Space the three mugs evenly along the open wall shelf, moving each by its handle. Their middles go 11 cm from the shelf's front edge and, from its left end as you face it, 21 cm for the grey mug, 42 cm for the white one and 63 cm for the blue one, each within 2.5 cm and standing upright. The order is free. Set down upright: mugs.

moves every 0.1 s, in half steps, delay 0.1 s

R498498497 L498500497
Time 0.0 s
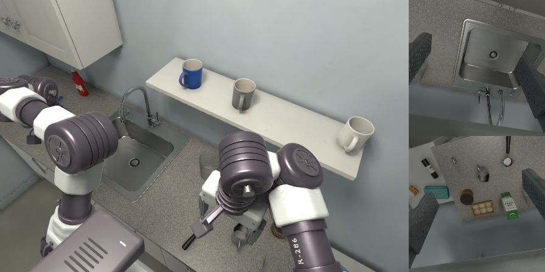C550 R515631294500600500414500552104e543592240 L399661363500600500414500552104e444592317

Le495496489
Le484488472
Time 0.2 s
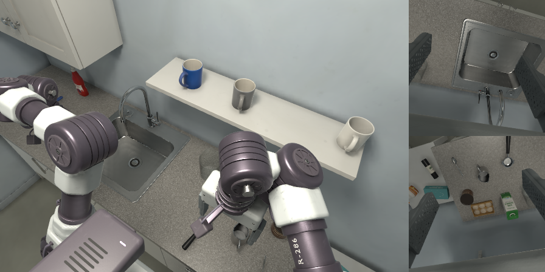C550 R515631294500600500414500552104e543592240 L399661363500600500414500552104e444592317

Le479482461
R499500496 Le476482461
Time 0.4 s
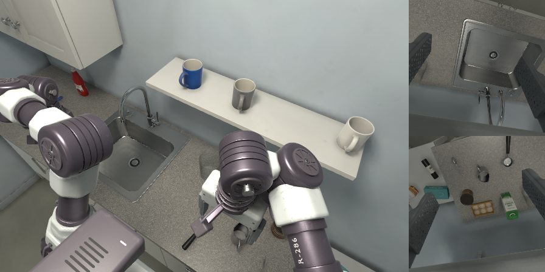C550 R515631294500600500414500552104e543592240 L399661364500600499414500552104e443590314

Le473484460
R499500498500502503460 L492498493498500501460e476490471
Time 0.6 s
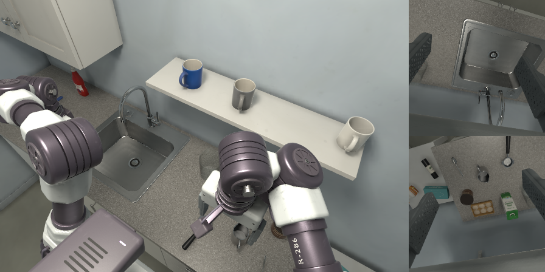C550 R515631294500600500414500552104e543592240 L399661363500600499414500552104e440588310

R500500503499504508460e522512513 L473500477488500504460e488496497
R501500509496508518460e544524523 L451500457476500508460
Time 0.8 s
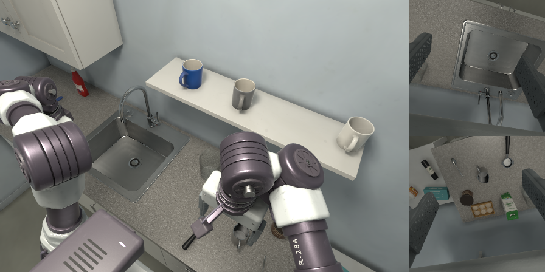C550 R515631294498600500415499552103e543592240 L398661362499600498414501552103e437587306

R506500515493514528460e561536530 L429496433464500512460
R508500521492518533460e572548534 L422490413454500511460
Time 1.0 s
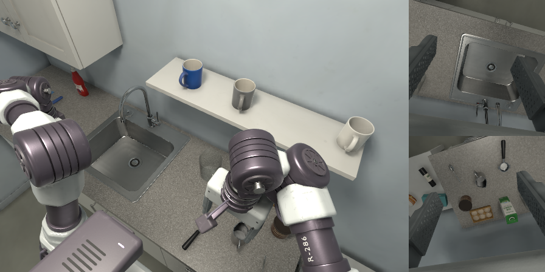C550 R515631295491600498417493555087e547594242 L392661357497599488414503552087e437587308

R509498523491522539460e568550529 L425484401448498511460
R509496523494524542500 L437476400444496509500
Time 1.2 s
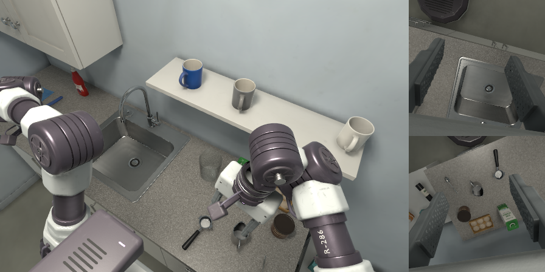C550 R516631298478597496423485562069e555599246 L383660347493595471414509550069e439589315

R511492525494524542500 L453470405445494506500
R511490525495524541500 L467468410445490506500
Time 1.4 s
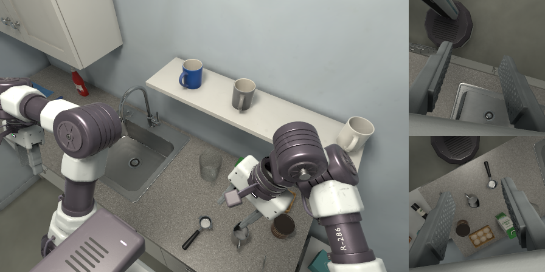C550 R518631301462593496432475569051e561604248 L377658338492588453413517546051e443595327

R511490529495524541500 L481462420444486504500
R514488532495526541500 L496456434444484504500
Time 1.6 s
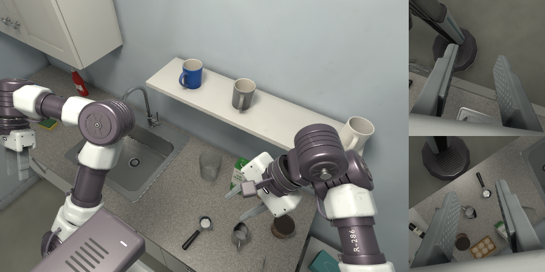C550 R519630304449586498442467575043e565608248 L375654329493577437411524539043e447604342

R514488537494526539500 L513446446445484503500
R517490537496528538500 L530438460447482502500
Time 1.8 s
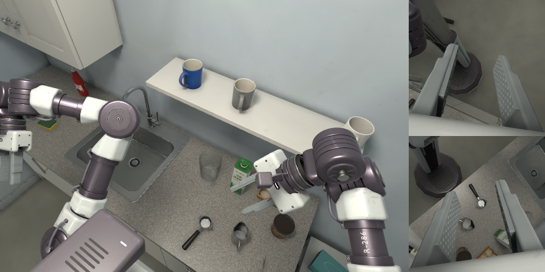C550 R521629308437577502455461581043e569612248 L375650323497564423409529528043e447619358

R520490537498528538500e512514486 L548428475447478502500
R523488538500528537500 L564426493450472502500
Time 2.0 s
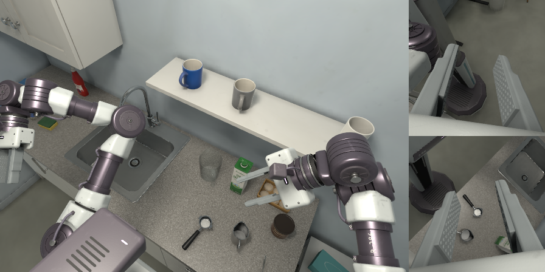C550 R523628313427568508470458585043e571614248 L379643319502548412407533516043e443638372

R524488539500530537500 L577430510452468503500e372670552
R528492542499532536500e512512479 L585438535456464505500e365630522
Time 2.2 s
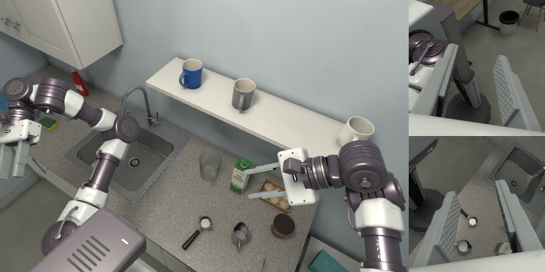C550 R526627317419557515485455588043e572615245 L386635320511533406406533501043e432659381

R532492544499532536500e514520472 L594444558460458507500e379596504
R537494547500534534500e522528469 L597450575463456507500e374570491
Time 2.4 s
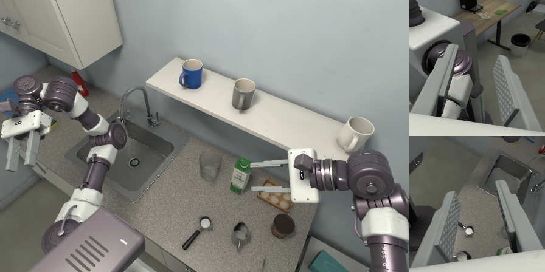C550 R529626322415546525501454589043e573616243 L395629324523519405406530483043e418672383

R543496548500536534500e522528466 L596458584464456509500e360546478
R544500543500534530500e520530470 L587468585470458510500e345516465
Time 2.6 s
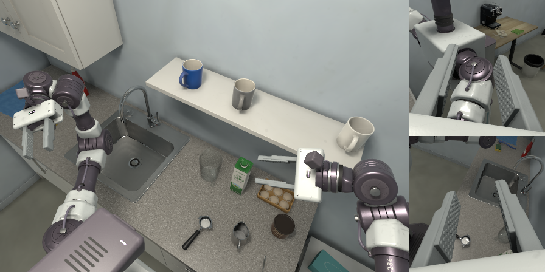C550 R533625327413535535517456588043e575619239 L405624333537508407409524466043e405680383

R534500532501528522500e516524478 L564480567478466507500e335488447
R524500522501522514500e511518485 L541490546482474503500e337466433
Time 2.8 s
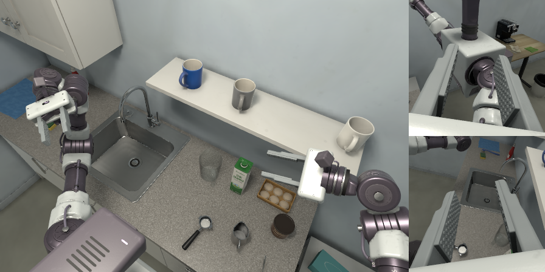C550 R538626332415526545532459585043e578622236 L414621342549501413414517452043e390682379

R517498517501518512500e509514489 L533494538484476502500e361452428
R519498516500516510500e507514492 L530494538486476501500e397450434
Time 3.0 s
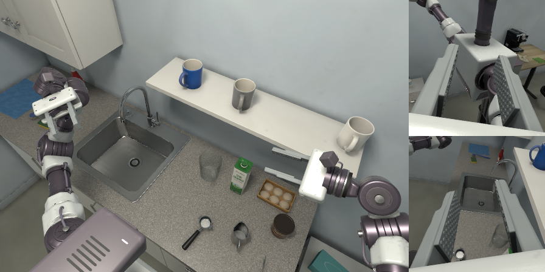C550 R541626335417522551540460583043e579624233 L418620346555497417418513445043e373678373

R527502520499520513500e509516491 L537496544486474501500e413454435
R539506526499524516500e509520486 L547498555483468500500e417464427
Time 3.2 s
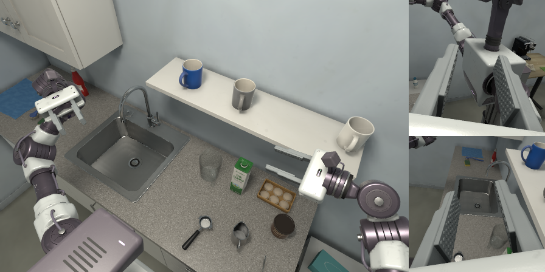C550 R542625337419519556546462580043e579625232 L421620350562493422422510438043e362673366

R543506528500528517500e513524483 L551500559483464500500
R546506529500532517500e513526481 L550504565483460500500
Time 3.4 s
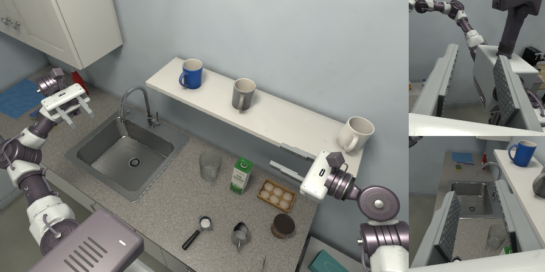C550 R547626340424514563556465575043e580627230 L427619356570489429429505429043e353669359

R548504529499534516500e512526479 L552508568483456500500
R555508531499538516500e513530483 L556516576484450502500
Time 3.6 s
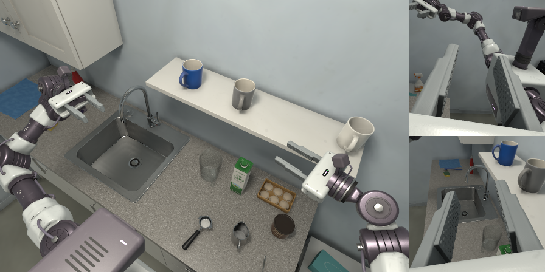C550 R552627344431510572566470568043e582630228 L432620362578485440439501421043e347668353

R564512533500542517500e513534481 L560522582487444502500
R571516532497546517500e511534482 L562526588488442504500
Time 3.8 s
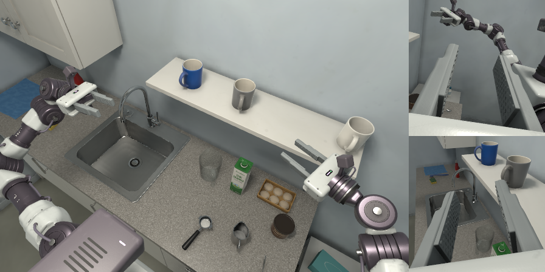C550 R558628347441506580577474558043e583633226 L438621370588482455454496411043e344668349

R576518529496548515500e511532485 L563530590490442507500
R577518523496548515500e510530490 L559532591493442508500
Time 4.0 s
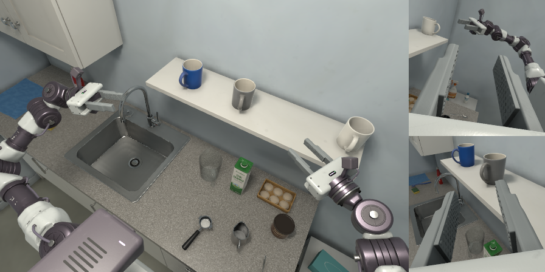C550 R565630351455504589587479545043e584637224 L445624380595482474472492404043e342669346

R576520519498548514500e510528493 L555532591494442509500
R575520514497548512500e507522500 L552534591495444511500
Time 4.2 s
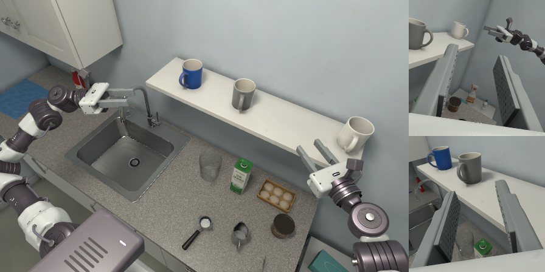C550 R574632354471503596594485529043e585640222 L451628390599484494492489401043e342669346

R575520512495548511500e508518507 L549534591497444512500
R577522510497548510500e508516511 L546534590497442512500
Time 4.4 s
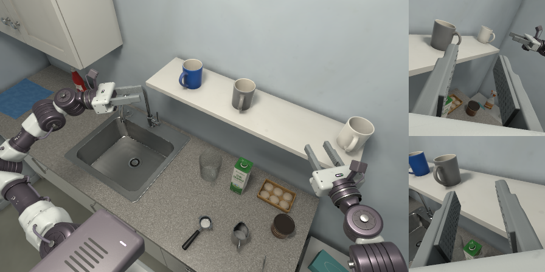C550 R582635356487503599599489513043e586643222 L456631399598488513512488401043e343668348

R578524508499550508500e506506518 L546532590499442513500
R576524506499550508500 L544534587501444514500
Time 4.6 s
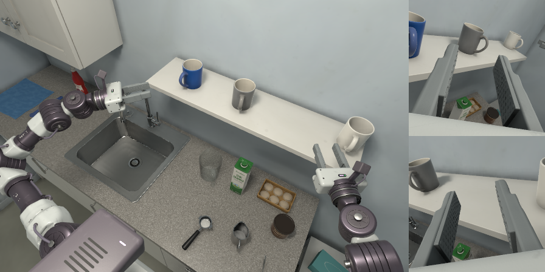C550 R590637357505504600600493496043e587645222 L461635409594493533532488406043e346667350

R574524506499548508500 L540534585499444516500
R569522506500548507500 L533534582499446516500
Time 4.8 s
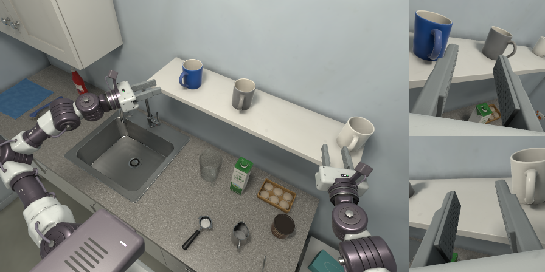C550 R598640358522505597597496478043e587645224 L466638418586498550550491414043e350664355

R559520506501544504500 L529532573501450514500
R547516503502536503500 L523526558502456513500
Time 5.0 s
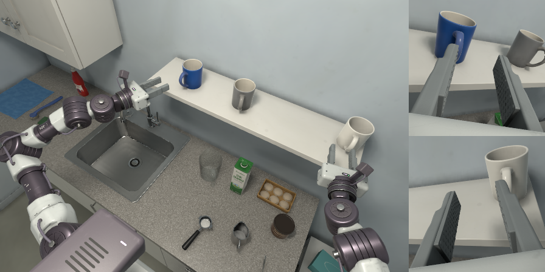C550 R605643359538506592592498462043e587642228 L470642427576502565565494425043e356661361

R533512501502528503500 L514516539503466510500
R520506497501518502500 L507506520504478505500
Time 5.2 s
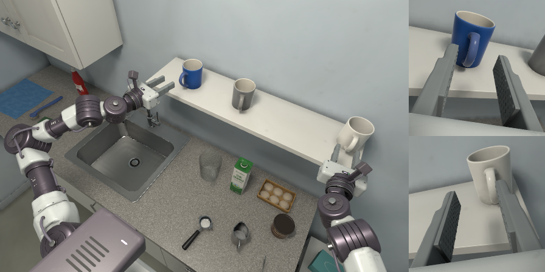C550 R610645359549506587587499451043e587640232 L472645433565505576576498435043e363658366

R506500495502508499500 L502500506502488503500
hold
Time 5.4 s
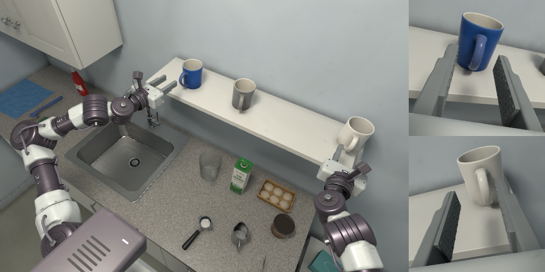C550 R613646360553506584585500447043e587639234 L473645435560505580580500440043e367657368

hold
hold
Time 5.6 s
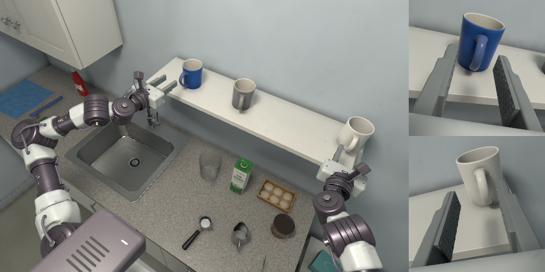C550 R612645359554505584584500446043e587639235 L473645435559506580581500441043e368656369

hold
hold
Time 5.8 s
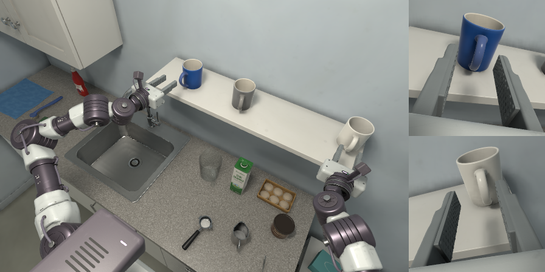C550 R612645359554505584584500446043e587639235 L472645435559506580581500441043e368656369

R497498500
hold
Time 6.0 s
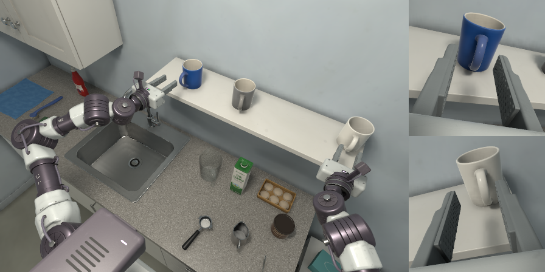C550 R612646359554505584584500446043e587639235 L473645435559506580581500441043e369656369

hold
L514512509500504500500
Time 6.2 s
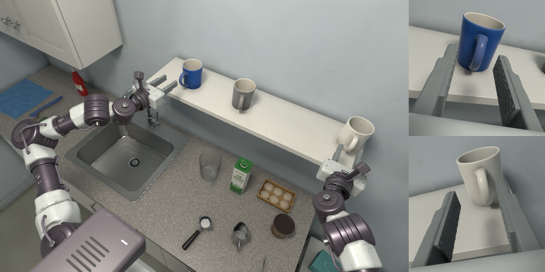C550 R612645360554505584584500446043e587639235 L473645435559506580581500441043e369656369

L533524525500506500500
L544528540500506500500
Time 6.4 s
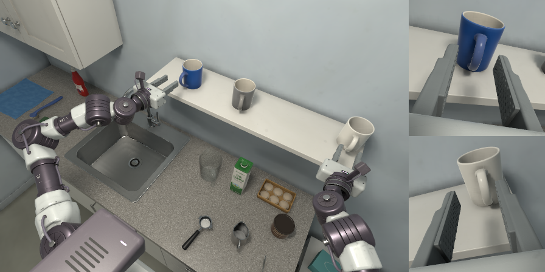C550 R612645359554505584584500446043e587639235 L475647437561506579579500439043e369657369

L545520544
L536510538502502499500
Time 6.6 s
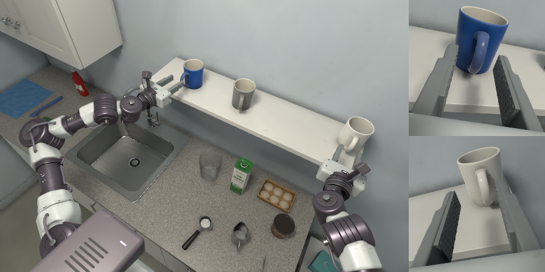C550 R612645359554505584584500446043e587639235 L480650442562506578578500438043e372658372

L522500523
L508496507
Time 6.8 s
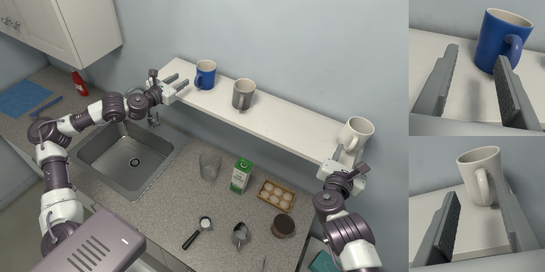C550 R612646360553505584584500446043e587639235 L484651446562506578578500437043e376659374

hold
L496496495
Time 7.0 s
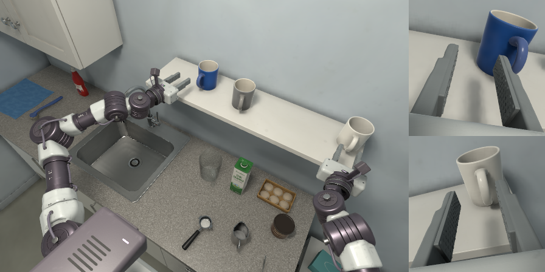C550 R612646360553505584584500446043e587639235 L484651447562505578578500437043e378659374

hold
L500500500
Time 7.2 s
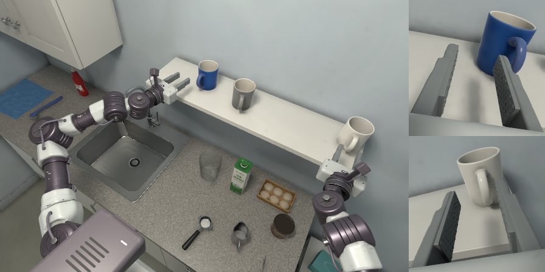C550 R612645359554505584584500446043e587639235 L484650446562505578578500437043e378659374

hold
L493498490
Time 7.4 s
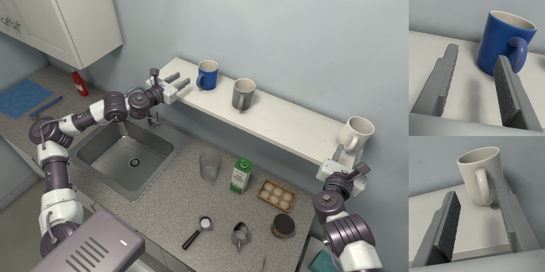C550 R612645359554505584584500446043e587639235 L484651447562505578578500437043e378659374

L481496474
L481488457
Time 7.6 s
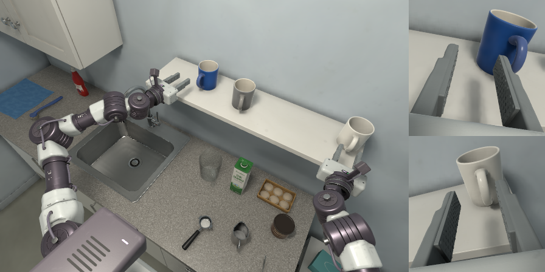C550 R612646360553505584584500446043e587639235 L484651446562505578578500437043e377659374

L494482445500498500500
L521480447500492500500e531466509
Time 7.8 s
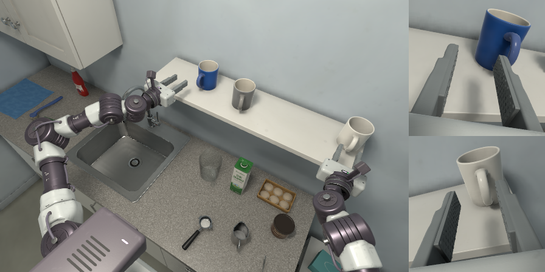C550 R612645360553505584584500446043e587639235 L482650441562505578578500438043e375659373

L550482466498486501500
L560486481498486501500
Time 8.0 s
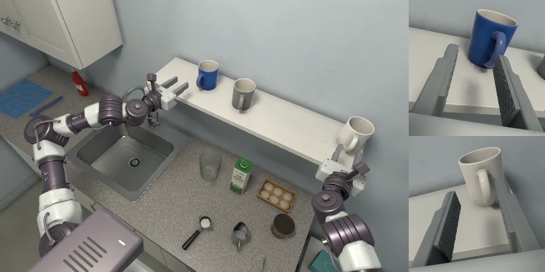C550 R611645359554505584584499446043e587639235 L484648436560505580580500440043e377656373

R504502499 L552492489500490500500
L530494490
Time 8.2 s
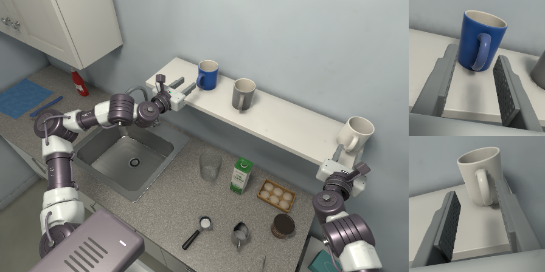C550 R612645359554505584584500446043e587639235 L491647435556506583583500444043e385652376

L505496494500498500500
hold
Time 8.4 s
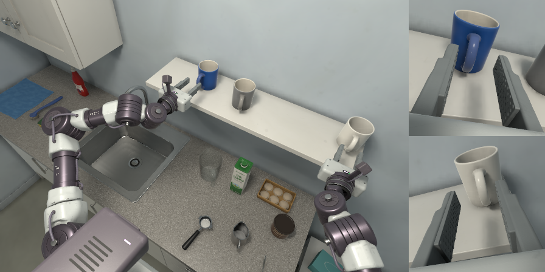C550 R613646360553505584584500446043e587639235 L495646434555505584584500445043e390650377

hold
hold
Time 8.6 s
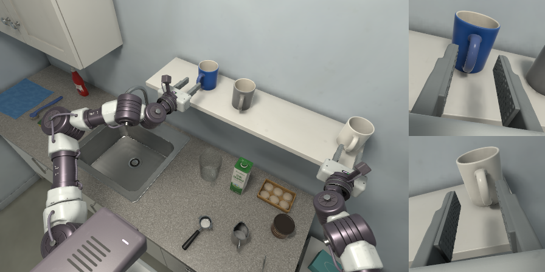C550 R612645359553505584584500447043e587639235 L493646434555505584584500445043e390650377

L502500499
hold
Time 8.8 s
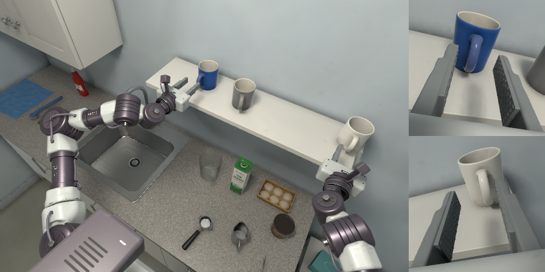C550 R612645359554505584584500446043e587639235 L493646434555505584584500445043e390650377

L503500498
hold
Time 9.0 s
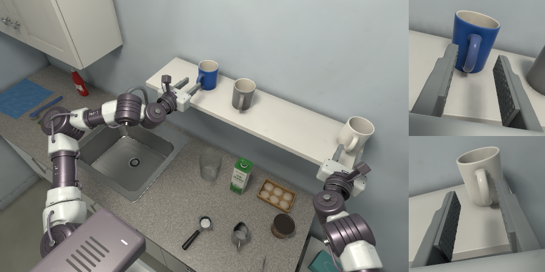C550 R612645359554505584584500446043e587639235 L494646434555506584584500445043e390650377

L496498495
hold
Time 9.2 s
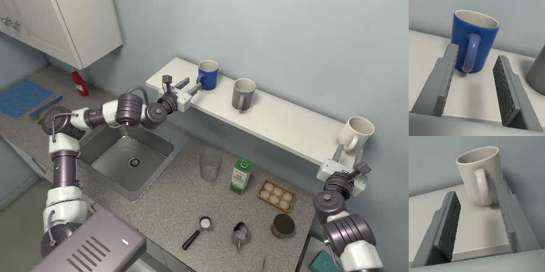C550 R612645359553505584584500446043e587639235 L494646434555506584584500445043e391650377

hold
L505510514
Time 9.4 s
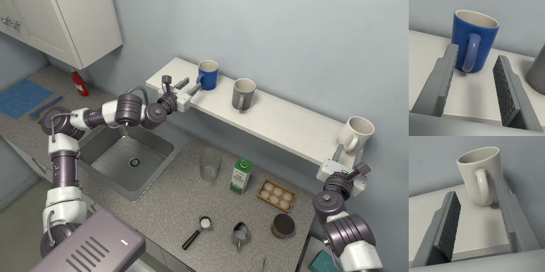C550 R612645359553505584584500446043e587639235 L494646434555505584584500445043e391650377

L512520531
L520522540500502500500
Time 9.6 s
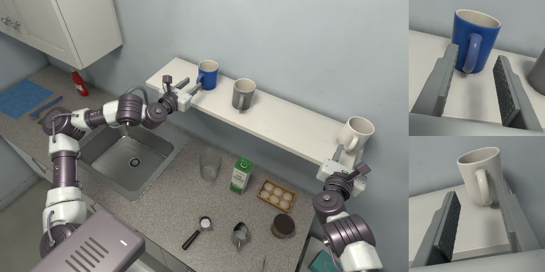C550 R612645359554505584584500446043e587639235 L495648436555506584584500445043e391651377

L522514541
L519506533
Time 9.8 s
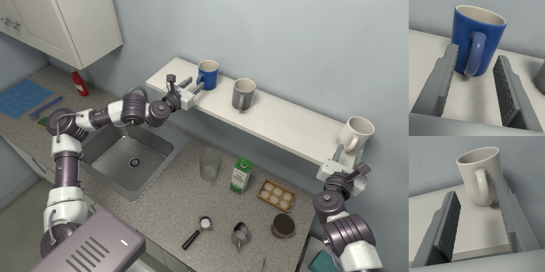C550 R612645359554505584584500446043e587639235 L497650441555506583583500445043e392653378

L513500521
L506496508
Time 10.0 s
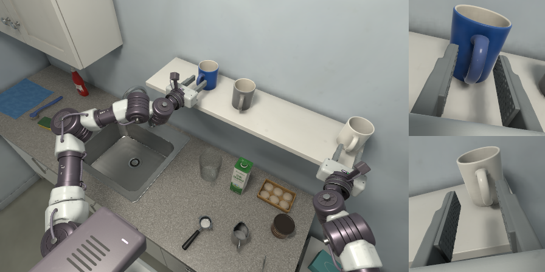C550 R612645360553505584584500446043e587639235 L500651444555506583583500445043e394654379

hold
hold
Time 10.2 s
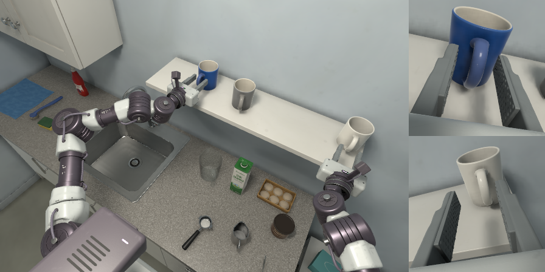C550 R612645359553505584584500446043e587639235 L500651445555506583583500445043e395654379

L496498498
hold
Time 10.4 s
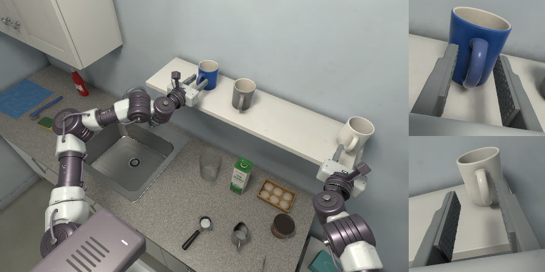C550 R612645359554505584584500446043e587639235 L500651445555505583583500445043e395654380

hold
L496498498
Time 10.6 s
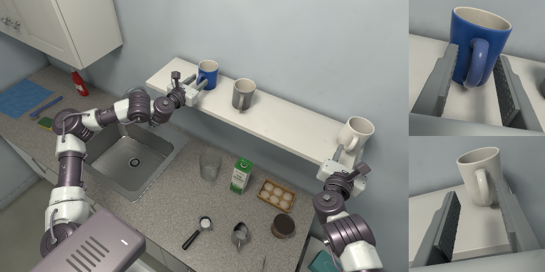C550 R612645359554505584584500446043e587639235 L500651445555506583583500445043e395654380

L492496496
hold
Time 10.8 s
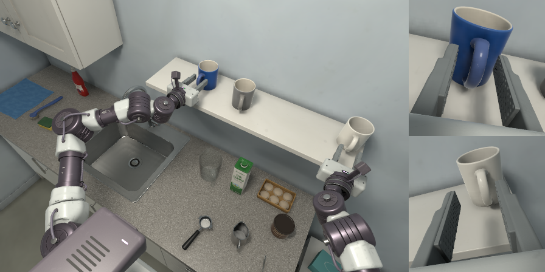C550 R612645359554505584584500446043e587639235 L500651445555506583583500445043e395654380

hold
hold
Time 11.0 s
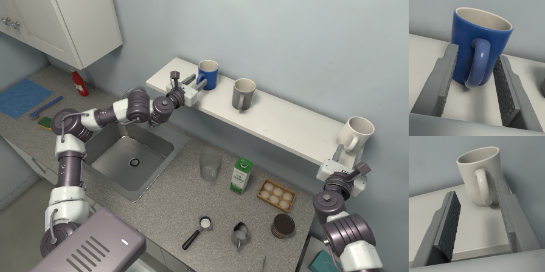C550 R612645359553505584584500446043e587639235 L500650445555505583583500445043e395654379

hold
L499498498500500500460
L496498498500500500460
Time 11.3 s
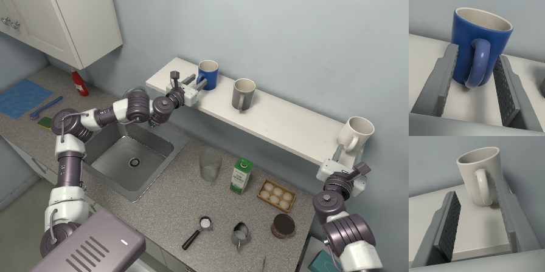C550 R612645359554505584584500446043e587639235 L500650445555505583583500445043e395654379

L496498498500500500460
hold
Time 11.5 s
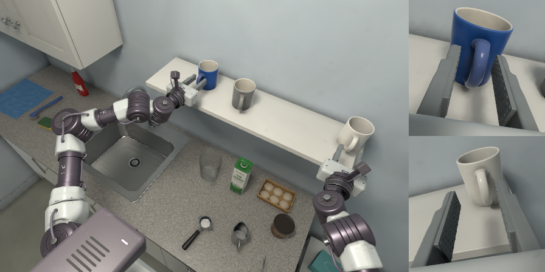C550 R612645359554505584584500446043e587639235 L500650445555506583583500445034e395654379

hold
L498498497
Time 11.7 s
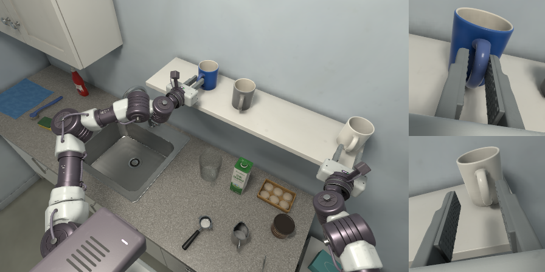C550 R612645359553505584584500446043e587639235 L500650445555506583583500445016e395654379

hold
hold
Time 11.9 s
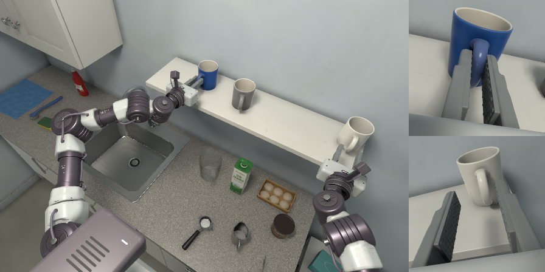C550 R612645359553505584584500446043e587639235 L500650445555506583583500445014e395654379

L498496497
L498482497
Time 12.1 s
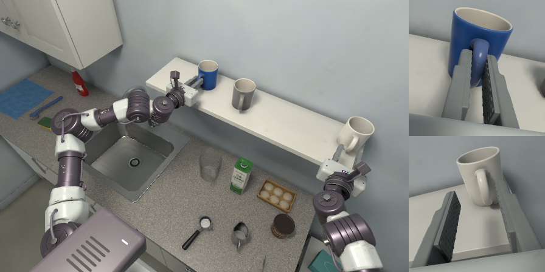C550 R612645359553505584584500446043e587639235 L500650445555506583583500445014e395654379

L496466498
L496456495
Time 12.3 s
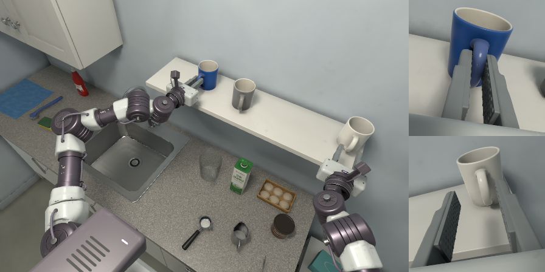C550 R612645360553505584584500446043e587639235 L500650445555506583583500445014e395654379

L498462494
L498474494503500498500
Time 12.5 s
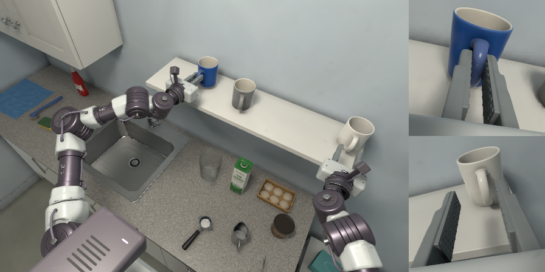C550 R612645360553505584584500446043e587639235 L499646445555507583583500445014e396652379

L498488497
hold
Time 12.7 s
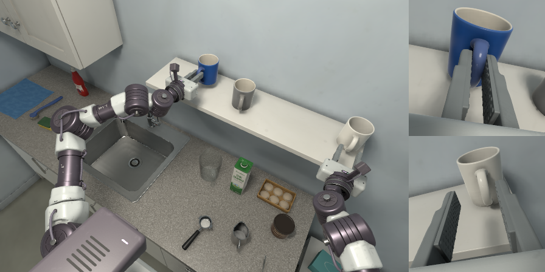C550 R612645359553505584584500446043e587639235 L500643445555506583583500445014e396651379

hold
L503496473e503492498
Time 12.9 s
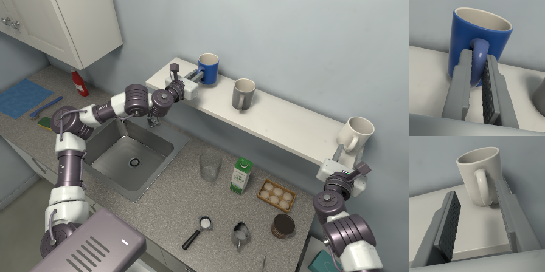C550 R612645359554505584584500446043e587639235 L500643445555506583583500445014e396651379

L509496444
L516496414
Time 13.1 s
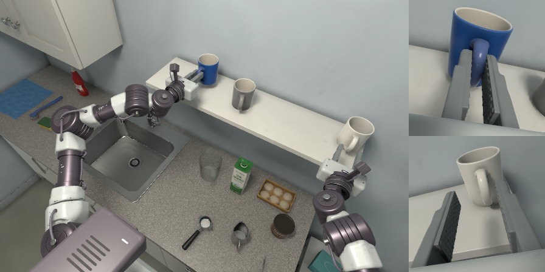C550 R612645360554505584584500446043e587639235 L500643444555506583583500445014e396650379

L520496396502502499500
L520498389
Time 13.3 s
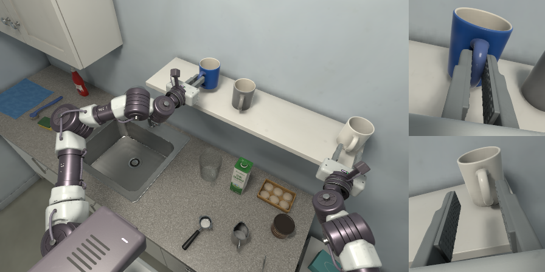C550 R612645360553505584584500446043e587639235 L501643436555506583583500445014e398648378

L520496389e563444488
L520496389e575408470
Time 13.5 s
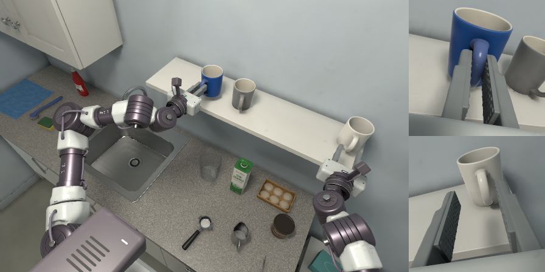C550 R612645359554505584584500446043e587639235 L503644425556505583583500444014e402645378

L522494387502502499500e581372441
L522494387e585344403
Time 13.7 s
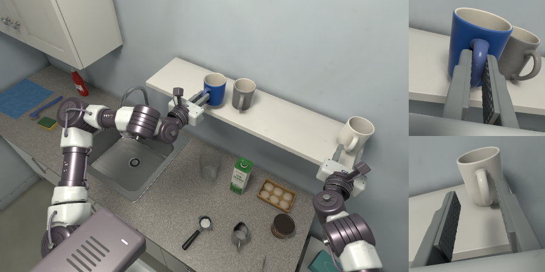C550 R612645360554505584584500446043e587639235 L506644413556505582583500444014e409635375

L524494391e594340371
L534494401e602372358
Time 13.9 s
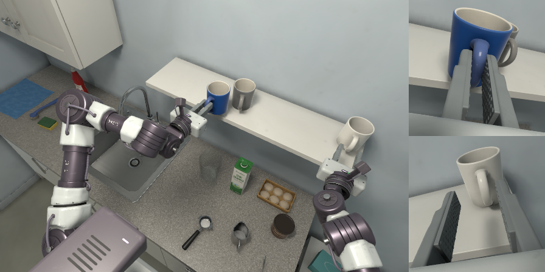C550 R612645360554505584584500446043e587639235 L509644402558505582582500442014e418619366

L551496411e606408363
L573498434500500500500e600446380
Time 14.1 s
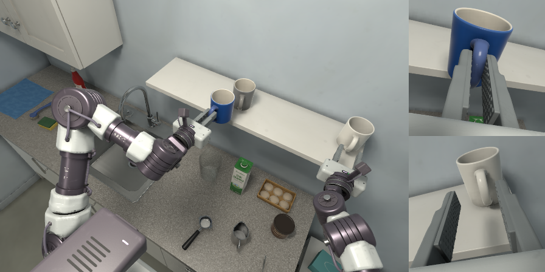C550 R612645359554505584584500446043e587639235 L512643391557505582582500443014e428604350

L589498459e590472402
L597498484502502499500e578502448
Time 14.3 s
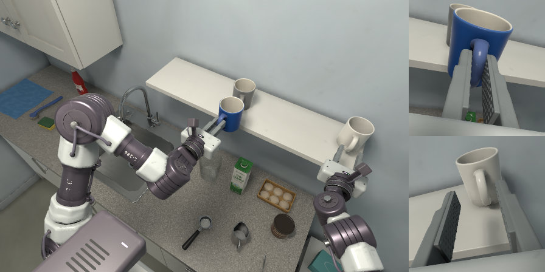C550 R612645359554505584584500446043e587639235 L520643383557505582582500443014e439598336

L599496500e571524488
L600496511e564538510
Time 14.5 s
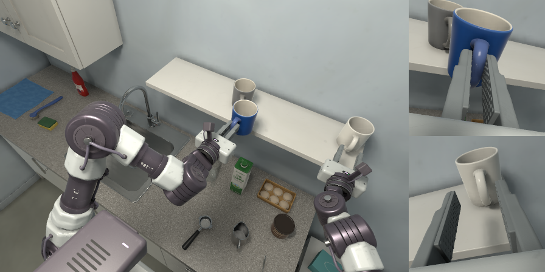C550 R613645359554505584584500446043e587639235 L531643381557506582582500443014e447597329

L600496518502502499500e562542514
L599496520
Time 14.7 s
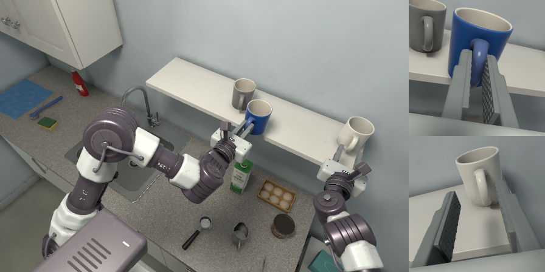C550 R613646360554505584584500446043e587639235 L543643382557506582582500442014e454601330

L599494520e561558525
L601496520503504498500e562570534
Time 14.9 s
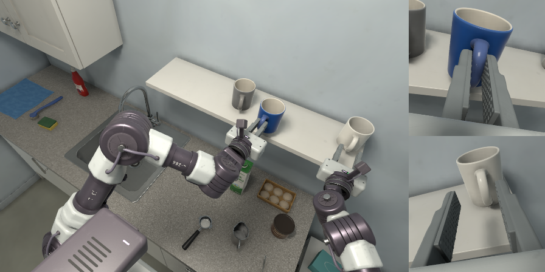C550 R612645360554505584584500446043e587639235 L554644385558506581582500442014e461605330

L598496522e563574526
L585498522e563574516
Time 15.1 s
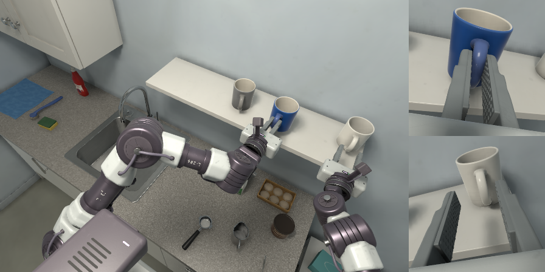C550 R612645359554505584584500446043e587639235 L565644387559506581581500441014e467612333

L575506517e560576511
L554516513502500499500e549570509
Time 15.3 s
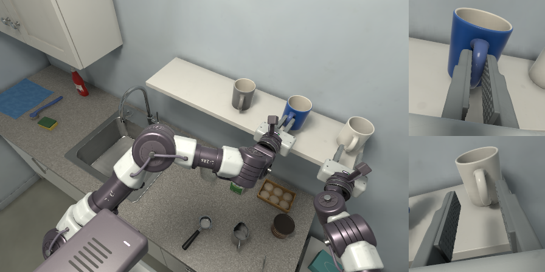C550 R613646359554505584584500446043e587639235 L575644389559506581581500441014e474619334

L533526508e535560511
L514526505e521544515
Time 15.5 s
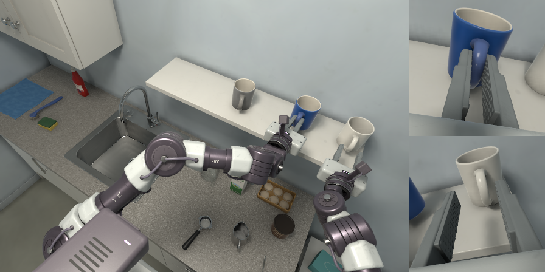C550 R613646360554505584584500446043e587639235 L583646391559506581581500441014e479626335

L500522503e511532515
L491510501
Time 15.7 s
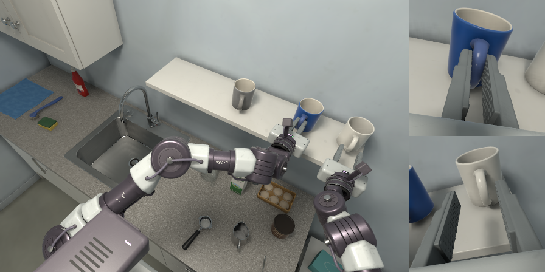C550 R613645359553505584584500446043e587639235 L585649391559506580581500441014e481630336

L493504500
hold
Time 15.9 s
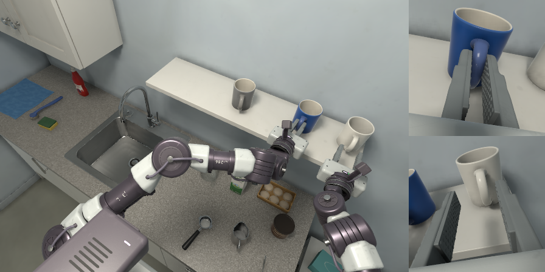C550 R612645359553505584584500446043e587639235 L585651391559505580581500441014e481631338

hold
L494500499498500501529
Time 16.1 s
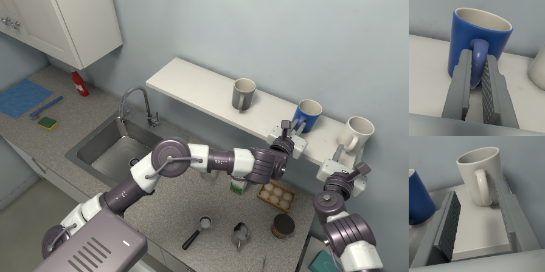C550 R612645359553505584584500446043e587639235 L585651391559505581581500441014e481632338

hold
hold
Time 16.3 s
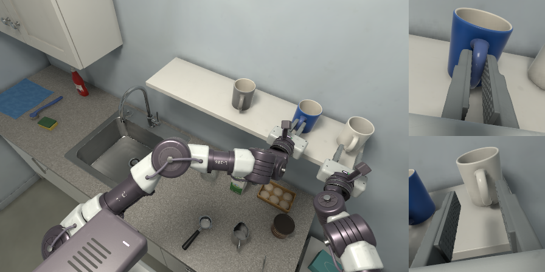C550 R612645359554505584584500446043e587639235 L585651391559505581581500441015e481632338

hold
hold
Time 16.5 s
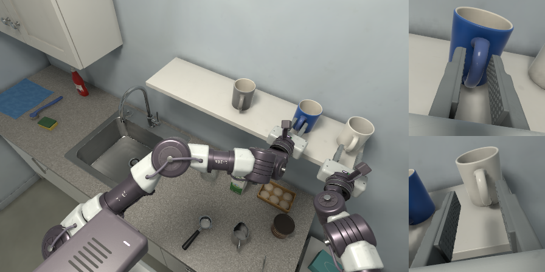C550 R613645359554505584584500446043e587639235 L585651392559506580581500441031e481631338

hold
L496498498
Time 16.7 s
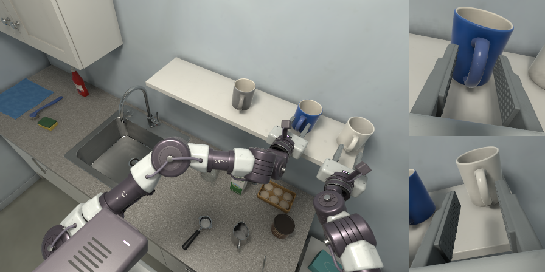C550 R612645359553505584584500446043e587639235 L585651392559506580581500441043e481631338

hold
hold
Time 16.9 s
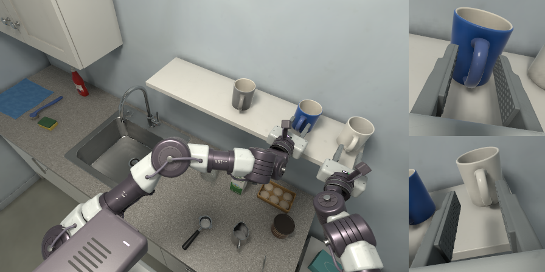C550 R612645359553505584584500446043e587639235 L585651391559506580581500441043e481631338

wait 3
L492498499
hold
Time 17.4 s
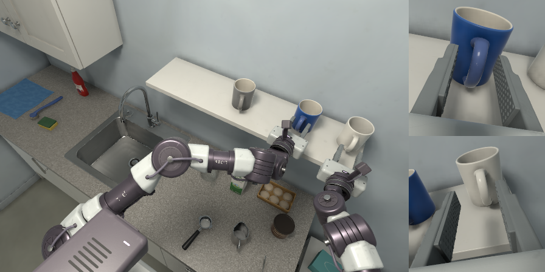C550 R612645359554505584584500446043e587639235 L585651391559506580581500441043e481632338

hold
hold
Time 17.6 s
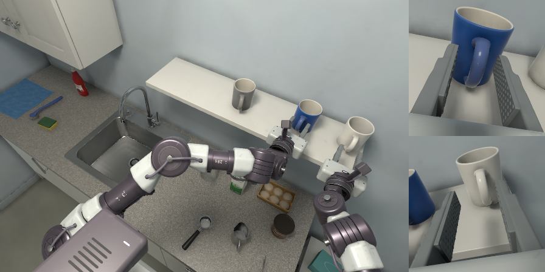C550 R612645359553505584584500446043e587639235 L585651392559506580581500441043e480631338

L477496475
L459496454
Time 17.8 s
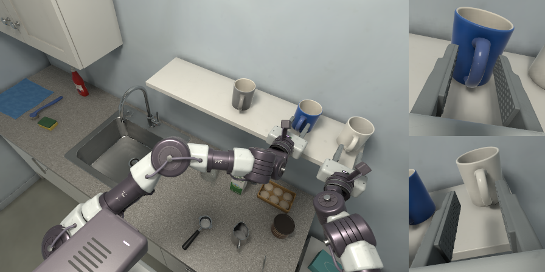C550 R612645359553505584584500446043e587639235 L585651392559506580581500441043e480631338

L432492448499498498500
L412490461500494500500
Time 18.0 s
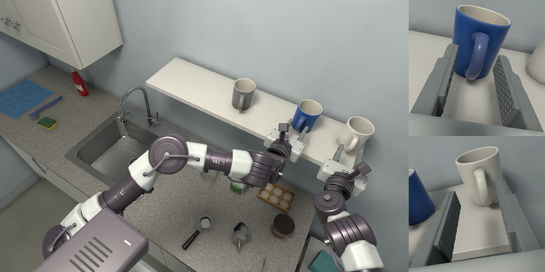C550 R613646359553505584584500446043e587639235 L581651387559506580580500441043e478629339

L394486498500484500500e473476510
L391486538500474500500e480470493
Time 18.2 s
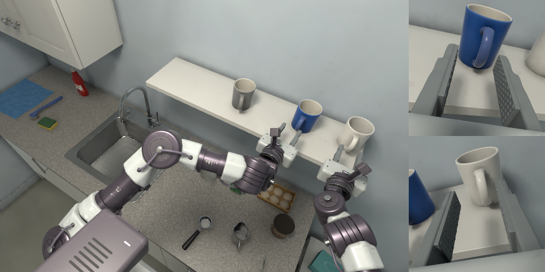C550 R612645359553505584584500446043e587639235 L573650382558505581581500442043e475626341

L393488556500466500500e492462469
L393488556500462500500e499454444
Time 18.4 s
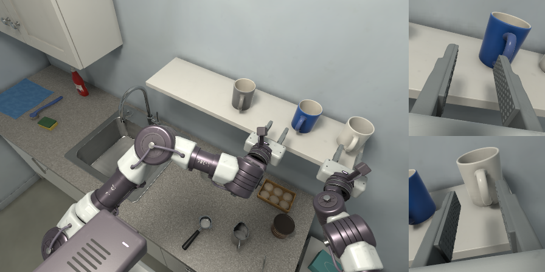C550 R612645359553505584584500446043e587639235 L562648386552505586586500448043e472622341

L391486555500462500500e499456441
L395486552500466500500e494466458
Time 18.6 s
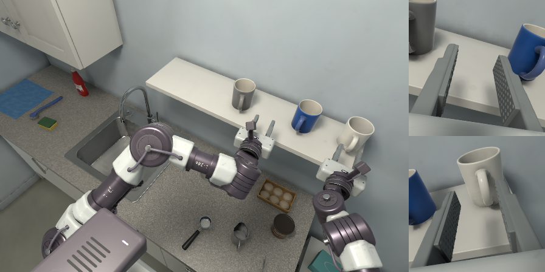C550 R612645360553505584584500446043e587639235 L551648392540505591592500460043e471617336

L409490545500476500500e489474475
L433496534498486501500e489482488
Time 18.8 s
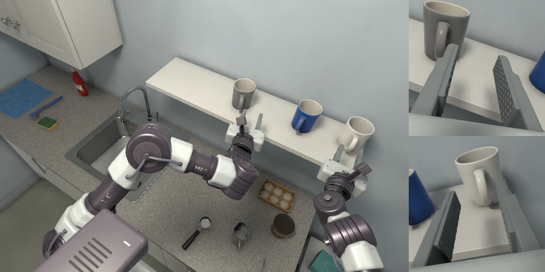C550 R613645359553505584584500446043e587639235 L541646397529505596596500471043e469613331

L461500518e495492496
L483500507e502500499
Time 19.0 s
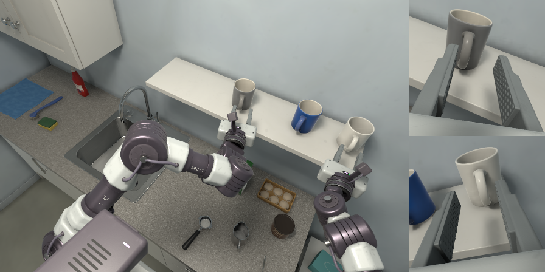C550 R612645359553505584584500446043e587639235 L534646401524505597597500476043e467610329

hold
hold
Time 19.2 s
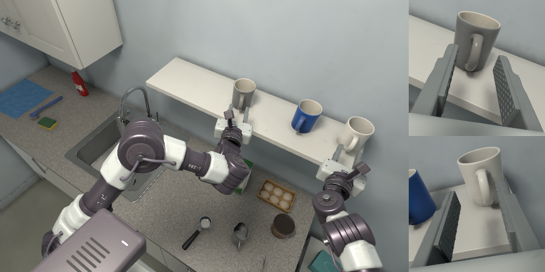C550 R612645360553505584584500446043e587639235 L532646402524505597597500476043e467609329

hold
hold
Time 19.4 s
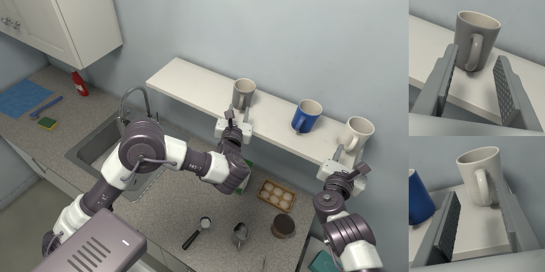C550 R613645359554505584584500446043e587639235 L533646402523506597597500477043e467609329

L499508518
L503520538
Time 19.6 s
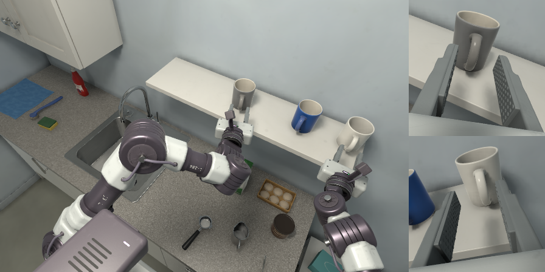C550 R613645359554505584584500446043e587639235 L533646402523505597597501477043e467609329

L509522553
L512516553
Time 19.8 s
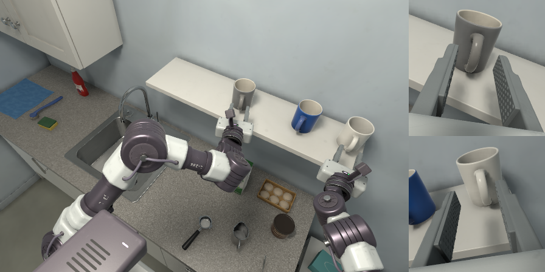C550 R612645359554505584584500446043e587639235 L533648406523506597597500477043e468611331

L507506544
L503500528
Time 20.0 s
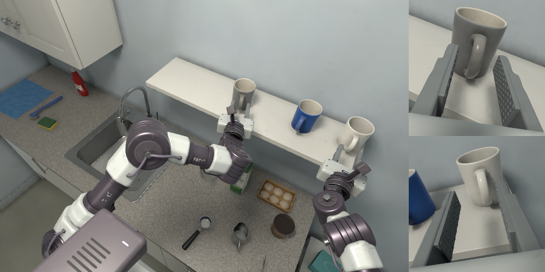C550 R612645360553505584584500446043e587639235 L535650412523506597597500477043e469614335

L498496511
L496496501502500499500e504512512
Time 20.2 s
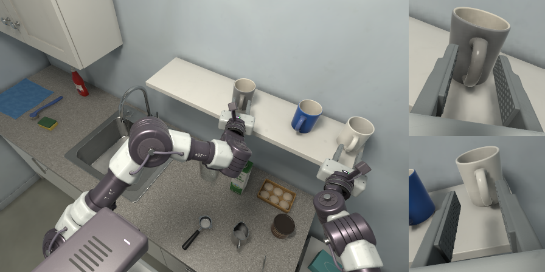C550 R613646360553505584584500446043e587639235 L536650416523506597597500477043e468615336

hold
hold
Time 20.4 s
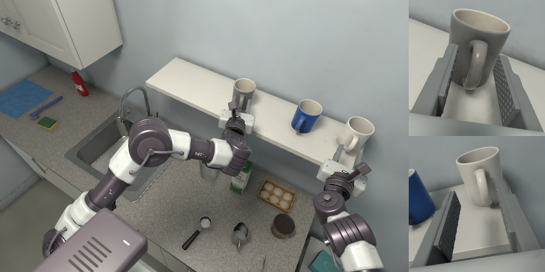C550 R612645359553505584584500446043e587639235 L536650416523505597597500477043e468616337

hold
hold
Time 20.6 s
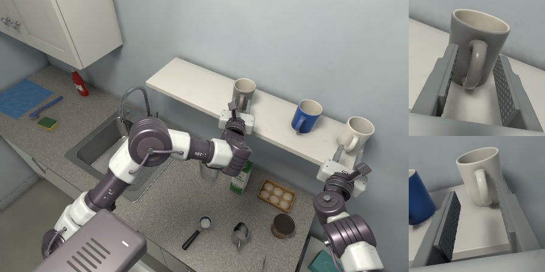C550 R612645359554505584584500446043e587639235 L536650416523505597597500477043e468616338

L496500501
hold
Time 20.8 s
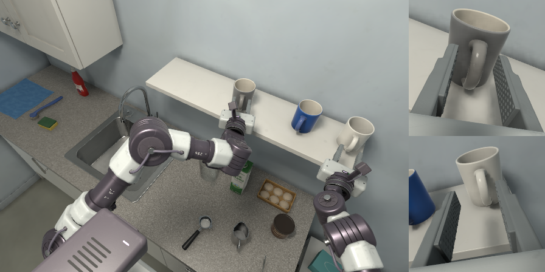C550 R612645359554505584584500446043e587639235 L536650416523505597597500477043e468616338

hold
L496498498
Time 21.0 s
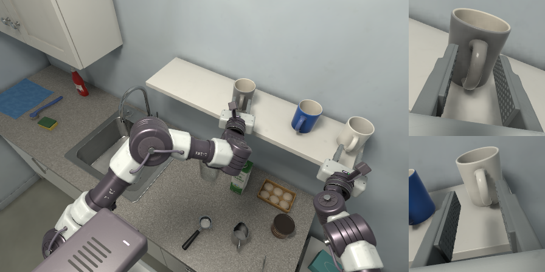C550 R612645359553505584584500446043e587639235 L536650416523505597597500477043e469616338

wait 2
L496500498500500500460
L496500498500500500460
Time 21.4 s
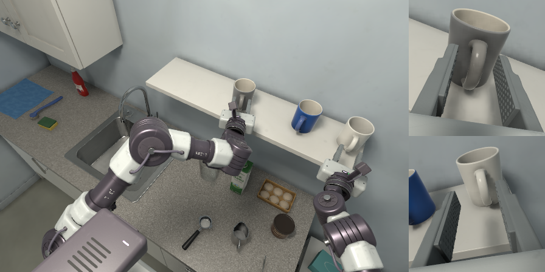C550 R612645359553505584584500446043e587639235 L537650416523505597597500477043e469616338

L494498499500500500460
L494498499499500498464
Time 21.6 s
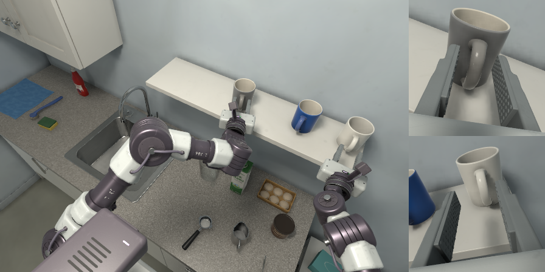C550 R612645359554505584584500446043e587639235 L537650416523505597597500477036e469616338

hold
L495498496500500500500
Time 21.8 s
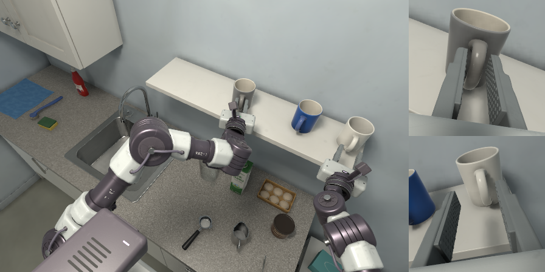C550 R612645359554505584584500446043e587639235 L537650416523505597597500477019e469616338

hold
L496498498
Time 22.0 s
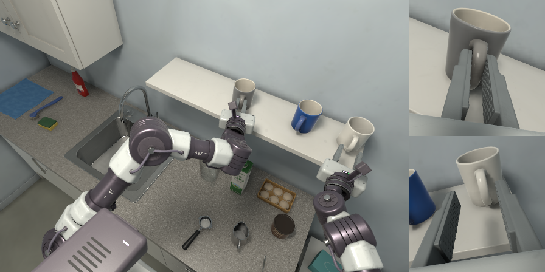C550 R612645359553505584584500446043e587639235 L537650416523505597597500477014e468616338

hold
hold
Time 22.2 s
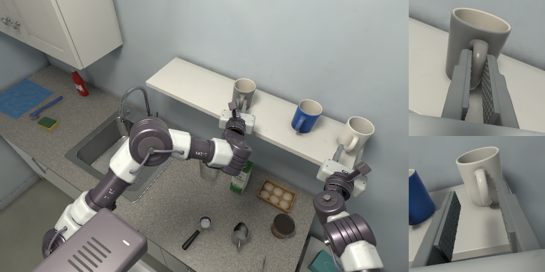C550 R612645359553505584584500446043e587639235 L537650416523505597597500477014e469616338

L496488498
L496472498
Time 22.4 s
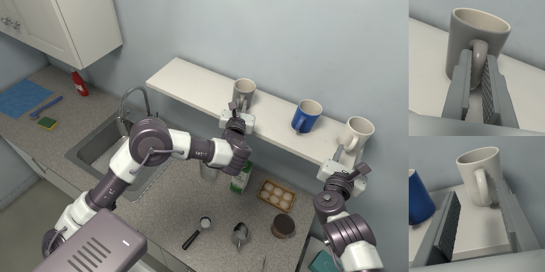C550 R612645359553505584584500446043e587639235 L537650416523505597597500477014e469616338

L493460498
L493460498
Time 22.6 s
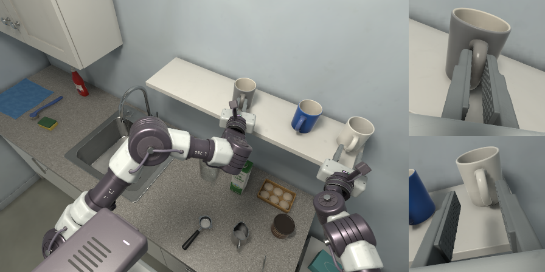C550 R613645359553505584584500446043e587639235 L537648416523506597597500477014e468615337

L493470498
hold
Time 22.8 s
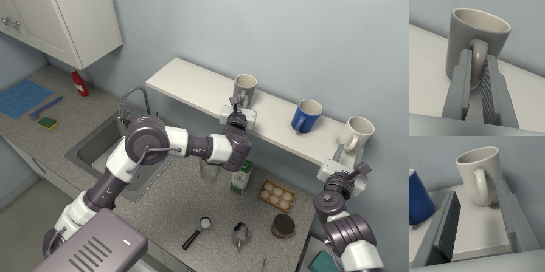C550 R612645359553505584584500446043e587639235 L537645416523506597597500477014e466614337

hold
hold
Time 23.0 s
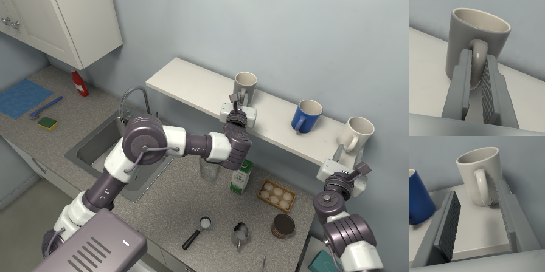C550 R612645359554505584584500446043e587639235 L536643416523506597597500477014e466613337

L477498512502502499500
L454496529503504498500
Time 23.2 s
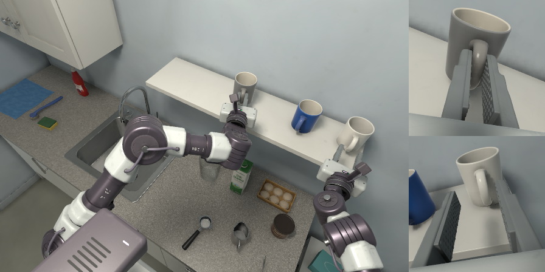C550 R612645359554505584584500446043e587639235 L537643416523506597597500477014e466613337

L428496548502510499500
L414500555500516500500e384496585
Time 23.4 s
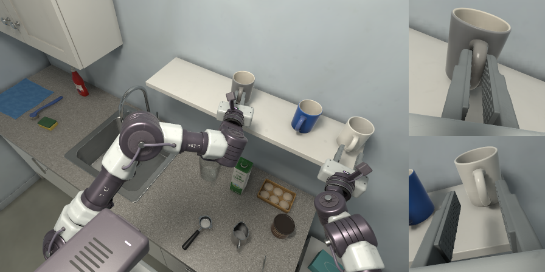C550 R613646359553505584584500446043e587639235 L533643419525505597597500475014e462612340

L409500559500520500500e352518606
L410502561502524499500e335540606
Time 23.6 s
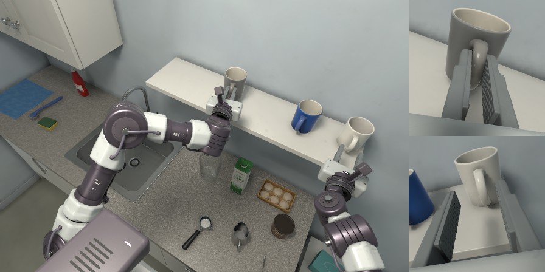C550 R613645359553505584584500447043e587639235 L525643425530506595595500470014e449610348

L415500560502524499500e332548586
L419496555502522499500e338560567
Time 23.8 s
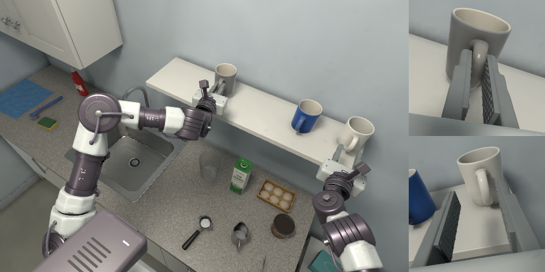C550 R612645360553505584585500447043e587639235 L516644431538506592592500462014e431613359

L425496547503518500500e363564546
L434502541503514500500e390568533
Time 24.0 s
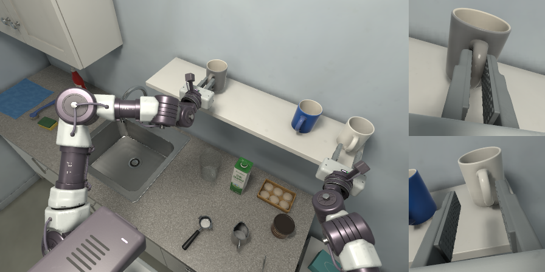C550 R612645360553505584585499447043e587639235 L507644438545506589589500455014e414619365

L451514531502510499500e431556524
L465526523
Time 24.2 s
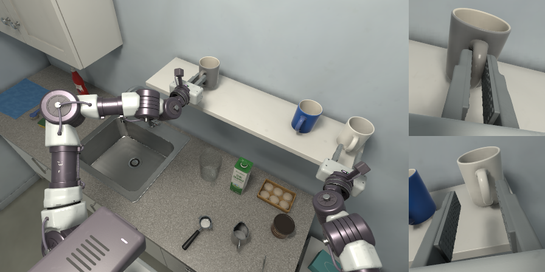C550 R612645359553505584584500447043e587639235 L500644443550506586587500450014e402625369

L483528510
L493524500
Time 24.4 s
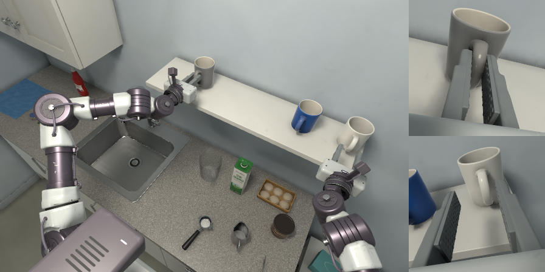C550 R612645359553505584584500447043e587639235 L496647446552506585586500448014e396629370

L498510497
hold
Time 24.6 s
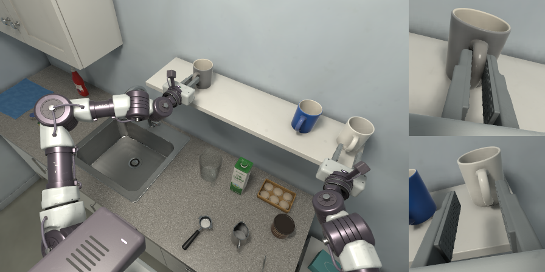C550 R612645360553505584584500446043e587639235 L496650446552505585586500448014e395631371

hold
hold
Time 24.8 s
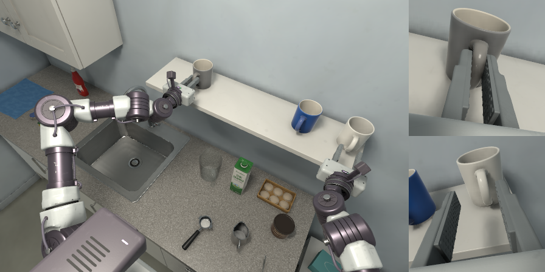C550 R612645359553505584584500446043e587639235 L496650446552505586586500448014e395632371

L497498500502500499500
hold
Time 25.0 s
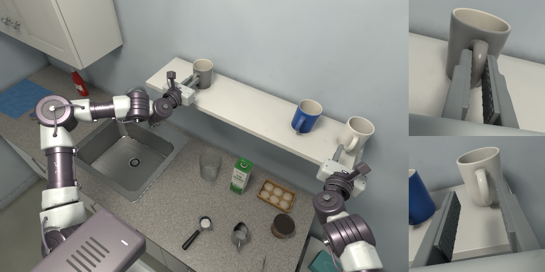C550 R612645359553505584584500446043e587639235 L496650446552505586586500448014e395632371

hold
hold
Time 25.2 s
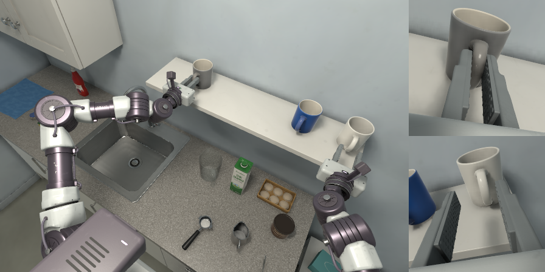C550 R612645359554505584584500446043e587639235 L495650446552504586586500448014e395632371

L497498500500500500529
hold
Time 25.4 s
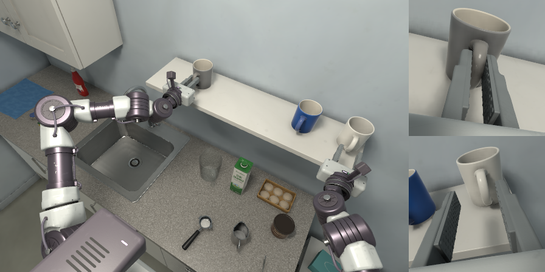C550 R612645359554505584584500446043e587639235 L495650446552504586586500448014e395632371

L498498497500500500500
L498498497
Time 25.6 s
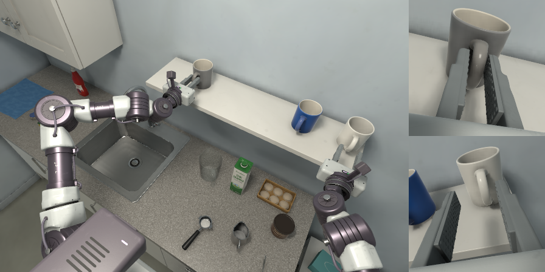C550 R612645359554505584584500446043e587639235 L496650446552504585586500448023e395632371

hold
hold
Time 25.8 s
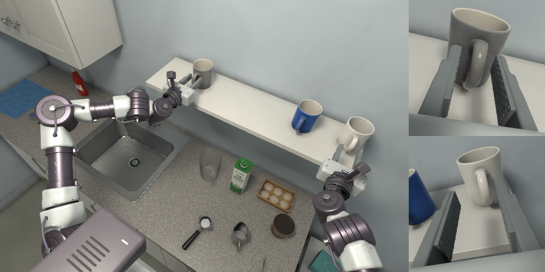C550 R612645360553505584584500446043e587639235 L496650446552505585586500448041e395632371

hold
hold
hold
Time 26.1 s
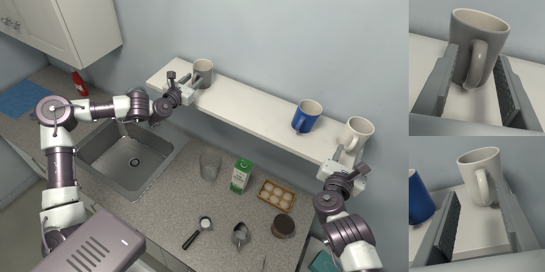C550 R612645359553505584584500446043e587639235 L496650446552504585586500448043e395632371

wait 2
L499498496498500501500
hold
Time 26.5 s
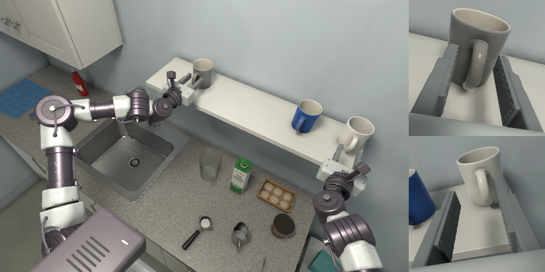C550 R612645359553505584584500446043e587639235 L496650446552505585586500448043e395632371

hold
hold
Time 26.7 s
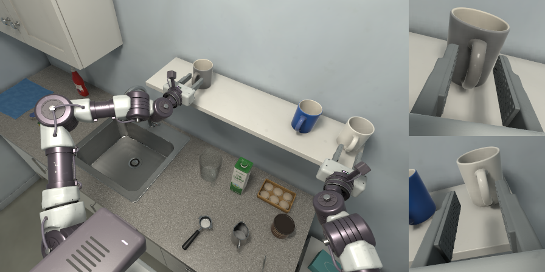C550 R612645359553505584584500446043e587639235 L496650446552505585586500448043e395631371

R506506508 L487498479
R516516518 L475498459
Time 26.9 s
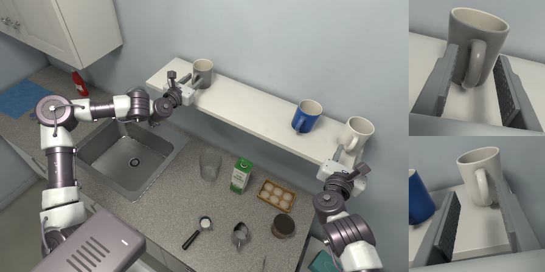C550 R612645359553505584584500446043e587639235 L496650446552506585586500448043e395631371

R524522529500498500500 L463492440
R529518536 L455482429e462482478
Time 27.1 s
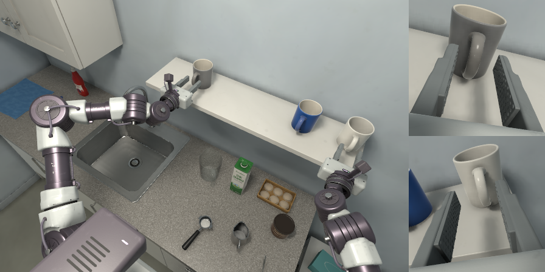C550 R615648362553505584584500447043e587640236 L493650441552505585586500448043e393631370

R527514537500498500500 L452480424e463476473
R521504532 L455482429
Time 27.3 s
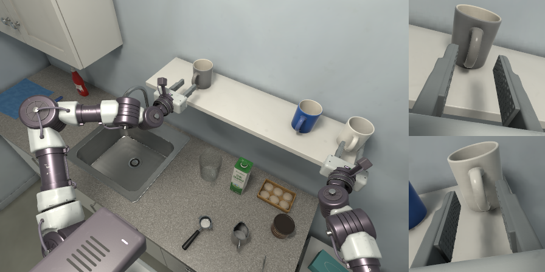C550 R618650367553505585585500447043e588641240 L488648433552505585585500448043e388629368

R516500525 L463486443
R511498519 L475492459
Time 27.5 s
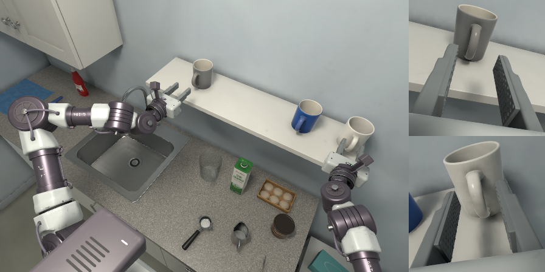C550 R621650370552505585585500447043e588641243 L484647426552505585585500448043e384627365

L486496478
R500498503
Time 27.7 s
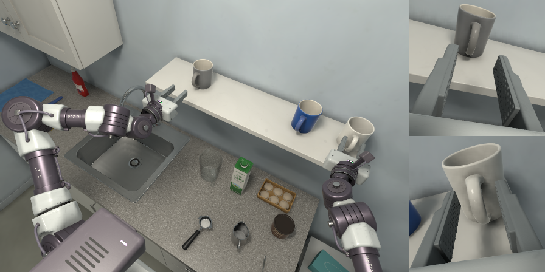C550 R622650372552505585585500448043e588641246 L482646422552505585585500448043e382626363

hold
hold
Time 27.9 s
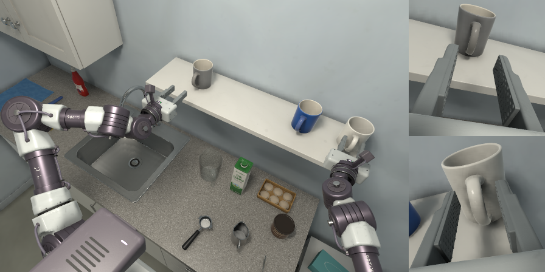C550 R622650372552505585585500448043e588641246 L482646422552505585586500448043e382625363

hold
hold
R496498495
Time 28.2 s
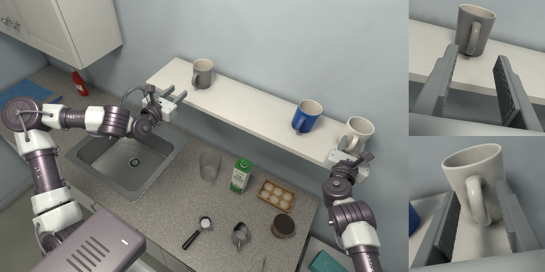C550 R622650372552505585585500448043e588641246 L482646422552505585586500448043e382625363

R498496494
L499500496
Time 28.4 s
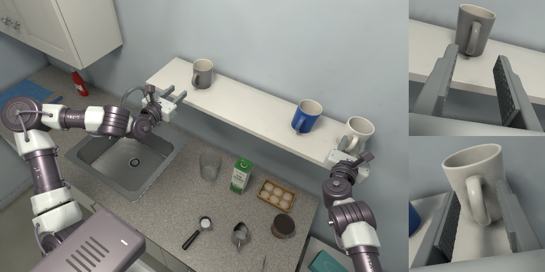C550 R622650372552505585585500448043e588641246 L482646422552505585586500448043e382625363

R498498497
L498498497
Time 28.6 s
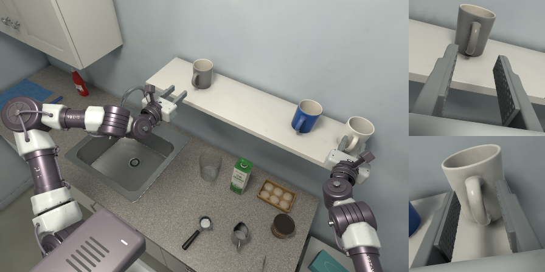C550 R622650372552505585585500448043e588641246 L482646422552505585586500448043e382625363

hold
R496498498500500500460
R496498498500500500460
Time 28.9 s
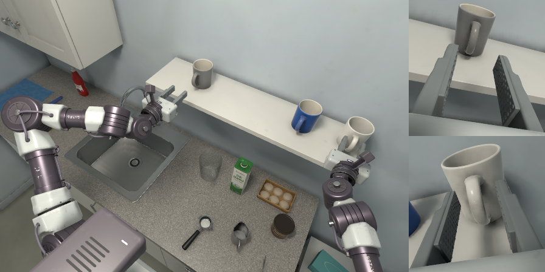C550 R622650372552505585585500448043e588641246 L482646422552505585586500448043e382625363

R498496497500500500460
R498496497500500500463
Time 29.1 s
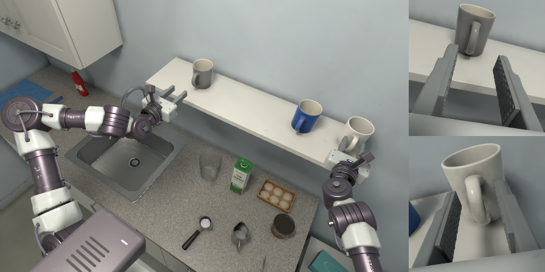C550 R622650372552505585585500448038e588641246 L482646422552505585586500448043e382625363

hold
hold
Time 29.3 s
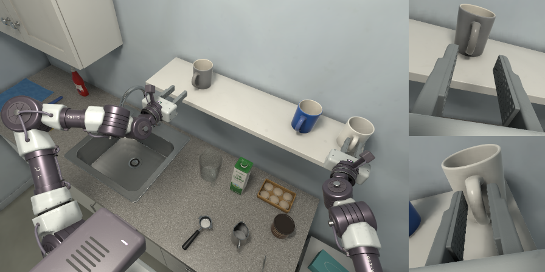C550 R622650372552506585585500448020e588641246 L482646422552505585586500448043e382625363

hold
hold
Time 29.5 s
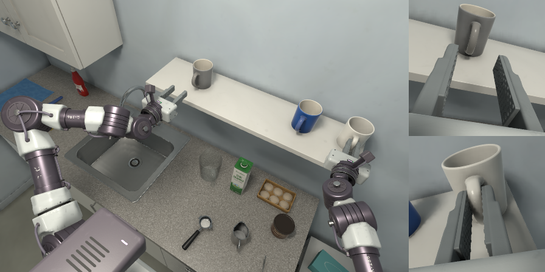C550 R622650372552506585585500448014e588641246 L482646422552505585586500448043e382625363

hold
hold
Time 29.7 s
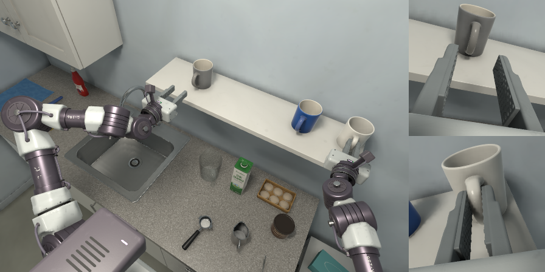C550 R622650372552506585585500448014e588641246 L482646422552505585586500448043e382625363

R496490498
R496474498
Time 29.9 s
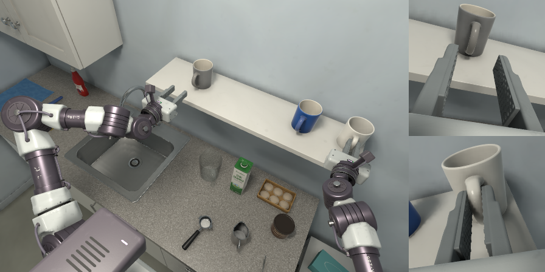C550 R622650372552506585585500448014e588641246 L482646422552505585586500448043e382625363

R496460498
R496458498
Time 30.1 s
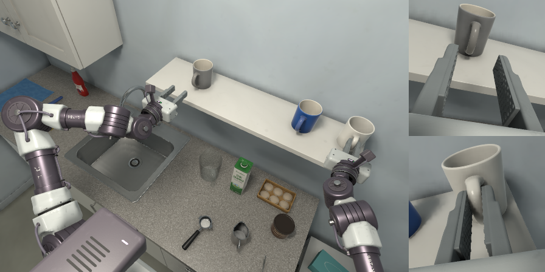C550 R622649372552506585585500448014e587640246 L482646422552506585586500448043e382625363

R495466496e493486508
R495480496503500498500e495490506
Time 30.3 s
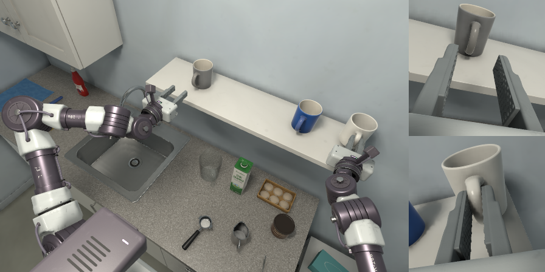C550 R622645372552507585585500448014e587639246 L482646422552505585586500448043e382625362

hold
hold
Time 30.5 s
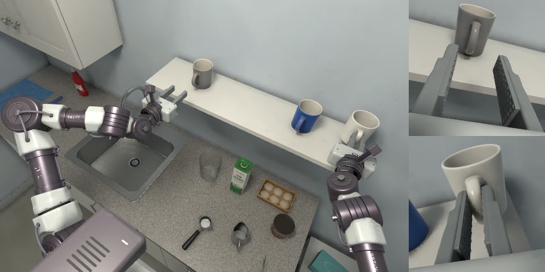C550 R622643372552506585585500448014e586637246 L482646422552505585586500448043e382625362

hold
hold
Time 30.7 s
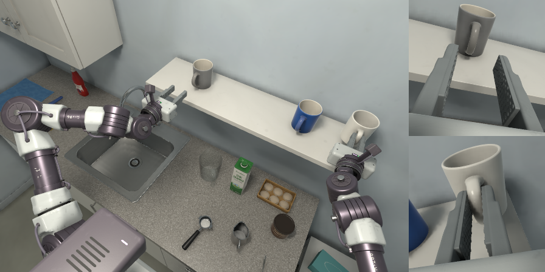C550 R622643372552506585585500448014e586637246 L482646422552505585586500448043e382625362

R472496488
R445496479
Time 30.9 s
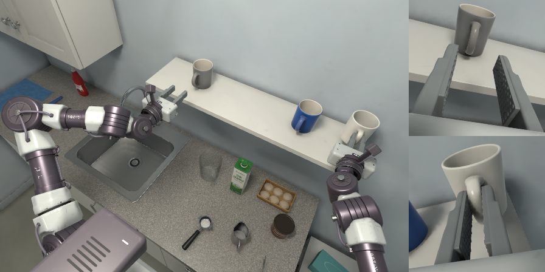C550 R622643372552506585585500448014e586637246 L482646422552506585586500448043e382625362

R417496471
R401496466
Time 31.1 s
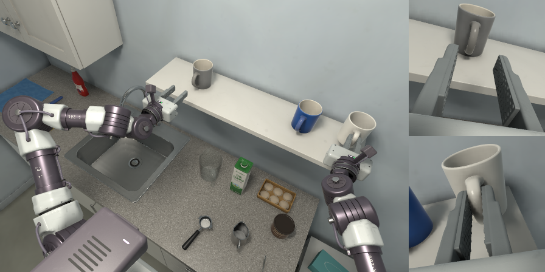C550 R617643370553505585585500447014e586637244 L482646422552506585586500448043e382625362

R393496462
R393496462e481460504
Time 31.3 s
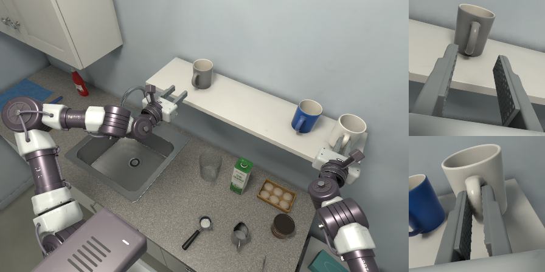C550 R607643366553505585585500447014e585635242 L482646422552505585586500448043e382625362

R391498463e470444517
R390498469e458428531
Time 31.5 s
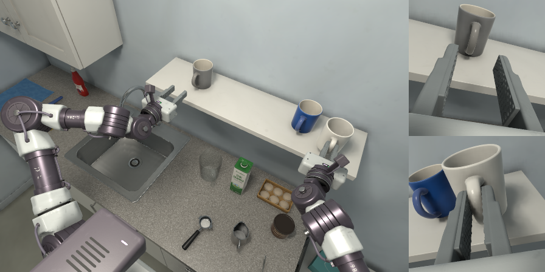C550 R596643362552505585585500448014e583631242 L482646422552505585586500448043e382625362

R389498480e440414557
R388496493502500499500e412400579
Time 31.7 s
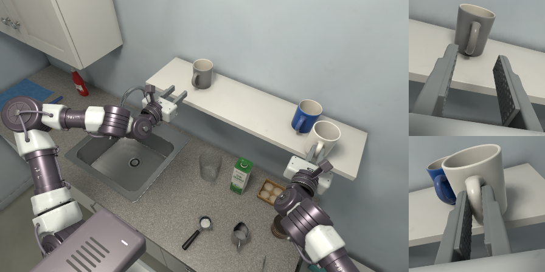C550 R585644359552505585585500448014e579624244 L482646422552505586586500448043e382625363

R393494516e393406598
R400494543e389424609
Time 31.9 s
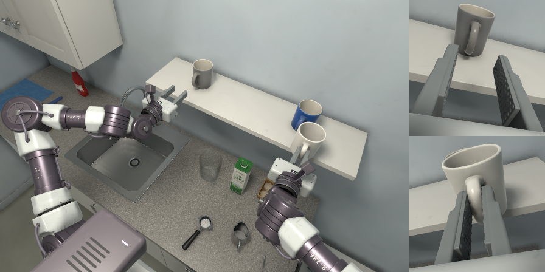C550 R574644358552505585586500448014e570614252 L482646422552505586586500448043e382625363

R416496569e405458607
R434498583e420482598
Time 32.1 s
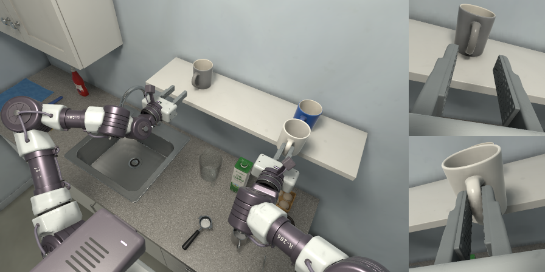C550 R564643362552505585586500448014e558605262 L481646422552505586586500448043e382625363

R451500593e439500586
R462498594e458514578
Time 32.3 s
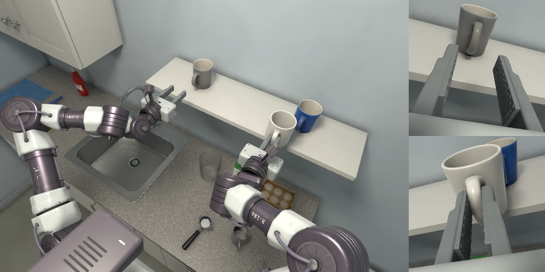C550 R556643371552506585585500448014e549603273 L481646423552505586586500448043e382625363

R468498595e468526575
R468496595e470530571
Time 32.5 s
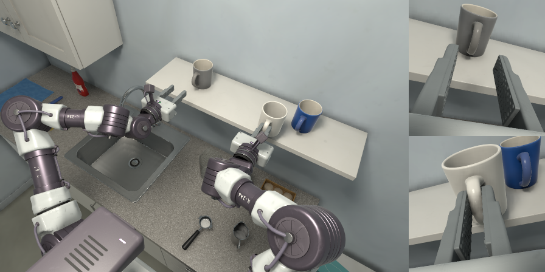C550 R552643382552506585585500448014e544604281 L481646423552506586586500448043e382625363

R466494599e465534570
R466496596e462536567
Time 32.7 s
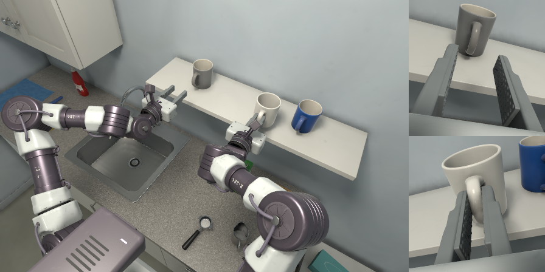C550 R549643393552506585585500448014e540607289 L482646423552505585586500448043e382625362

R468500588e463536562
R473504574e464536556
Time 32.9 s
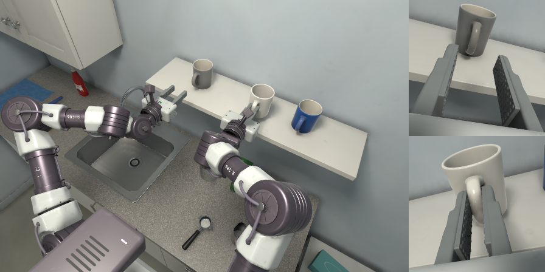C550 R545643404552506585585500448014e535610296 L481646423552505586586500448043e382625362

R480514554
R488526534
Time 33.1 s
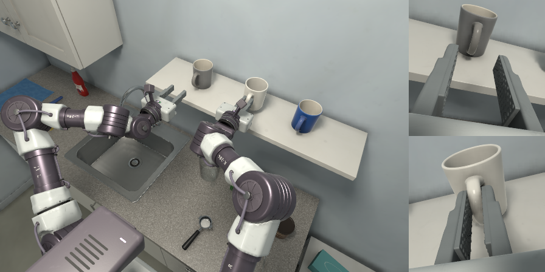C550 R542644413552506585585500448014e531614302 L481646423552505586586500448043e382625362

R496528515
R501522502
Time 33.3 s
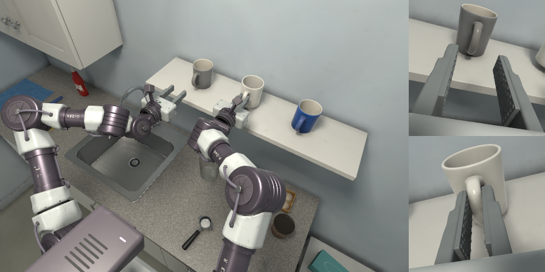C550 R540647418552505585585500448014e529617306 L481646423552506585586500448043e382625362

R504508495
hold
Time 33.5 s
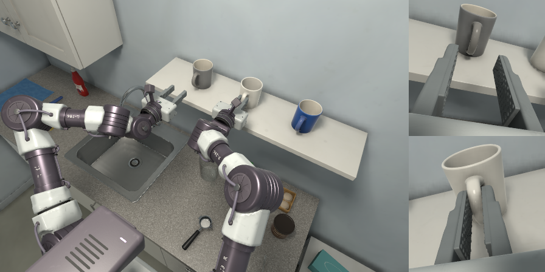C550 R540650419552505585585500448014e529619307 L481646423552505585586500448043e383625362

R501502494
hold
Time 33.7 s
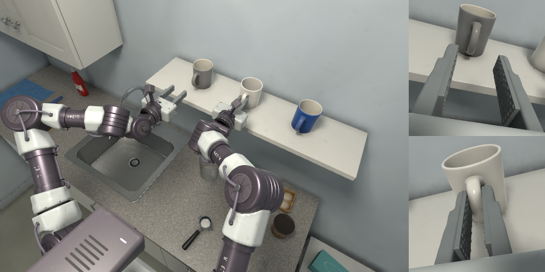C550 R540650419552504585585500448014e529619307 L481646422552505585586500448043e382625362

R502498496502500499500
hold
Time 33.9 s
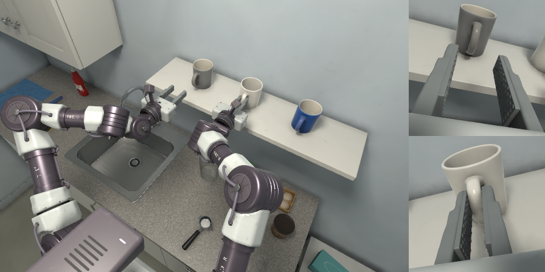C550 R540650419552504585585500448014e529619307 L481646422552505585586500448043e382625362

hold
hold
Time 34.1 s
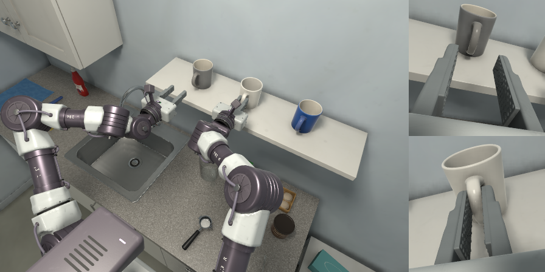C550 R540650419552504585585500448014e529619307 L481646422552505585586500448043e382625363

R502498496498500501529
hold
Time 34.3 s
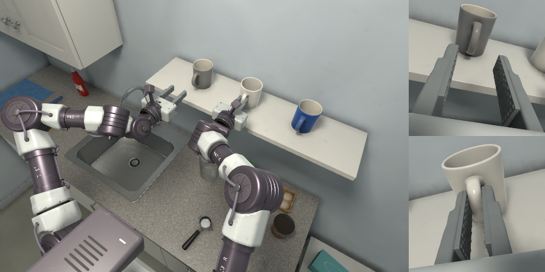C550 R540650419552504585585500448014e529619307 L481646423552505585586500448043e382625363

hold
hold
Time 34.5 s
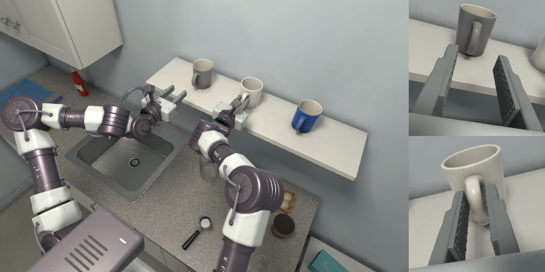C550 R540650419552505585585500448026e529619307 L481646423552505585586500448043e382625363

hold
hold
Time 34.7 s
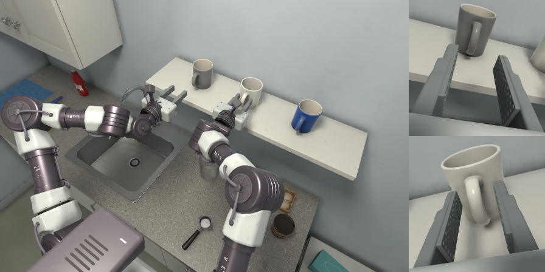C550 R540650419552505585585500448043e529619307 L481646423552505585586500448043e382625363

R498498494
R491500481 L501498494
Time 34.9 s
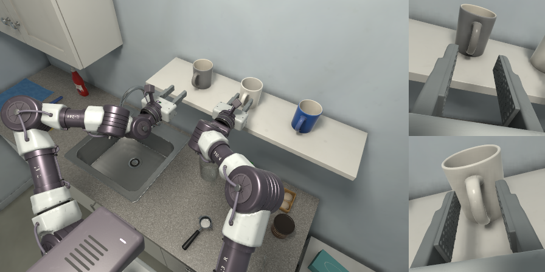C550 R540650419552505585585500448043e529619307 L481646423552505585586500448043e382625362

R483498463498500501500
R470492442
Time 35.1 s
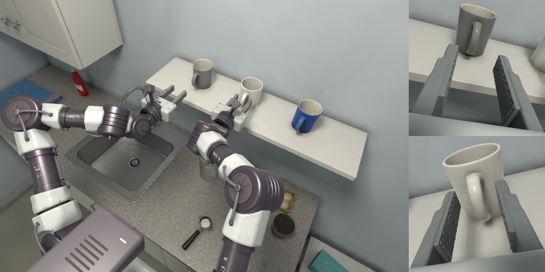C550 R539650417552505585586500448043e529618307 L481646423552505585586500448043e382625362

R458482426
R455478421e472466478
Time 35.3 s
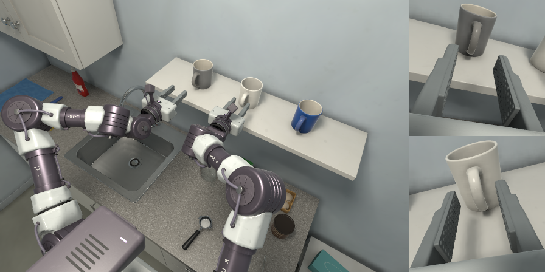C550 R535650411552506586586500448043e529616305 L481646423552505585586500448043e382625362

R456478423e450454472
R464486437e444458474
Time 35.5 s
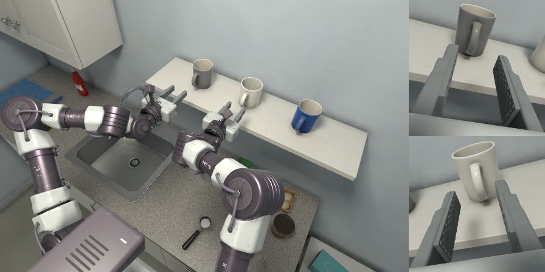C550 R531647403551505586586500449043e527612302 L481646422552505585586500448043e382625362

R474494454e449468478
R488498474e466482488
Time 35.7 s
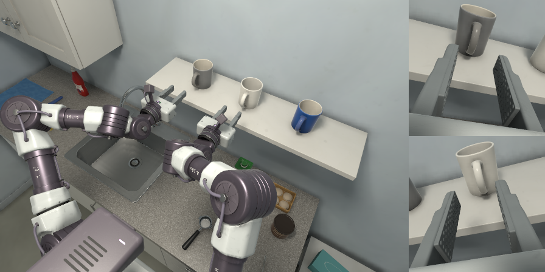C550 R527646397551505586586500449043e521607299 L481646422552505585586500448043e382625362

hold
hold
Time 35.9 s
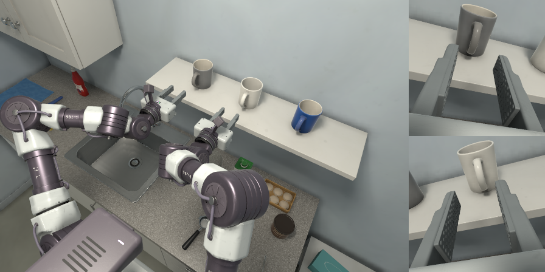C550 R525646395552505586586500448043e517605297 L481646422552505585586500448043e382625363

hold
hold
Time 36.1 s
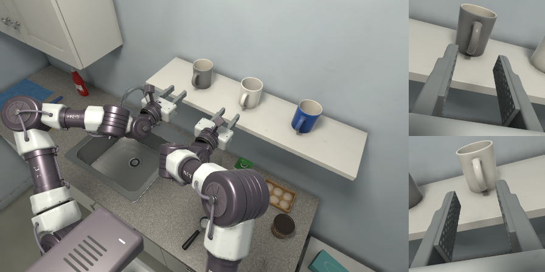C550 R526646395552506585585500448043e517604297 L481646423552506585586500448043e383625363

hold
R497498492
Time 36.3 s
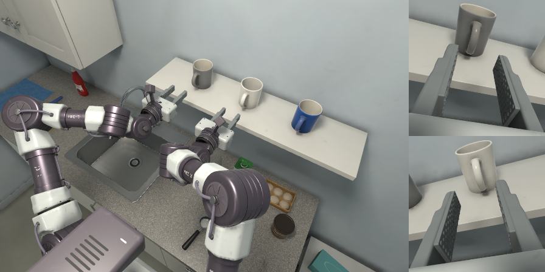C550 R526646395552506585585500448043e516604297 L481646423552506585586500448043e383625363

hold
hold
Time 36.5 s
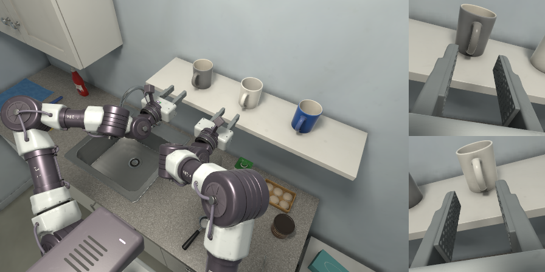C550 R526646395552506585586500448043e516604297 L481646422552505585586500448043e382625363

R504500495
hold
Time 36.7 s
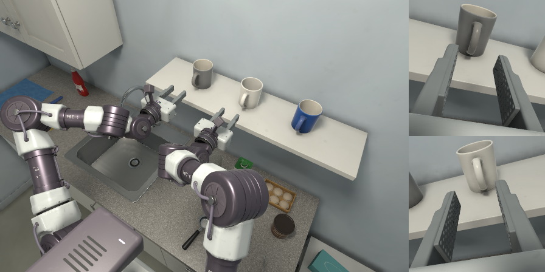C550 R526646395552506585586500448043e516604297 L481646422552505585586500448043e382625363

hold
hold
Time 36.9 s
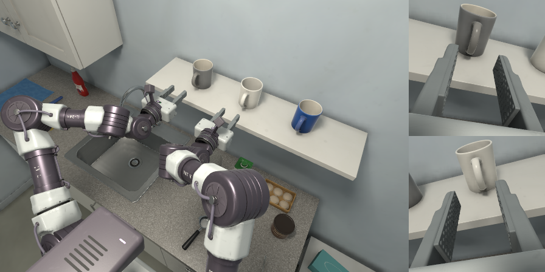C550 R526646395552506585585500448043e516604297 L481646423552506585586500448043e383625363

hold
hold
hold
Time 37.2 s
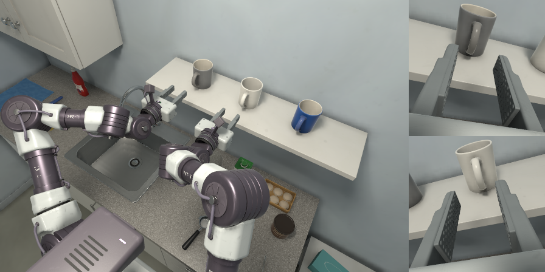C550 R526646395552506585585500448043e516604297 L481646422552505585586500448043e382625363

hold
R502498496
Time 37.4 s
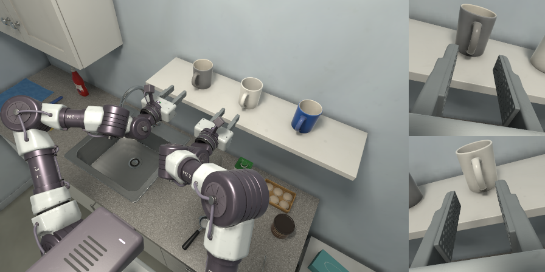C550 R526646395552506585585500448043e516604297 L481646422552505585586500448043e382625363

hold
hold
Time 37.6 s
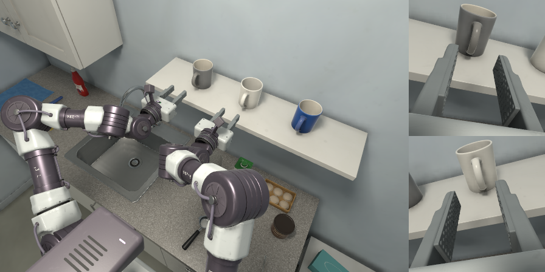C550 R526646395552506585585500448043e516604297 L481646422552505585586500448043e382625363

hold
hold
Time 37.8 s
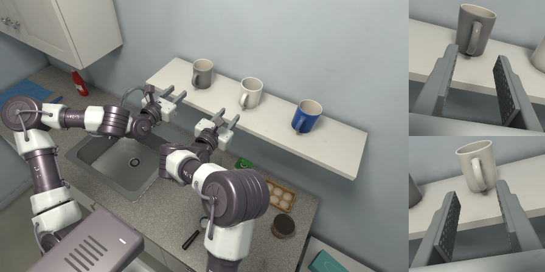C550 R526646395552506585585500448043e516604297 L481646423552505585586500448043e383625363

done
